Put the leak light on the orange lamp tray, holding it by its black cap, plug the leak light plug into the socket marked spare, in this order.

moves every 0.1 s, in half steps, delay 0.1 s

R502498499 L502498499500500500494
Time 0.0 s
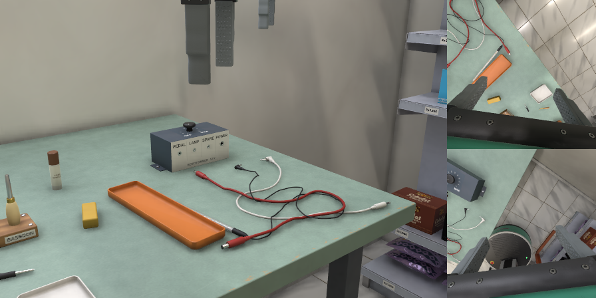C519 R524516519501600500520500598110e604473564 L496520379501600500479500402110e552476306

L503504503500490500500
L507514508500474500490
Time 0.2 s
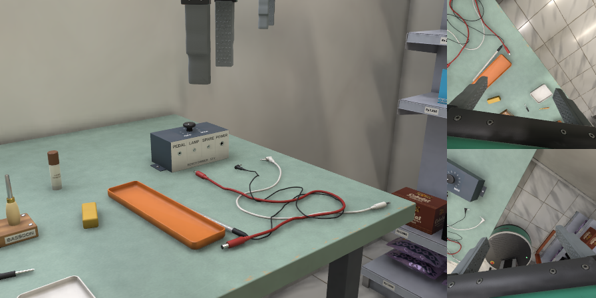C519 R523515519501600500520500598110e604473564 L496520380501600500482500402104e552477306

L508522512500464500500
L508524512500462500494
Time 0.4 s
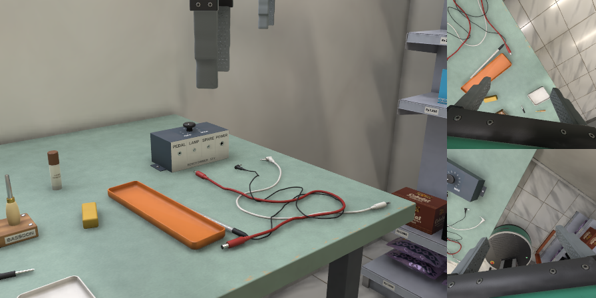C519 R523516519501600500520500598110e604473564 L496523381501600500495500400099e552477306

L508524512500462500500
L508522512501460502494
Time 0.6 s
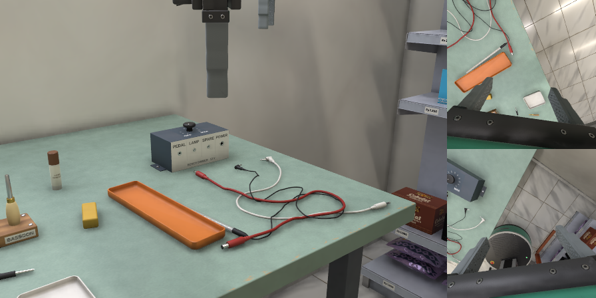C519 R523516519501600500520500598110e604473564 L497525382501600500505500400093e551478306

L508522512501460502500
L510524512500460500495
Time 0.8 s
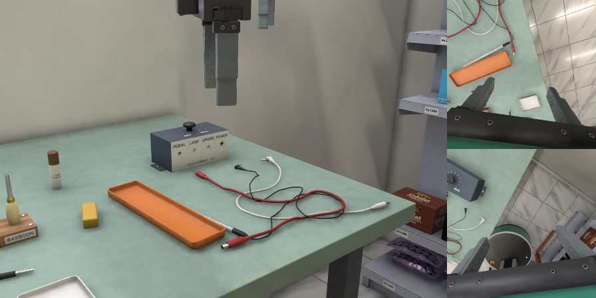C519 R523516519501600500520500598110e604473564 L497527383500600500519500402087e551479307

L510524512500462500500
L508524512500462500494
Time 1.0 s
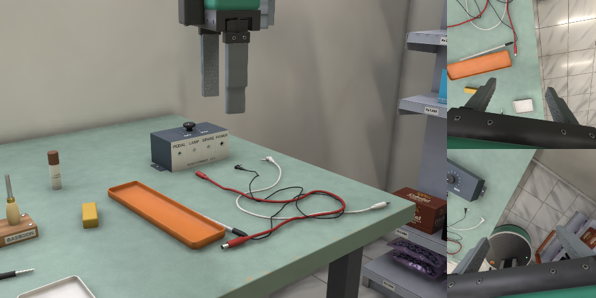C519 R523515519501600500520500598110e604473564 L498530384501600500533500406082e551480307

L508522512500462500500e493504511
L508522512500462500494e493504511
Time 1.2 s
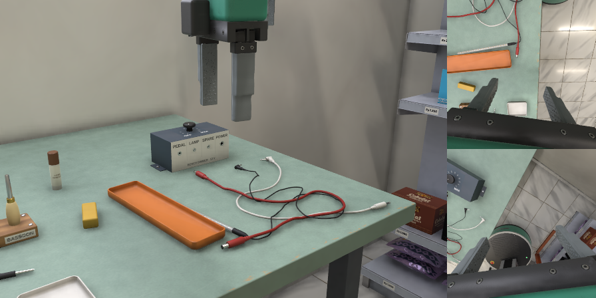C519 R523516519501600500520500598110e604473564 L499533386501600500546499411076e550481307

L509522514502460499500e494506508
L508524512502460499495
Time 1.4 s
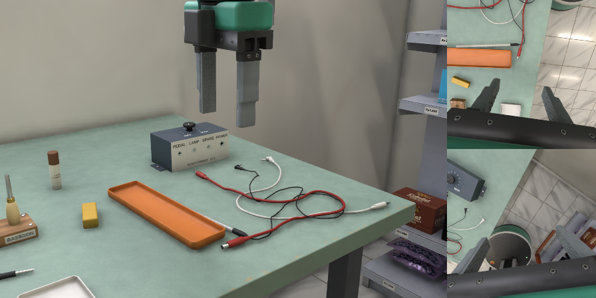C519 R523515519501600500520500598110e604473564 L500536387501600500561499421070e550481308

L508524512501462502500
L508522512501462502494
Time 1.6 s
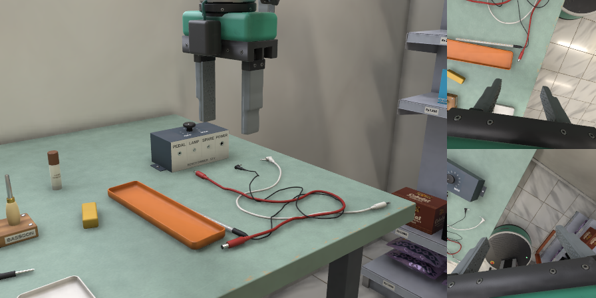C519 R523516519501600500520500598110e604473564 L500539389501600500572500430065e549482309

L508522512500462500500
L508522512500460500494
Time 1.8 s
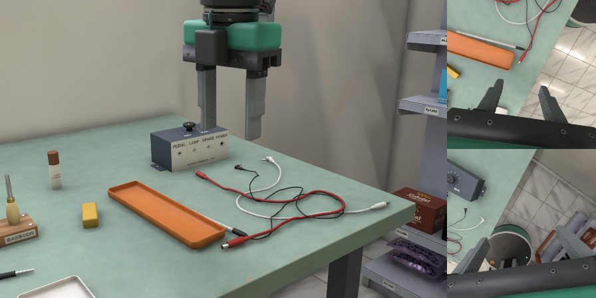C519 R523516519501600500520500598110e604473564 L501540390500600500579500439059e549483309

L508524512500460500500
L508524512500462500494
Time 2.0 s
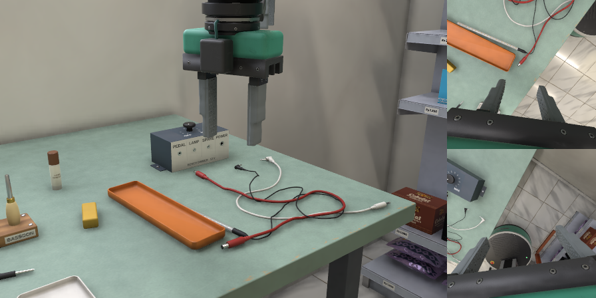C519 R523516519501600500520500598110e604473564 L501543391500600500587500451053e548484310

L508522512500462500500
L508522512500462500495
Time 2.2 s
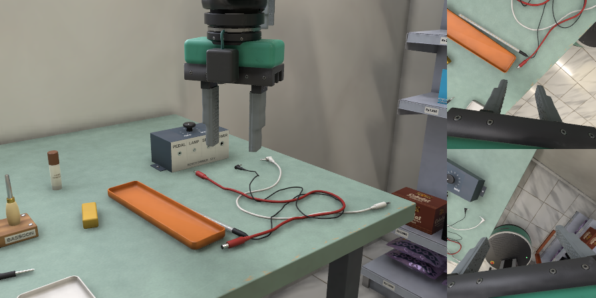C519 R523516519501600500520500598110e604473564 L502546393501600500594499466047e548485311

L507522510501460502500e495502510
L507522508501460502494e495502510
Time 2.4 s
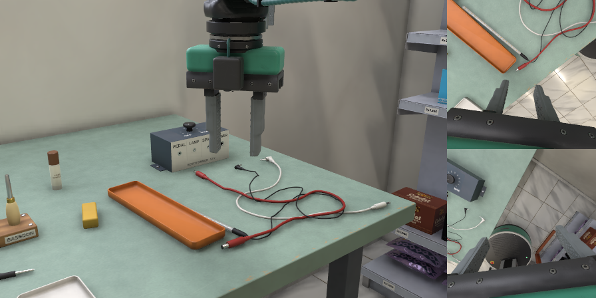C519 R523516519501600500520500598110e604473564 L503549394500600500598500480042e547486312

L507518508500462500500
L507518508500462500494
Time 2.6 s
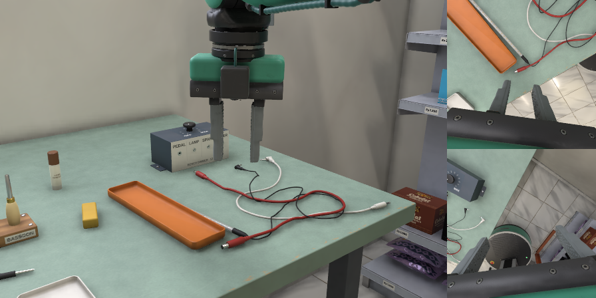C519 R523516519501600500520500598110e604473564 L503551395500600500600500491036e547486312

L505518509500460500500
L507518508500462500496
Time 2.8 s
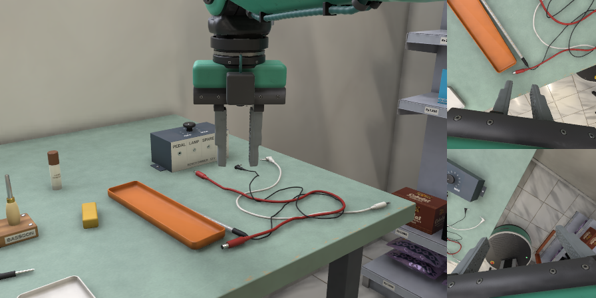C519 R523515519501600500520500598110e604473564 L504553396500600500600500505030e547487313

L507520508500462500500
L507522508501462502500
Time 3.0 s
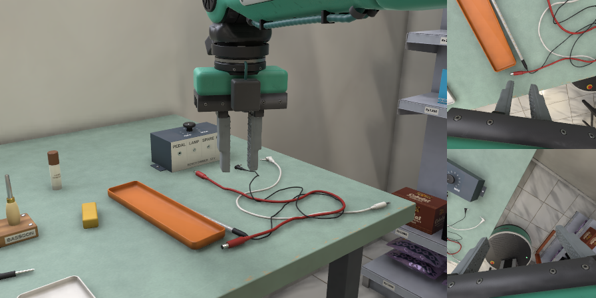C519 R523516519501600500520500598110e604473564 L504555397501600500597500522026e546488314

L505528509501460502500
L507534508500460500500
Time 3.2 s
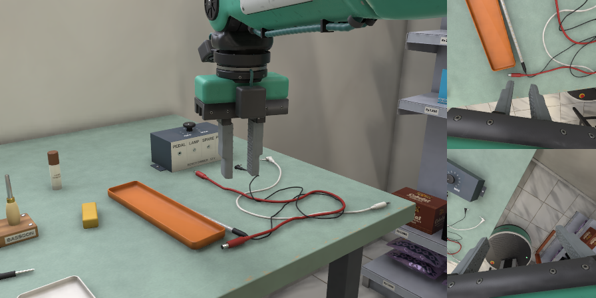C519 R523516519501600500520500598110e604473564 L504557398500600500594500533026e546489314

L506536506500460500500
L503532503500462500500
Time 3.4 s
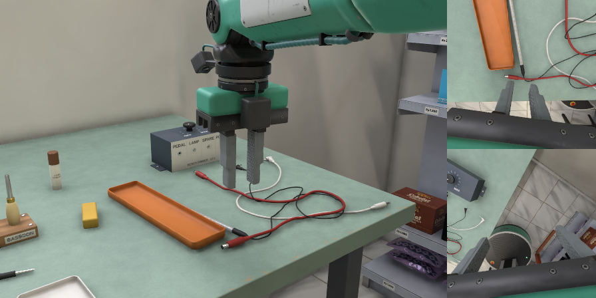C519 R523516519501600500520500598110e604473564 L505561398500600499589500546026e545491315

L502530501502462499500
L502526499500462500500
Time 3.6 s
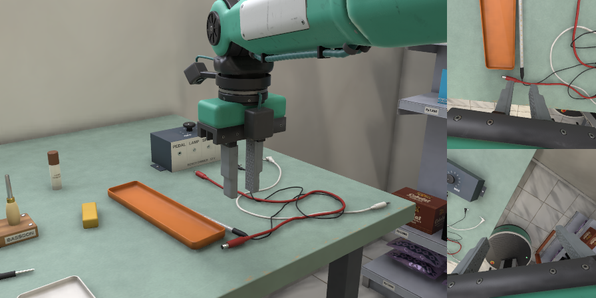C519 R523516519501600500520500598110e604473564 L505565399501600499581500558026e545492316

L502518499501472502500
L502508499501486502500
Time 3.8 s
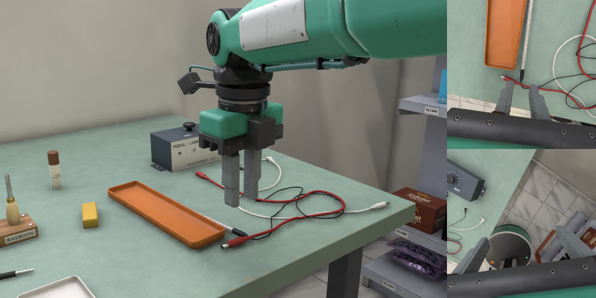C519 R523516519501600500520500598110e604473564 L505568399501600499573500569026e545494316

hold
hold
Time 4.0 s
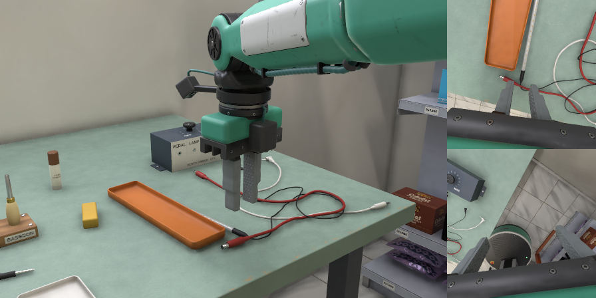C519 R523516519501600500520500598110e604473564 L505568399500600500570500571026e545495316

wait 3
L504496499
hold
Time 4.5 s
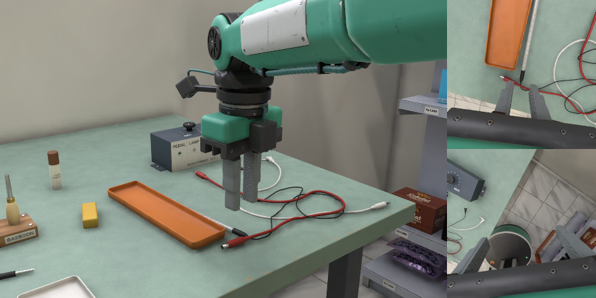C519 R523516519501600500520500598110e604473564 L505568399500600500570500571026e545495316

hold
hold
L500522500500500500493
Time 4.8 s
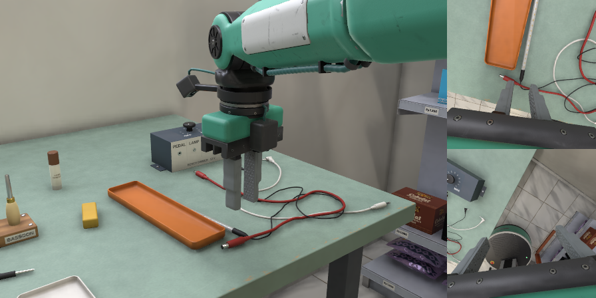C519 R523516519501600500520500598110e604473564 L505568399500600500570500571026e545495316

L501542502500500500490
L502548501e495516512
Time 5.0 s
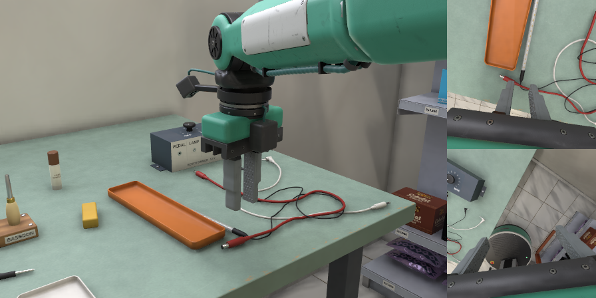C519 R524515519501600500520500598110e604473564 L505569399500600500570500571019e545495316

L501538502e495512512
L502530499
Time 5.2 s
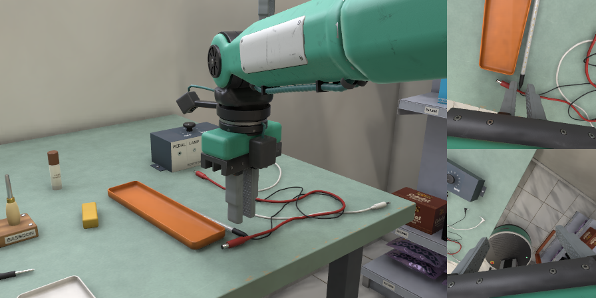C519 R523516519501600500520500598110e604473564 L505575399500600500570500571016e545497317

L502526499500502500500
L501514498
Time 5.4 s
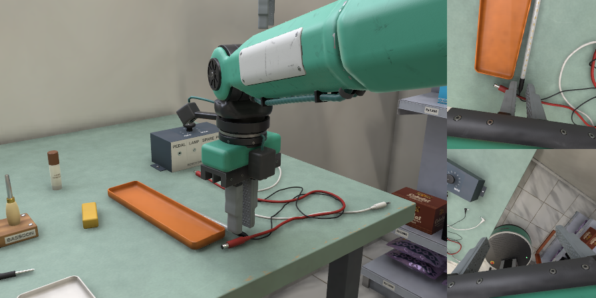C519 R523516519501600500520500598110e604473564 L505578399500600500570500571016e544498318

hold
L502498499
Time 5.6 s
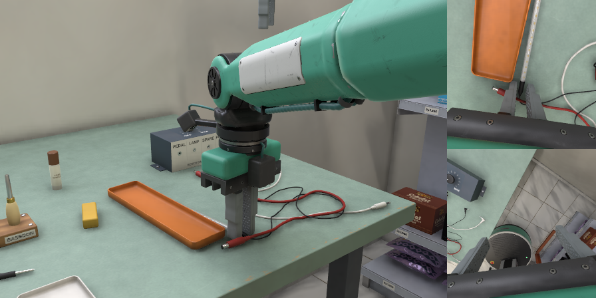C519 R523516519501600500520500598110e604473564 L505581399500600500571500570016e544499318

L502498499500500500484
hold
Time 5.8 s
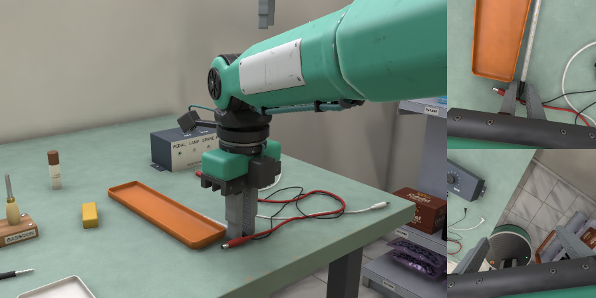C519 R523516519501600500520500598110e604473564 L505581399500600500571500570016e544499318

hold
hold
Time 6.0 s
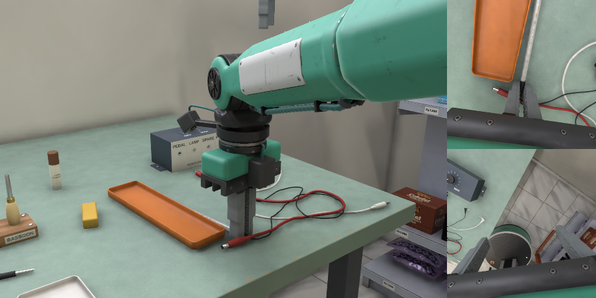C519 R523516519501600500520500598110e604473564 L505581399500600500571500570007e544499318

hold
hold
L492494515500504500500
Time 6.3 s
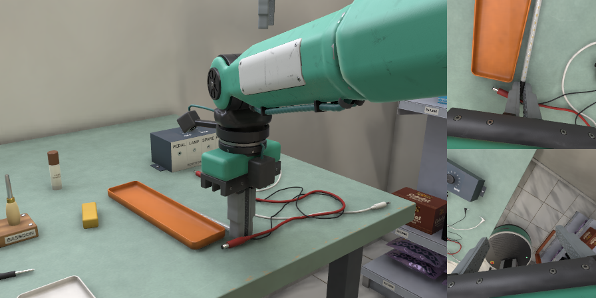C519 R523516519501600500520500598110e604473564 L505581399500600500571500570007e544499318

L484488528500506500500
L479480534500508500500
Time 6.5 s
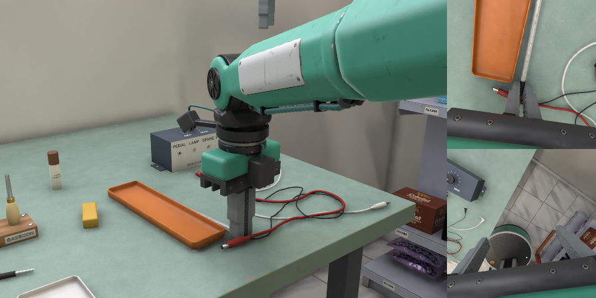C519 R524515519501600500520500598110e604473564 L505580400500600500572500570007e544500319

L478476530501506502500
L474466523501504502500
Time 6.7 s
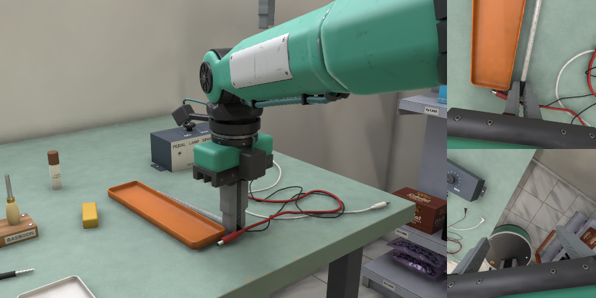C519 R523516519501600500520500598110e604473564 L502579404501600500573500568008e542499323

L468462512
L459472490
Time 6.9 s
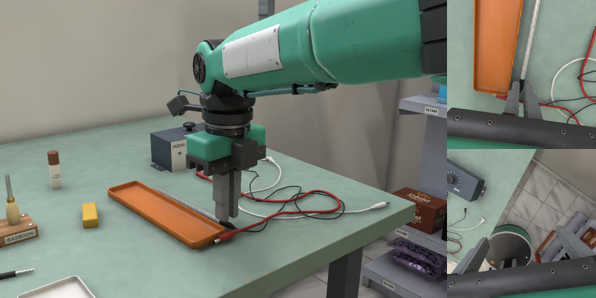C519 R523516519501600500520500598110e604473564 L498575407500600500575500567000e541497326

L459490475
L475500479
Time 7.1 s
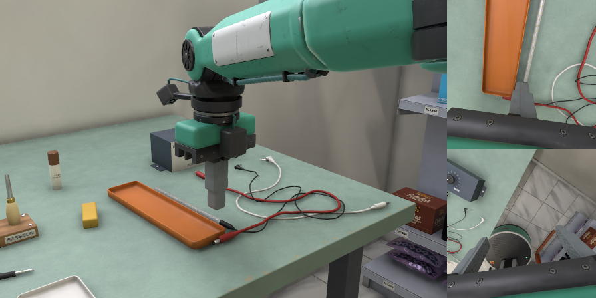C519 R524516519501600500520500598110e604473564 L494572405500600500575500567000e541497326

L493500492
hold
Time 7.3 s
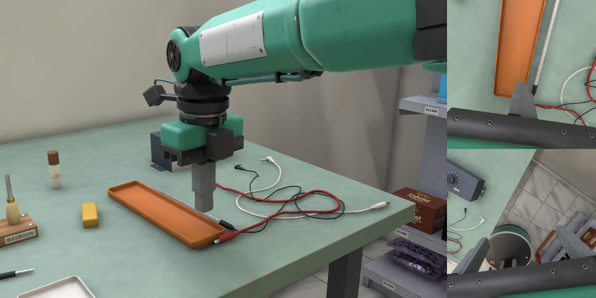C519 R523516519501600500520500598110e604473564 L492573404500600500575500567000e541497326

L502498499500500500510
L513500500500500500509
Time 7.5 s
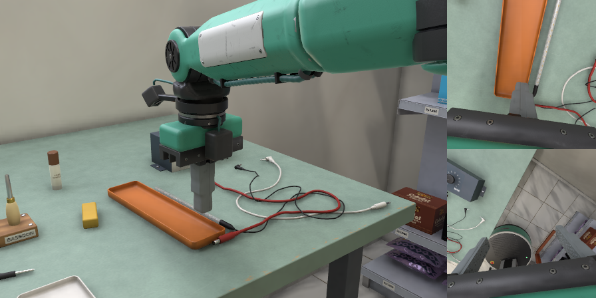C519 R523516519501600500520500598110e604473564 L492573404500600500575500567000e541497326

L530504503500500500514
L544508505
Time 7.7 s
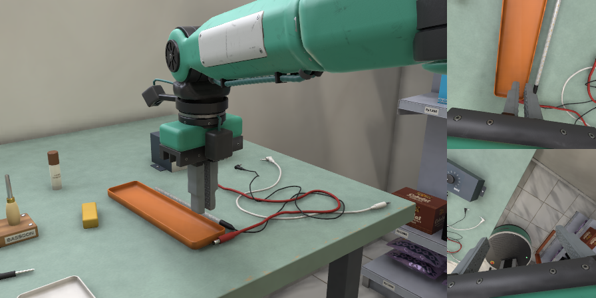C519 R523516519501600500520500598110e604473564 L493573404500600500575500567008e541497325

L549508508
L538504507500498500500
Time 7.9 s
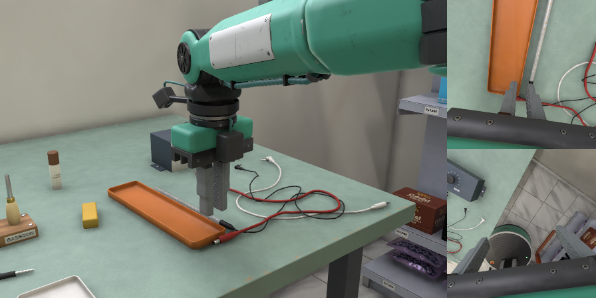C519 R523516519501600500520500598110e604473564 L497574404500600500575500567016e541497324

hold
L504500499
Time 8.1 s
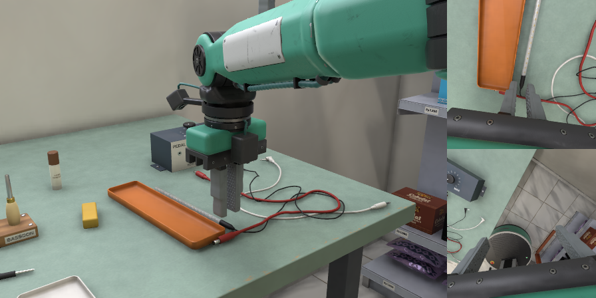C519 R524515519501600500520500598110e604473564 L501574405500600500574500567016e542498324

hold
L502498499
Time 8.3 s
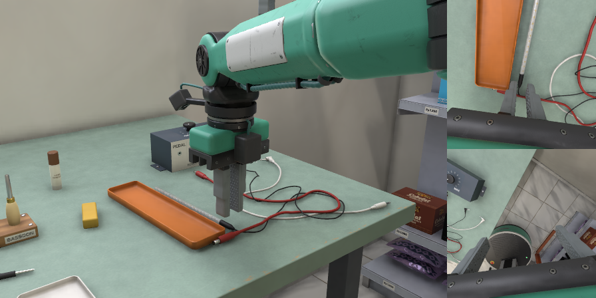C519 R523516519501600500520500598110e604473564 L501575405500600500574500567016e542498323

hold
L502500499
L502512499
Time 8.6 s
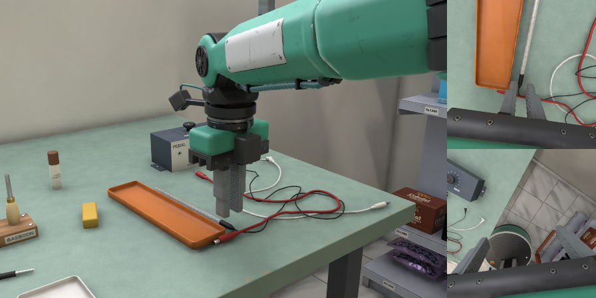C519 R523516519501600500520500598110e604473564 L501575405500600500574500567016e542498323

L500524500500502500500
L500528500
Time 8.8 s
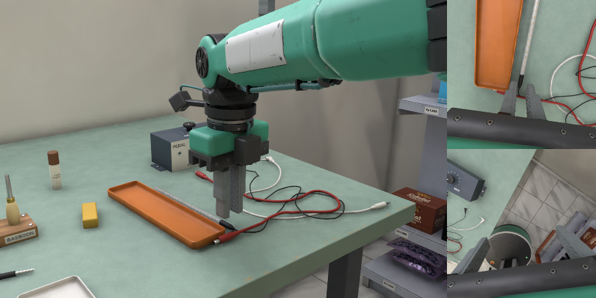C519 R524516519501600500520500598110e604473564 L501576405500600500574500567016e542499324

L502526499
L502514499
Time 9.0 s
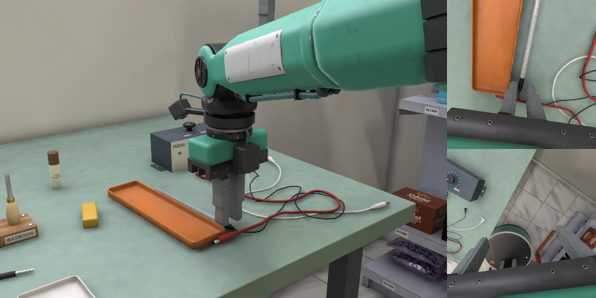C519 R523516519501600500520500598110e604473564 L501579405500600500575500567016e542500324

L502504499
hold
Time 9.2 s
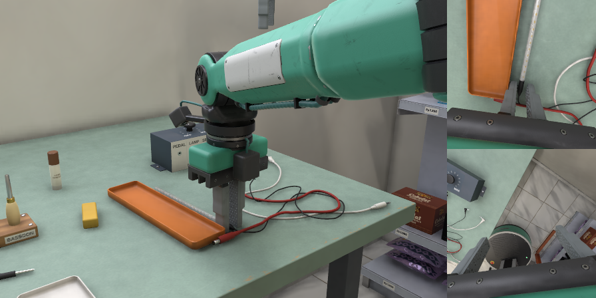C519 R523516519501600500520500598110e604473564 L501581405500600500575500567016e542501324

L502498499500500500485
hold
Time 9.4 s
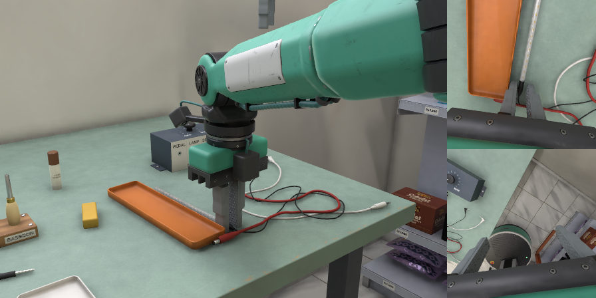C519 R524516519501600500520500598110e604473564 L501581405500600500575500567012e542501325

hold
hold
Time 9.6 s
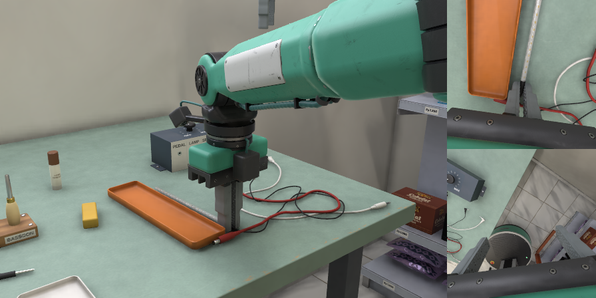C519 R523516519501600500520500598110e604473564 L501581405500600500575500567007e542501325

hold
hold
L491496513
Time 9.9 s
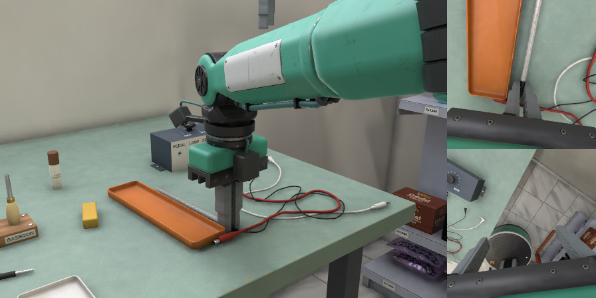C519 R523516519501600500520500598110e604473564 L501581405500600500575500567007e542501325

L482492524
L480486529
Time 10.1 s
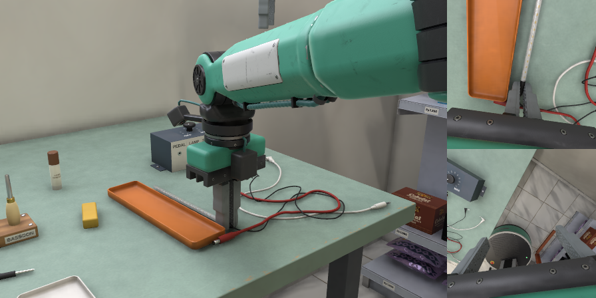C519 R524515519501600500520500598110e604473564 L499580408501600500575500566007e540501327

L480476525501500502500
L484464509
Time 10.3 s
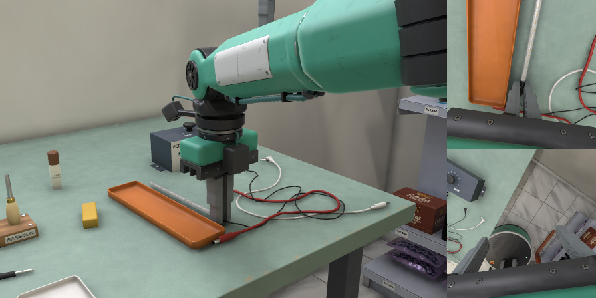C519 R523516519501600500520500598110e604473564 L497579410501600500575500566007e540501329

L484458490
L477472465
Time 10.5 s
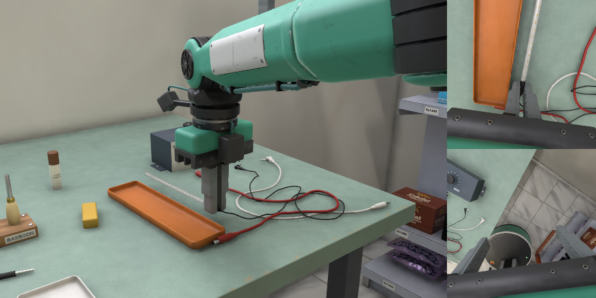C519 R523516519501600500520500598110e604473564 L495574410500600500575500566007e539498330

L466492452
L469512453
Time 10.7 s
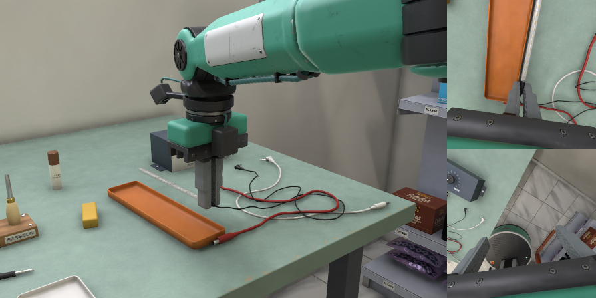C519 R524515519501600500520500598110e604473564 L493573407500600500575500566007e540498329

L477522467
L490518482
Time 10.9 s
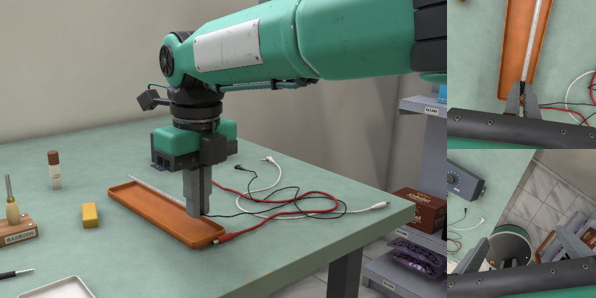C519 R523516519501600500520500598110e604473564 L489576402500600500575500566007e541499326

hold
hold
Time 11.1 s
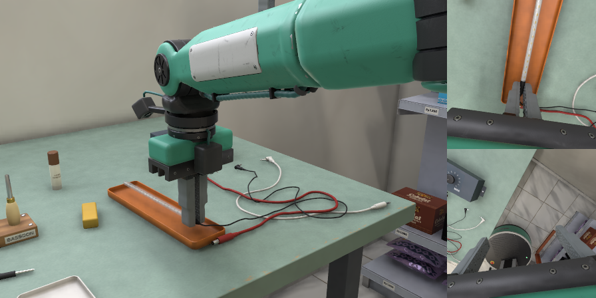C519 R523516519501600500520500598110e604473564 L488577401500600500575500566007e541500326

hold
L502504499
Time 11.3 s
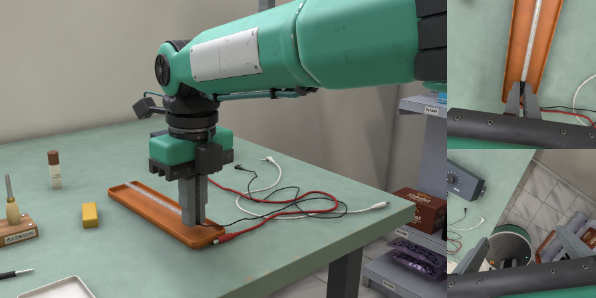C519 R524516519501600500520500598110e604473564 L488576401500600500575500566007e541500326

L502510499
L502514499
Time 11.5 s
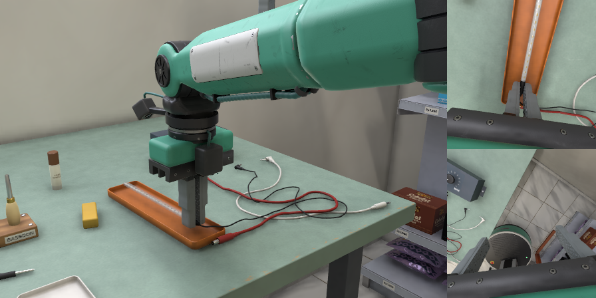C519 R523516519501600500520500598110e604473564 L488577401500600500575500566007e541500326

L500512500
L502508499
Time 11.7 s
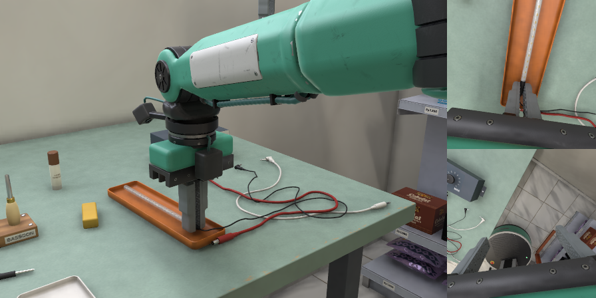C519 R523516519501600500520500598110e604473564 L488579401500600500575500566007e541501326

L502502499
hold
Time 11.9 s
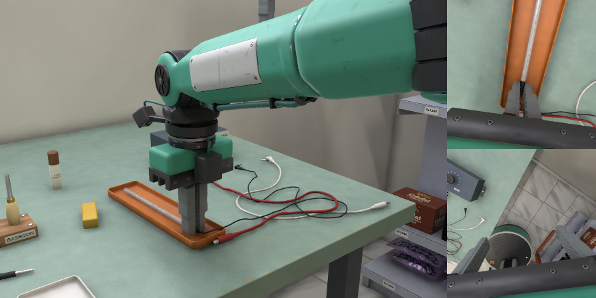C519 R523516519501600500520500598110e604473564 L488580401500600500575500566007e541501327

hold
L502498499500500500511
hold
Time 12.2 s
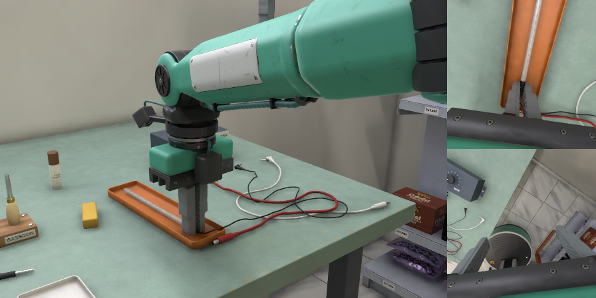C519 R523516519501600500520500598110e604473564 L488580401500600500575500566008e541501327

hold
hold
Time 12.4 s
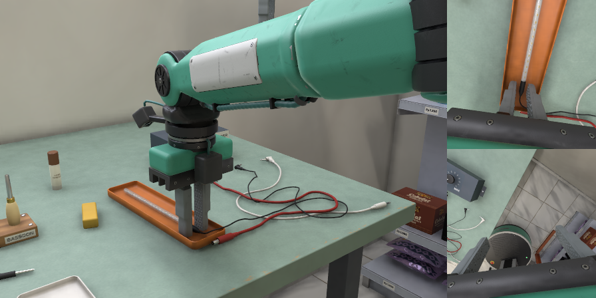C519 R523516519501600500520500598110e604473564 L488580401500600500575500566018e541501327

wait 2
L503454503500498500500e497478503
L506416513e495458504
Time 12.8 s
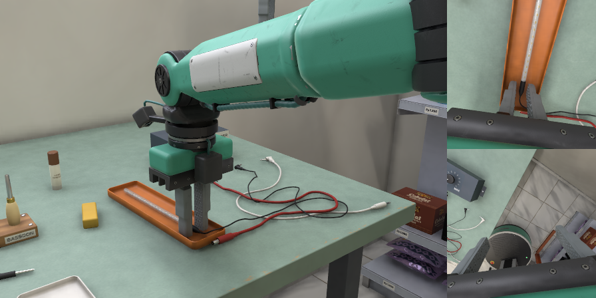C519 R523516519501600500520500598110e604473564 L488579401500600500575500567018e541501327

L515414535501496502500
L526448559500494500500
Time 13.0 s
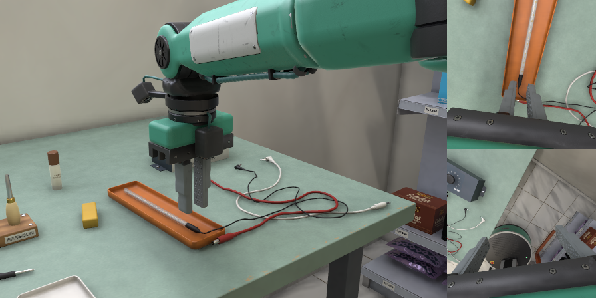C519 R524516519501600500520500598110e604474564 L489568404499600500574500568018e540495327

L529470581500494500500
L533486594499494498500
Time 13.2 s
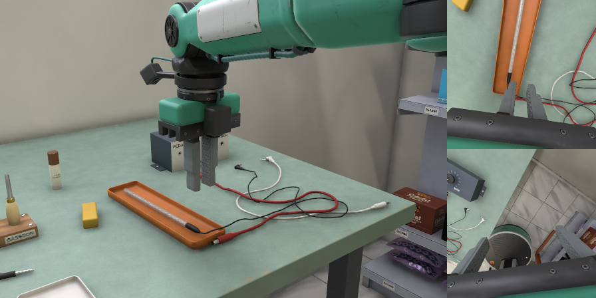C519 R524515519501600500520500598110e604474564 L492565410500600500572500569018e539494329

L537492601500494500500
L541494605500494500500
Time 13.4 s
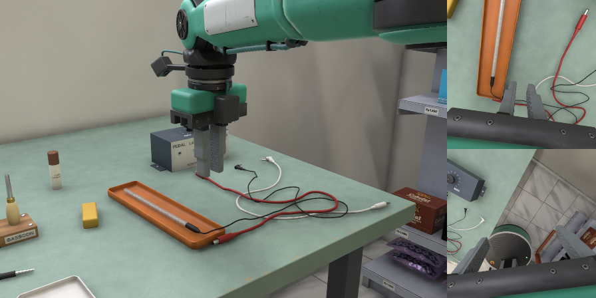C519 R523516519501600500520500598110e604474564 L496564423500600500570500571018e536494340

L538494603500492500500
L538494603502492499500
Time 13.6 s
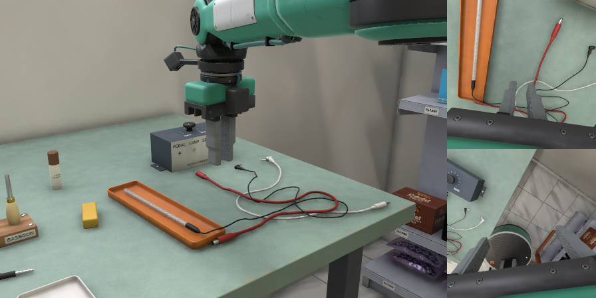C519 R523516519501600500520500598110e604474564 L499563431500600499569500572018e536494344

L537494601502494499500
L536496598500494500500
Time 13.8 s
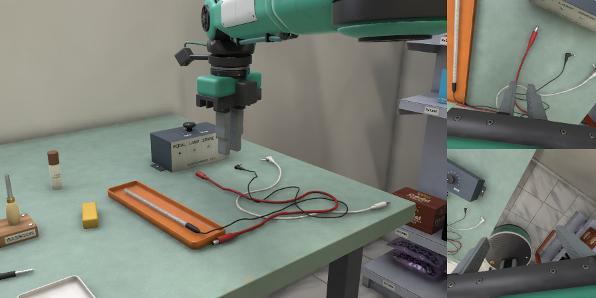C519 R523516519501600500520500598110e604474564 L503563442500600500567500574018e535494353

L533502588501494502500
L529514575501494502500
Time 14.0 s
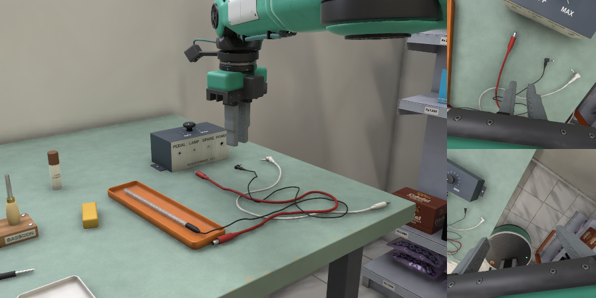C519 R523516519501600500520500598110e604474564 L506563453500600499565500576018e534495362

L522538550500494500500
L512556526502496499500
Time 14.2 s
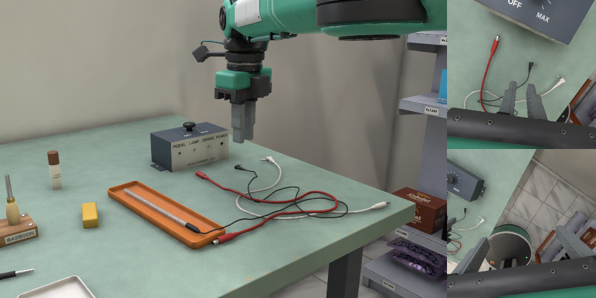C519 R524516519501600500520500598110e604474564 L509565460500600499564500577018e535496370

L504542507
Le502502506
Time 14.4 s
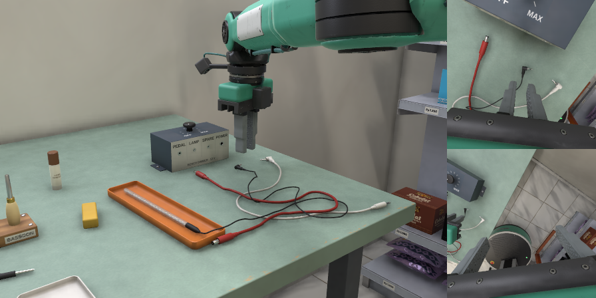C519 R523516519501600500520500598110e604474564 L510572462500600500563500578018e535500373

L502498499501500502500
L502496499
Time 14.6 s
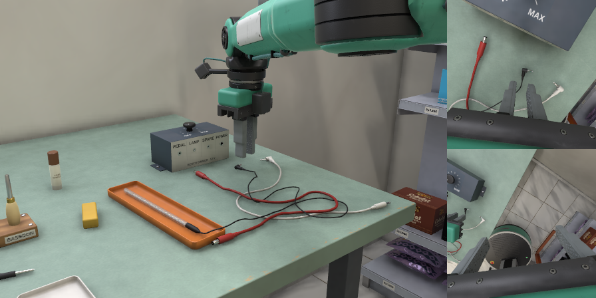C519 R523515519501600500520500598110e604473564 L510572462500600500563500578018e535499374

L501502498
L499512498500498500500
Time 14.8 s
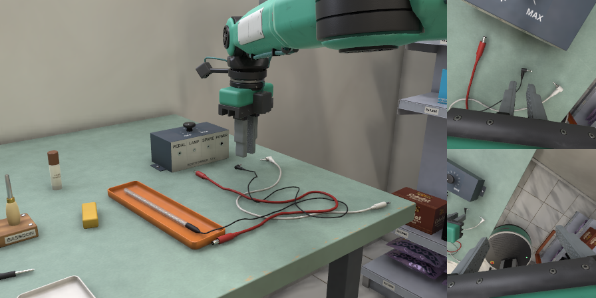C519 R524516519501600500520500598110e604473564 L510572463500600500563500578018e535499374

L501524502
L501530504
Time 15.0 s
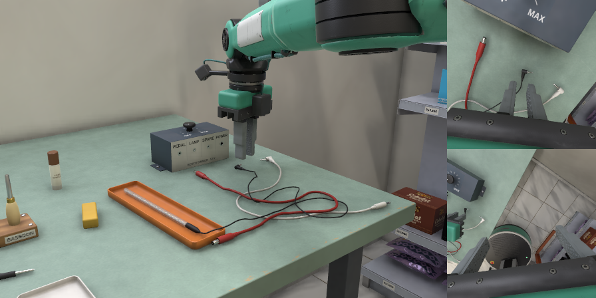C519 R523516519501600500520500598110e604473564 L510575463500600500562500578018e536500375

L501528502
L499522498
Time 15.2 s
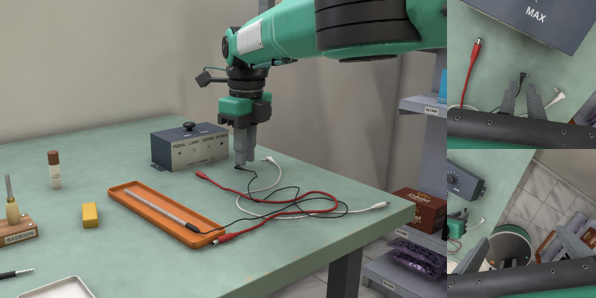C519 R523516519501600500520500598110e604473564 L510578463500600500562500578018e536502376

L499516498
L501512498
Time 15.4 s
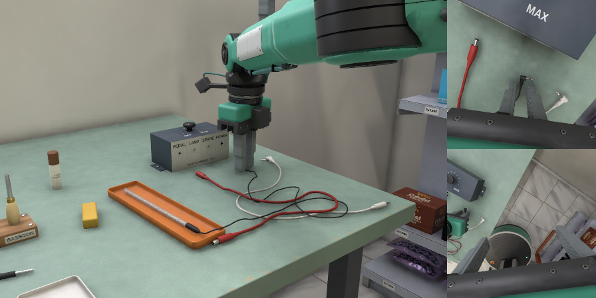C519 R523516519501600500520500598110e604473564 L510580463500600500562500578018e536503376

L501510498
hold
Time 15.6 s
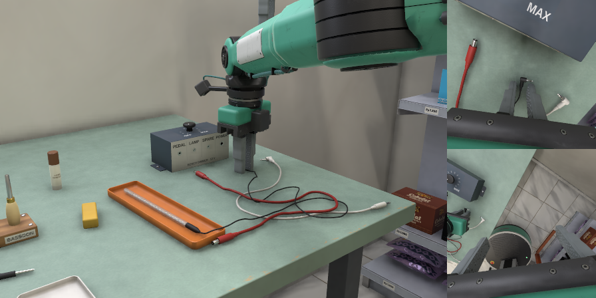C519 R524516519501600500520500598110e604473564 L510581463500600500562500578018e536504376

hold
hold
L501504498500498500482
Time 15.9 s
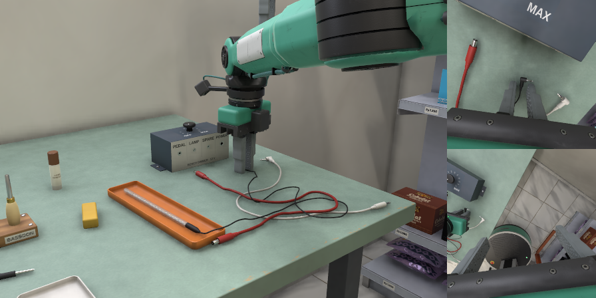C519 R524516519501600500520500598110e604473564 L509581463500600500562500578018e536504376

hold
hold
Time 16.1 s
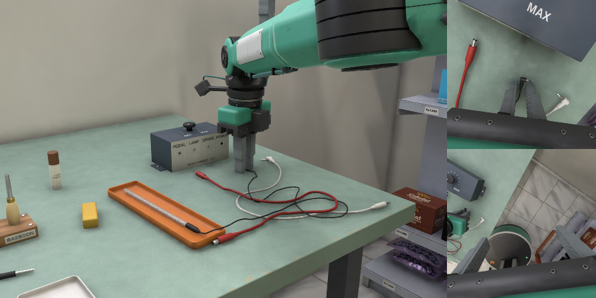C519 R524516519501600500520500598110e604473564 L510581463500600500562500579006e536504376

hold
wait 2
L499488498
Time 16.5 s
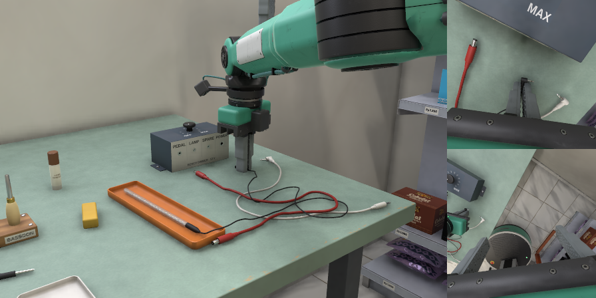C519 R524516519501600500520500598110e604473564 L510581464500600500561500579005e536504376

L498474499500496500500
L496472501502482499500
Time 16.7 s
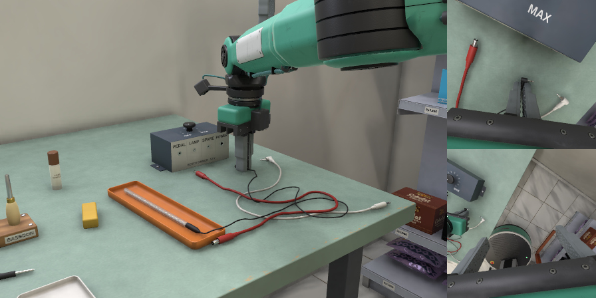C519 R523516519501600500520500598110e604473564 L509580464500600500561500579005e536504376

L497482503502468501500
L495490504502462501500
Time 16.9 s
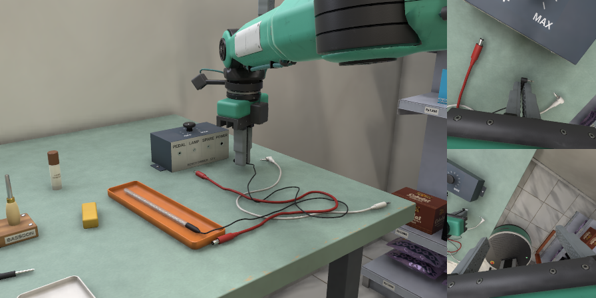C519 R523516519501600500520500598110e604473564 L509577464500600501554499584005e536502376

L493492504504460501500
L491494505504460499500
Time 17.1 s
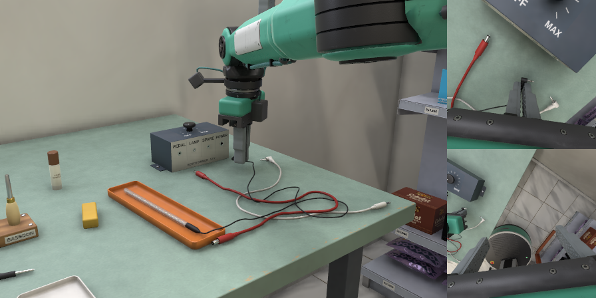C519 R524515519501600500520500598110e604473564 L508576465500600501542499591005e536502376

L491494505502460499500
L493492504502462501500
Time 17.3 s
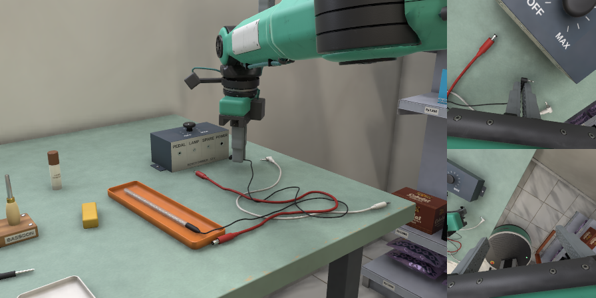C519 R523516519501600500520500598110e604473564 L507576465500600502528498596005e536502376

L493492504504460501500
L493494504504460501500
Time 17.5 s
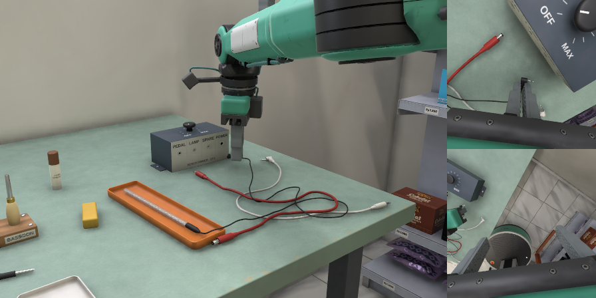C519 R524516519501600500520500598110e604473564 L506575466499600504511496599005e536502377

L491494505504460501500
L492494507502462501500
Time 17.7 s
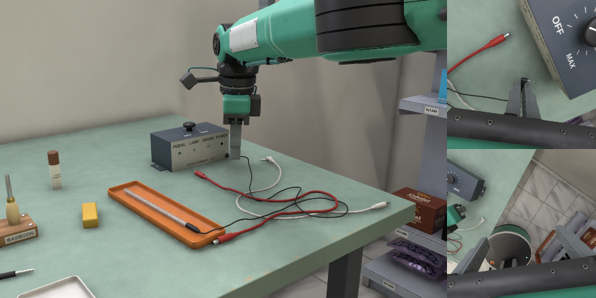C519 R524516519501600500520500598110e604473564 L505575467498600505496495600005e536502377

L494494506502462499500
L493494504504462499500
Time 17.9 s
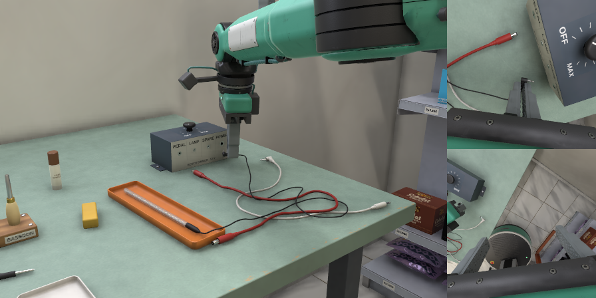C519 R523516519501600500520500598110e604473564 L504575468498600505486495599005e536502377

L490494503504460501500
L490494503502460501500
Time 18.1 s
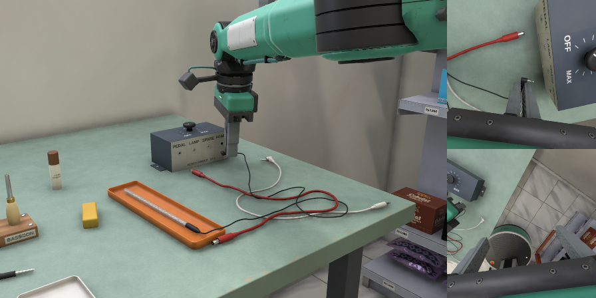C519 R524516519501600500520500598110e604473564 L503574468497600506472494596005e536502378

L493492504502460501500
L493494504504462501500
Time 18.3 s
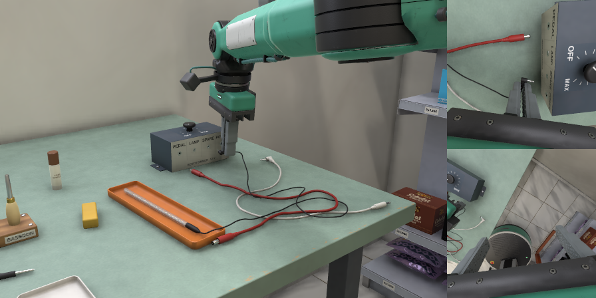C519 R523516519501600500520500598110e604473564 L502574469496600506455493589005e536502379

L491494505504464499500
L490496509502478499500
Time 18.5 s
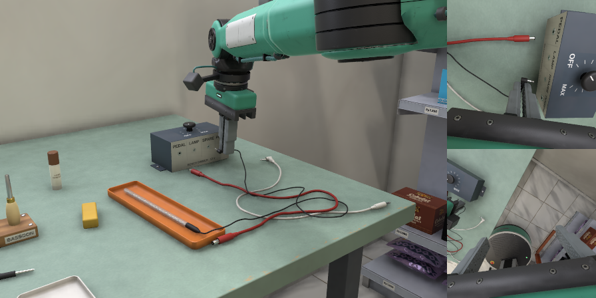C519 R524516519501600500520500598110e604473564 L501573470495600507446491584005e536502379

L490496514
L495498510
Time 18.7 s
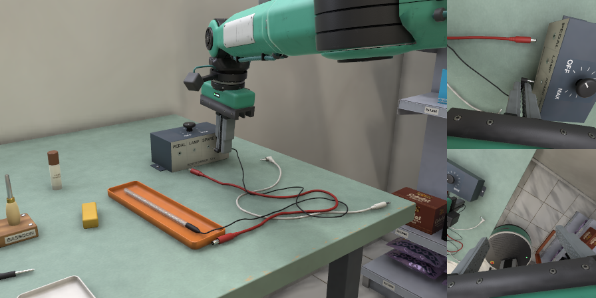C519 R523516519501600500520500598110e604473564 L500573471495600507440491580005e537502380

hold
hold
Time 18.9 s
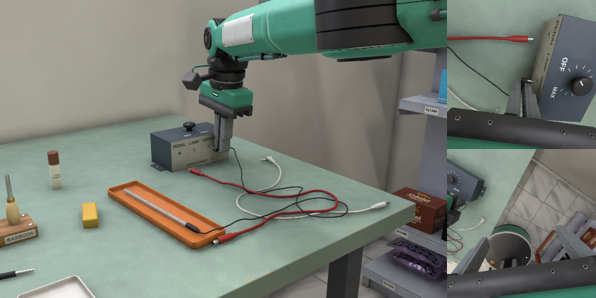C519 R523516519501600500520500598110e604473564 L499573472495600507440492580005e537502382

L501496496500498500500
L501496498
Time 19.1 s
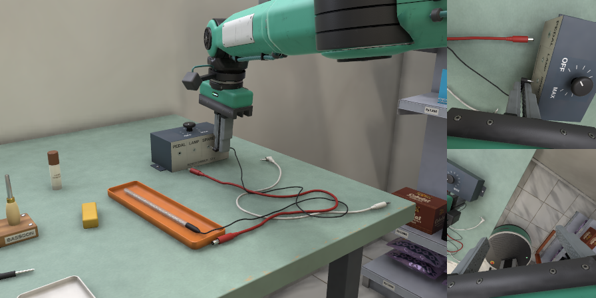C519 R523516519501600500520500598110e604473564 L499573472495600507440491580005e537502382

hold
hold
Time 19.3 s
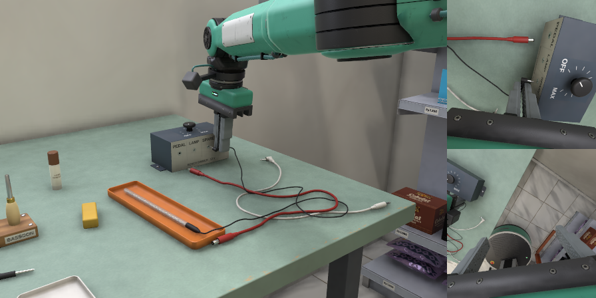C519 R523516519501600500520500598110e604473564 L499573472495600507440492579005e537502382

L500498500
L498500501
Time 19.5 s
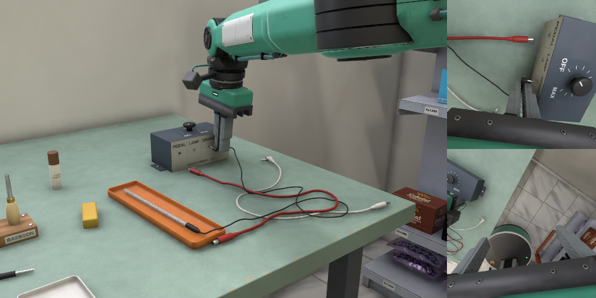C519 R524516519501600500520500598110e604473564 L499573472495600507440492579005e537502382

L497500503
L497498503
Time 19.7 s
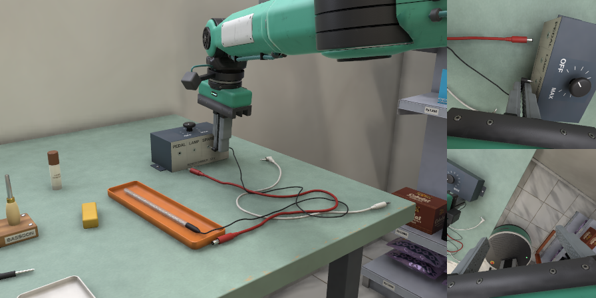C519 R524516519501600500520500598110e604473564 L498573472495600507440492579005e537502383

L499496502
L499498502
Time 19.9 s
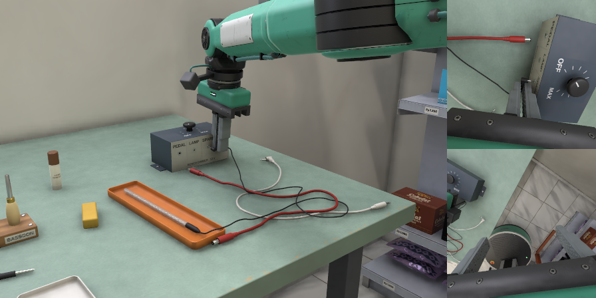C519 R523516519501600500520500598110e604473564 L498573473495600506440492579005e538502384

L499498504
L499498504
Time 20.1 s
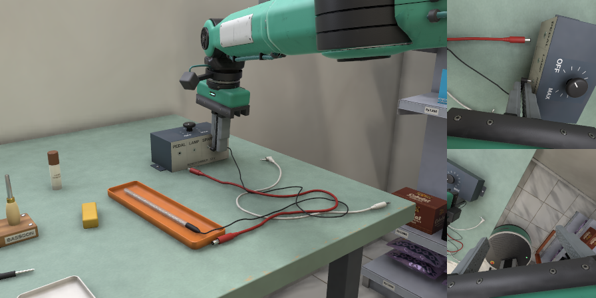C519 R524516519501600500520500598110e604473564 L498573473495600506440492579005e538502385

hold
L499498502
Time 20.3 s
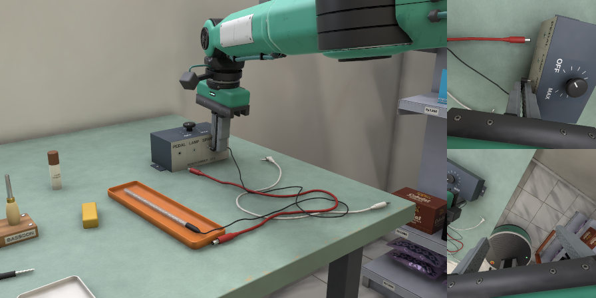C519 R524515519501600500520500598110e604473564 L498573473495600506440492579005e538502385

hold
hold
L497496503514502510507
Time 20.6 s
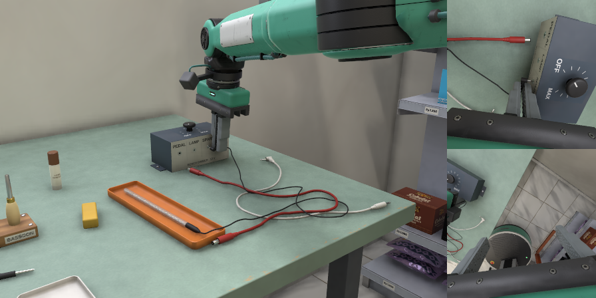C519 R524515519501600500520500598110e604473564 L498573473495600506440492579005e538503385

L497494505527504519500
L497492503532504524500
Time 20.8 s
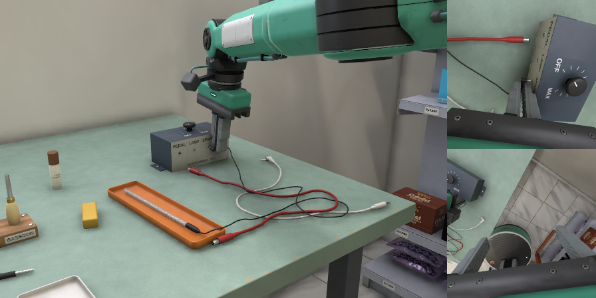C519 R524516519501600500520500598110e604473564 L497573473491599512441485579005e537503383

L497490503533504525500
L497490505533504525500
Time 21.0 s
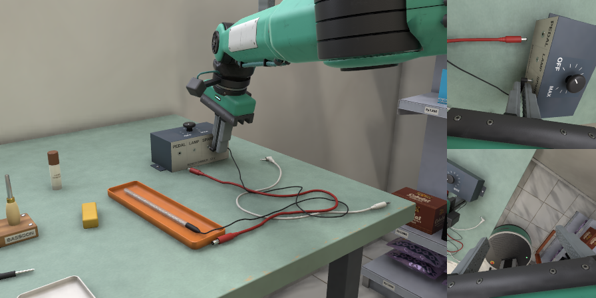C519 R523516519501600500520500598110e604473564 L497574473484596523443472577005e536503375

L497488505535506525500
L497488505535506525500
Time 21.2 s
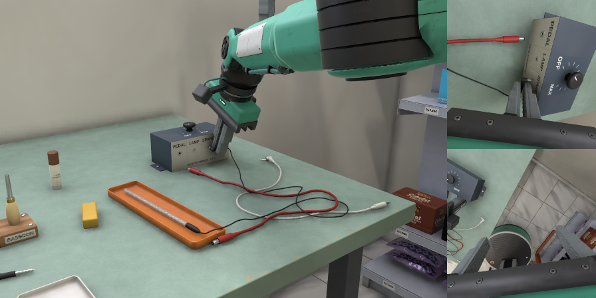C519 R524515519501600500520500598110e604473564 L497574473476591533447459574005e535505368

L497488505535506525500
L497488505535506525500
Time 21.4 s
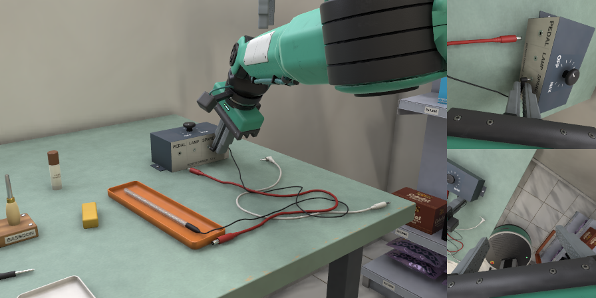C519 R523515519501600500520500598110e604473564 L497573474469584544452446570005e535507362

L497490505532506522500
L499492504521504514500
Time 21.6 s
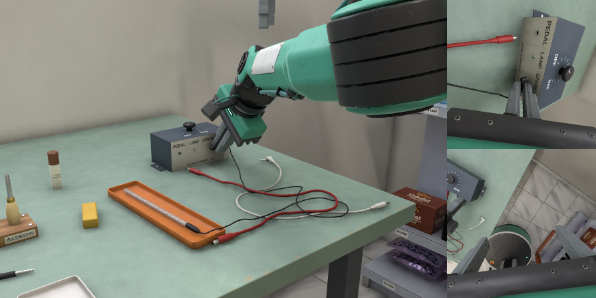C519 R524515519501600500520500598110e604473564 L497573474464576554458435563006e536510356

L499494502
hold
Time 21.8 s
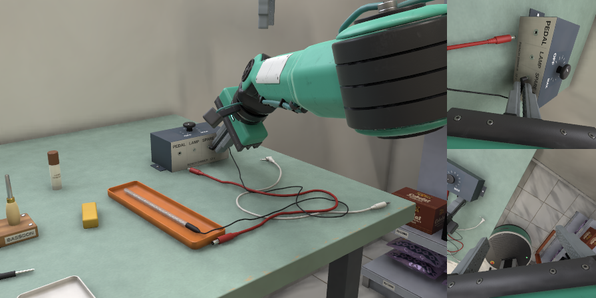C519 R523515519501600500520500598110e604473564 L497572474462571558461430560005e537514353

hold
L500496500502500501510
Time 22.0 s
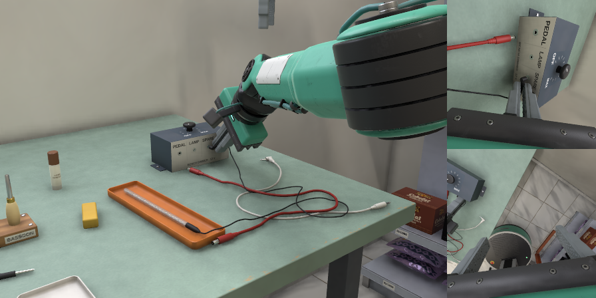C519 R524516519501600500520500598110e604473564 L497572474462571558461430560005e537514352

L502496499502500501507
L500494500
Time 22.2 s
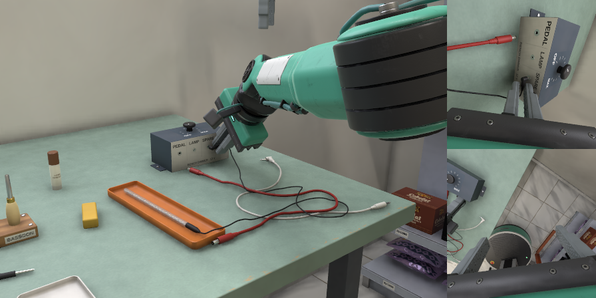C519 R523516519501600500520500598110e604473564 L497573473462572558461430560014e537514352

L499490502
L504488493
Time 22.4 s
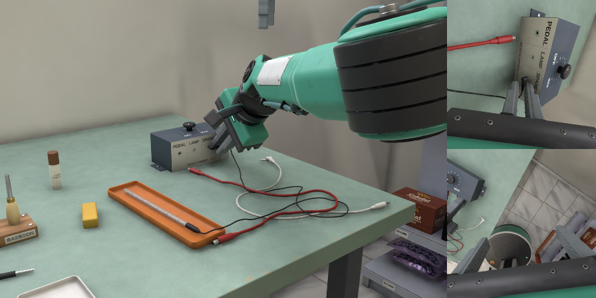C519 R523516519501600500520500598110e604473564 L497573474462571559461430560011e537514352

L508486485
L509496474e500492481
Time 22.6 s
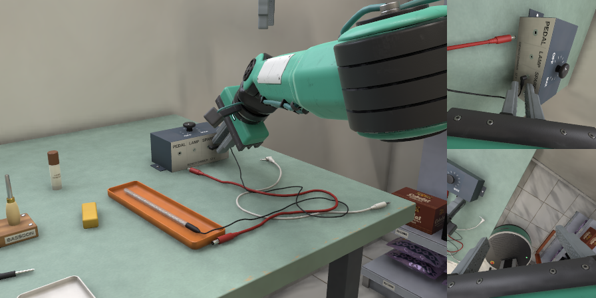C519 R523516519501600500520500598110e604473564 L497571473461571559461430559012e537514351

L504508472e502500480
L499516475e504506484
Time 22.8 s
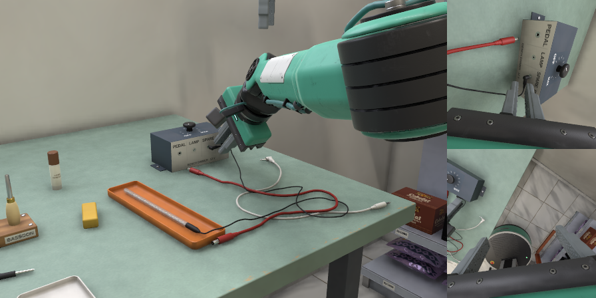C519 R524515519501600500520500598110e604473564 L498571470461571559461429559012e537513349

L499518484
L494510495
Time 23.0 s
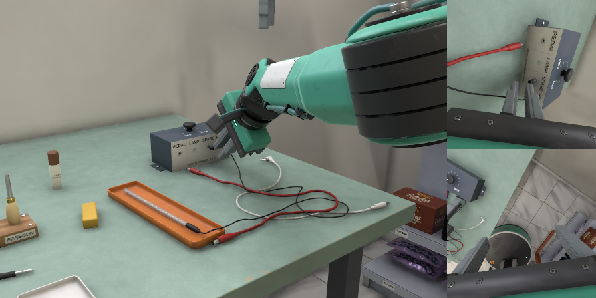C519 R523516519501600500520500598110e604473564 L498574468461571559461429559012e538514346

L494504506
L495498510
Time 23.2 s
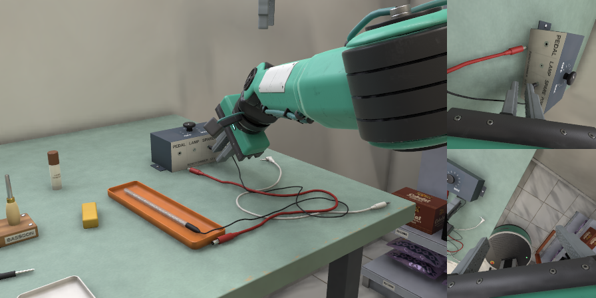C519 R523516519501600500520500598110e604473564 L497574468461571559462429559012e538515346

L494498508
L493498511
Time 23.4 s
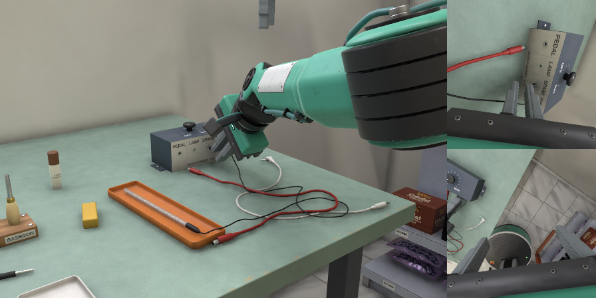C519 R524515518501600500520500598110e604473564 L497574469461571559461429559011e538515347

L491498511
R500500500 L490498514
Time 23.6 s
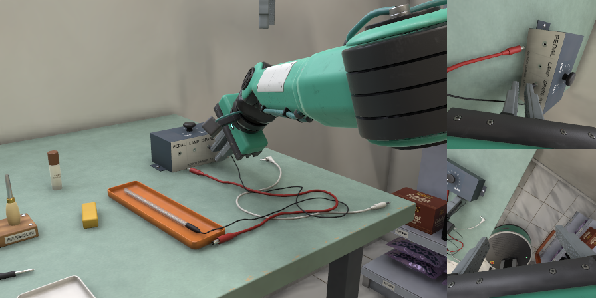C519 R524515518501600500520500598110e604473564 L496574469461571559461429559011e538515348

L490500514
L493500511
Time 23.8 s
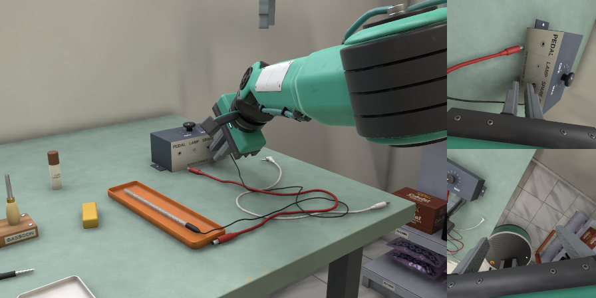C519 R524515518501600500520500598110e604473564 L496574470462571559461430560011e538514349

hold
hold
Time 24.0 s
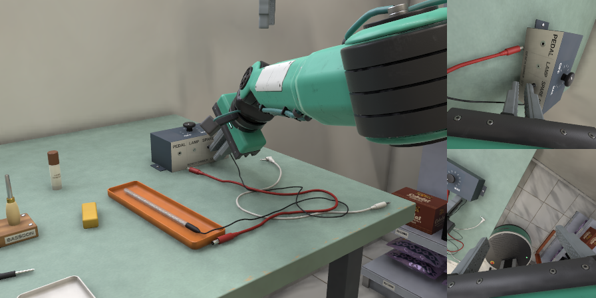C519 R524515518501600500520500598110e604473564 L496574470461571559461430559011e538514349

hold
L501498498
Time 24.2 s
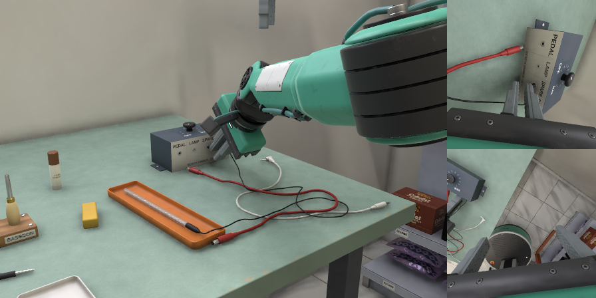C519 R524515518501600500520500598110e604473564 L496574470461571559461430559010e538514349

L510494486501500502509
L520478477
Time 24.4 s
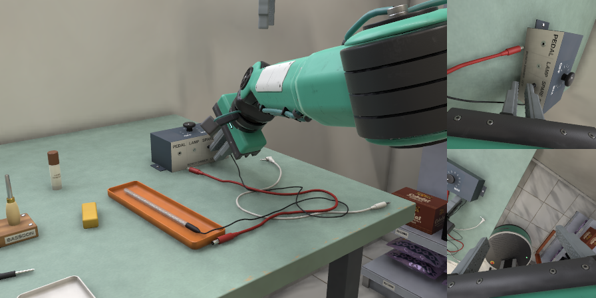C519 R523516519501600500520500598110e604473564 L496575469461571559461430560019e538515347

L525452471501500502511e500474466
R505494496 L525438467e498464467
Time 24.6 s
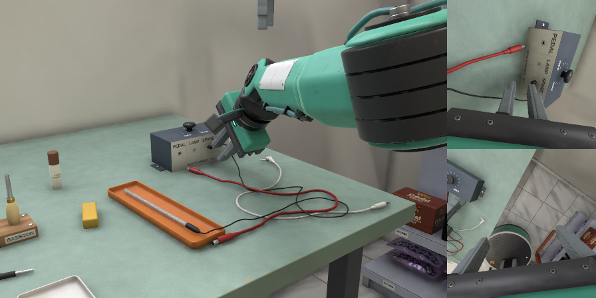C519 R523516519501600500520500598110e604473564 L498572467461571559462429559029e538514346

L524432470500500500510e500462465
L525430471e501464468
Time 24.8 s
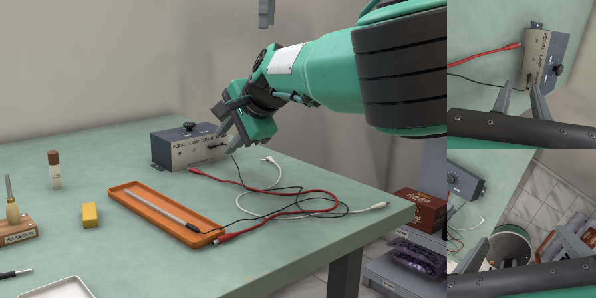C519 R524515519501600500520500598110e604473564 L501565464461571559462429559039e538511342

L521434473e501462470
L516458483
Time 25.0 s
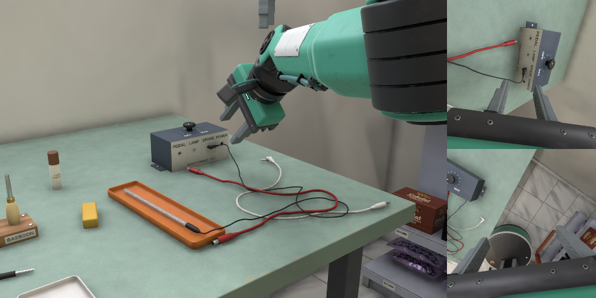C519 R523515519501600500520500598110e604473564 L503556460461571559462429559040e538505336

L506484494
hold
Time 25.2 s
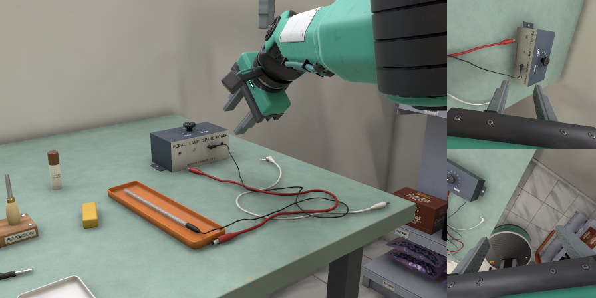C519 R524515519501600500520500598110e604473564 L504554460461571559462429559040e538504335

hold
hold
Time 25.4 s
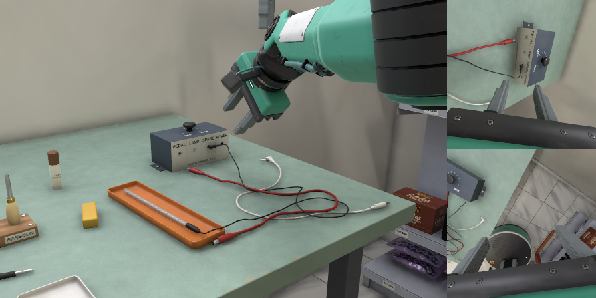C519 R523516519501600500520500598110e604473564 L504555460461571559462429559040e538504335

R503498497
hold
hold
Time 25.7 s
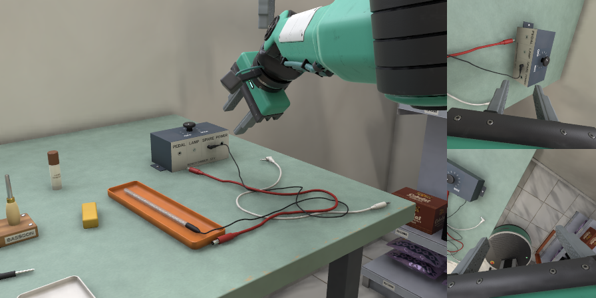C519 R524516519501600500520500598110e604473564 L504555460461571559462429559040e538504335

hold
hold
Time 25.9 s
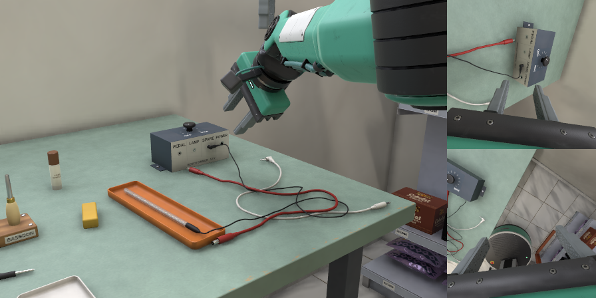C519 R524516519501600500520500598110e604473564 L504555460461571559462429559040e538504335

hold
hold
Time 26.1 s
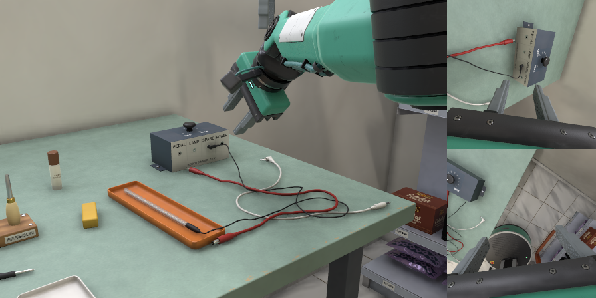C519 R524516519501600500520500598110e604473564 L504555460461571559462429559040e538504335

hold
hold
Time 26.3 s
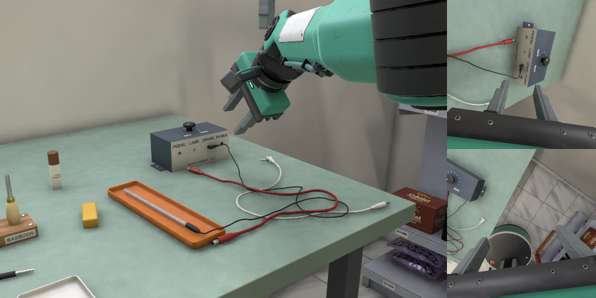C519 R524516519501600500520500598110e604473564 L504555460461571559462429559040e538504335

hold
hold
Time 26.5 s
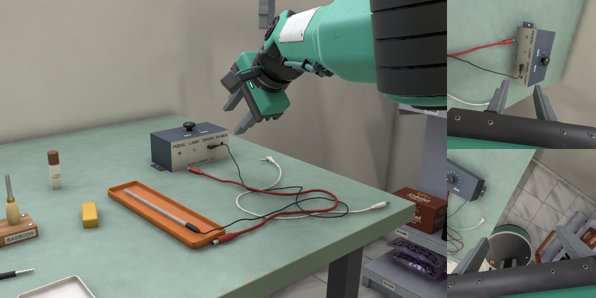C519 R524516519501600500520500598110e604473564 L504555460461571559462429559040e538504335

done
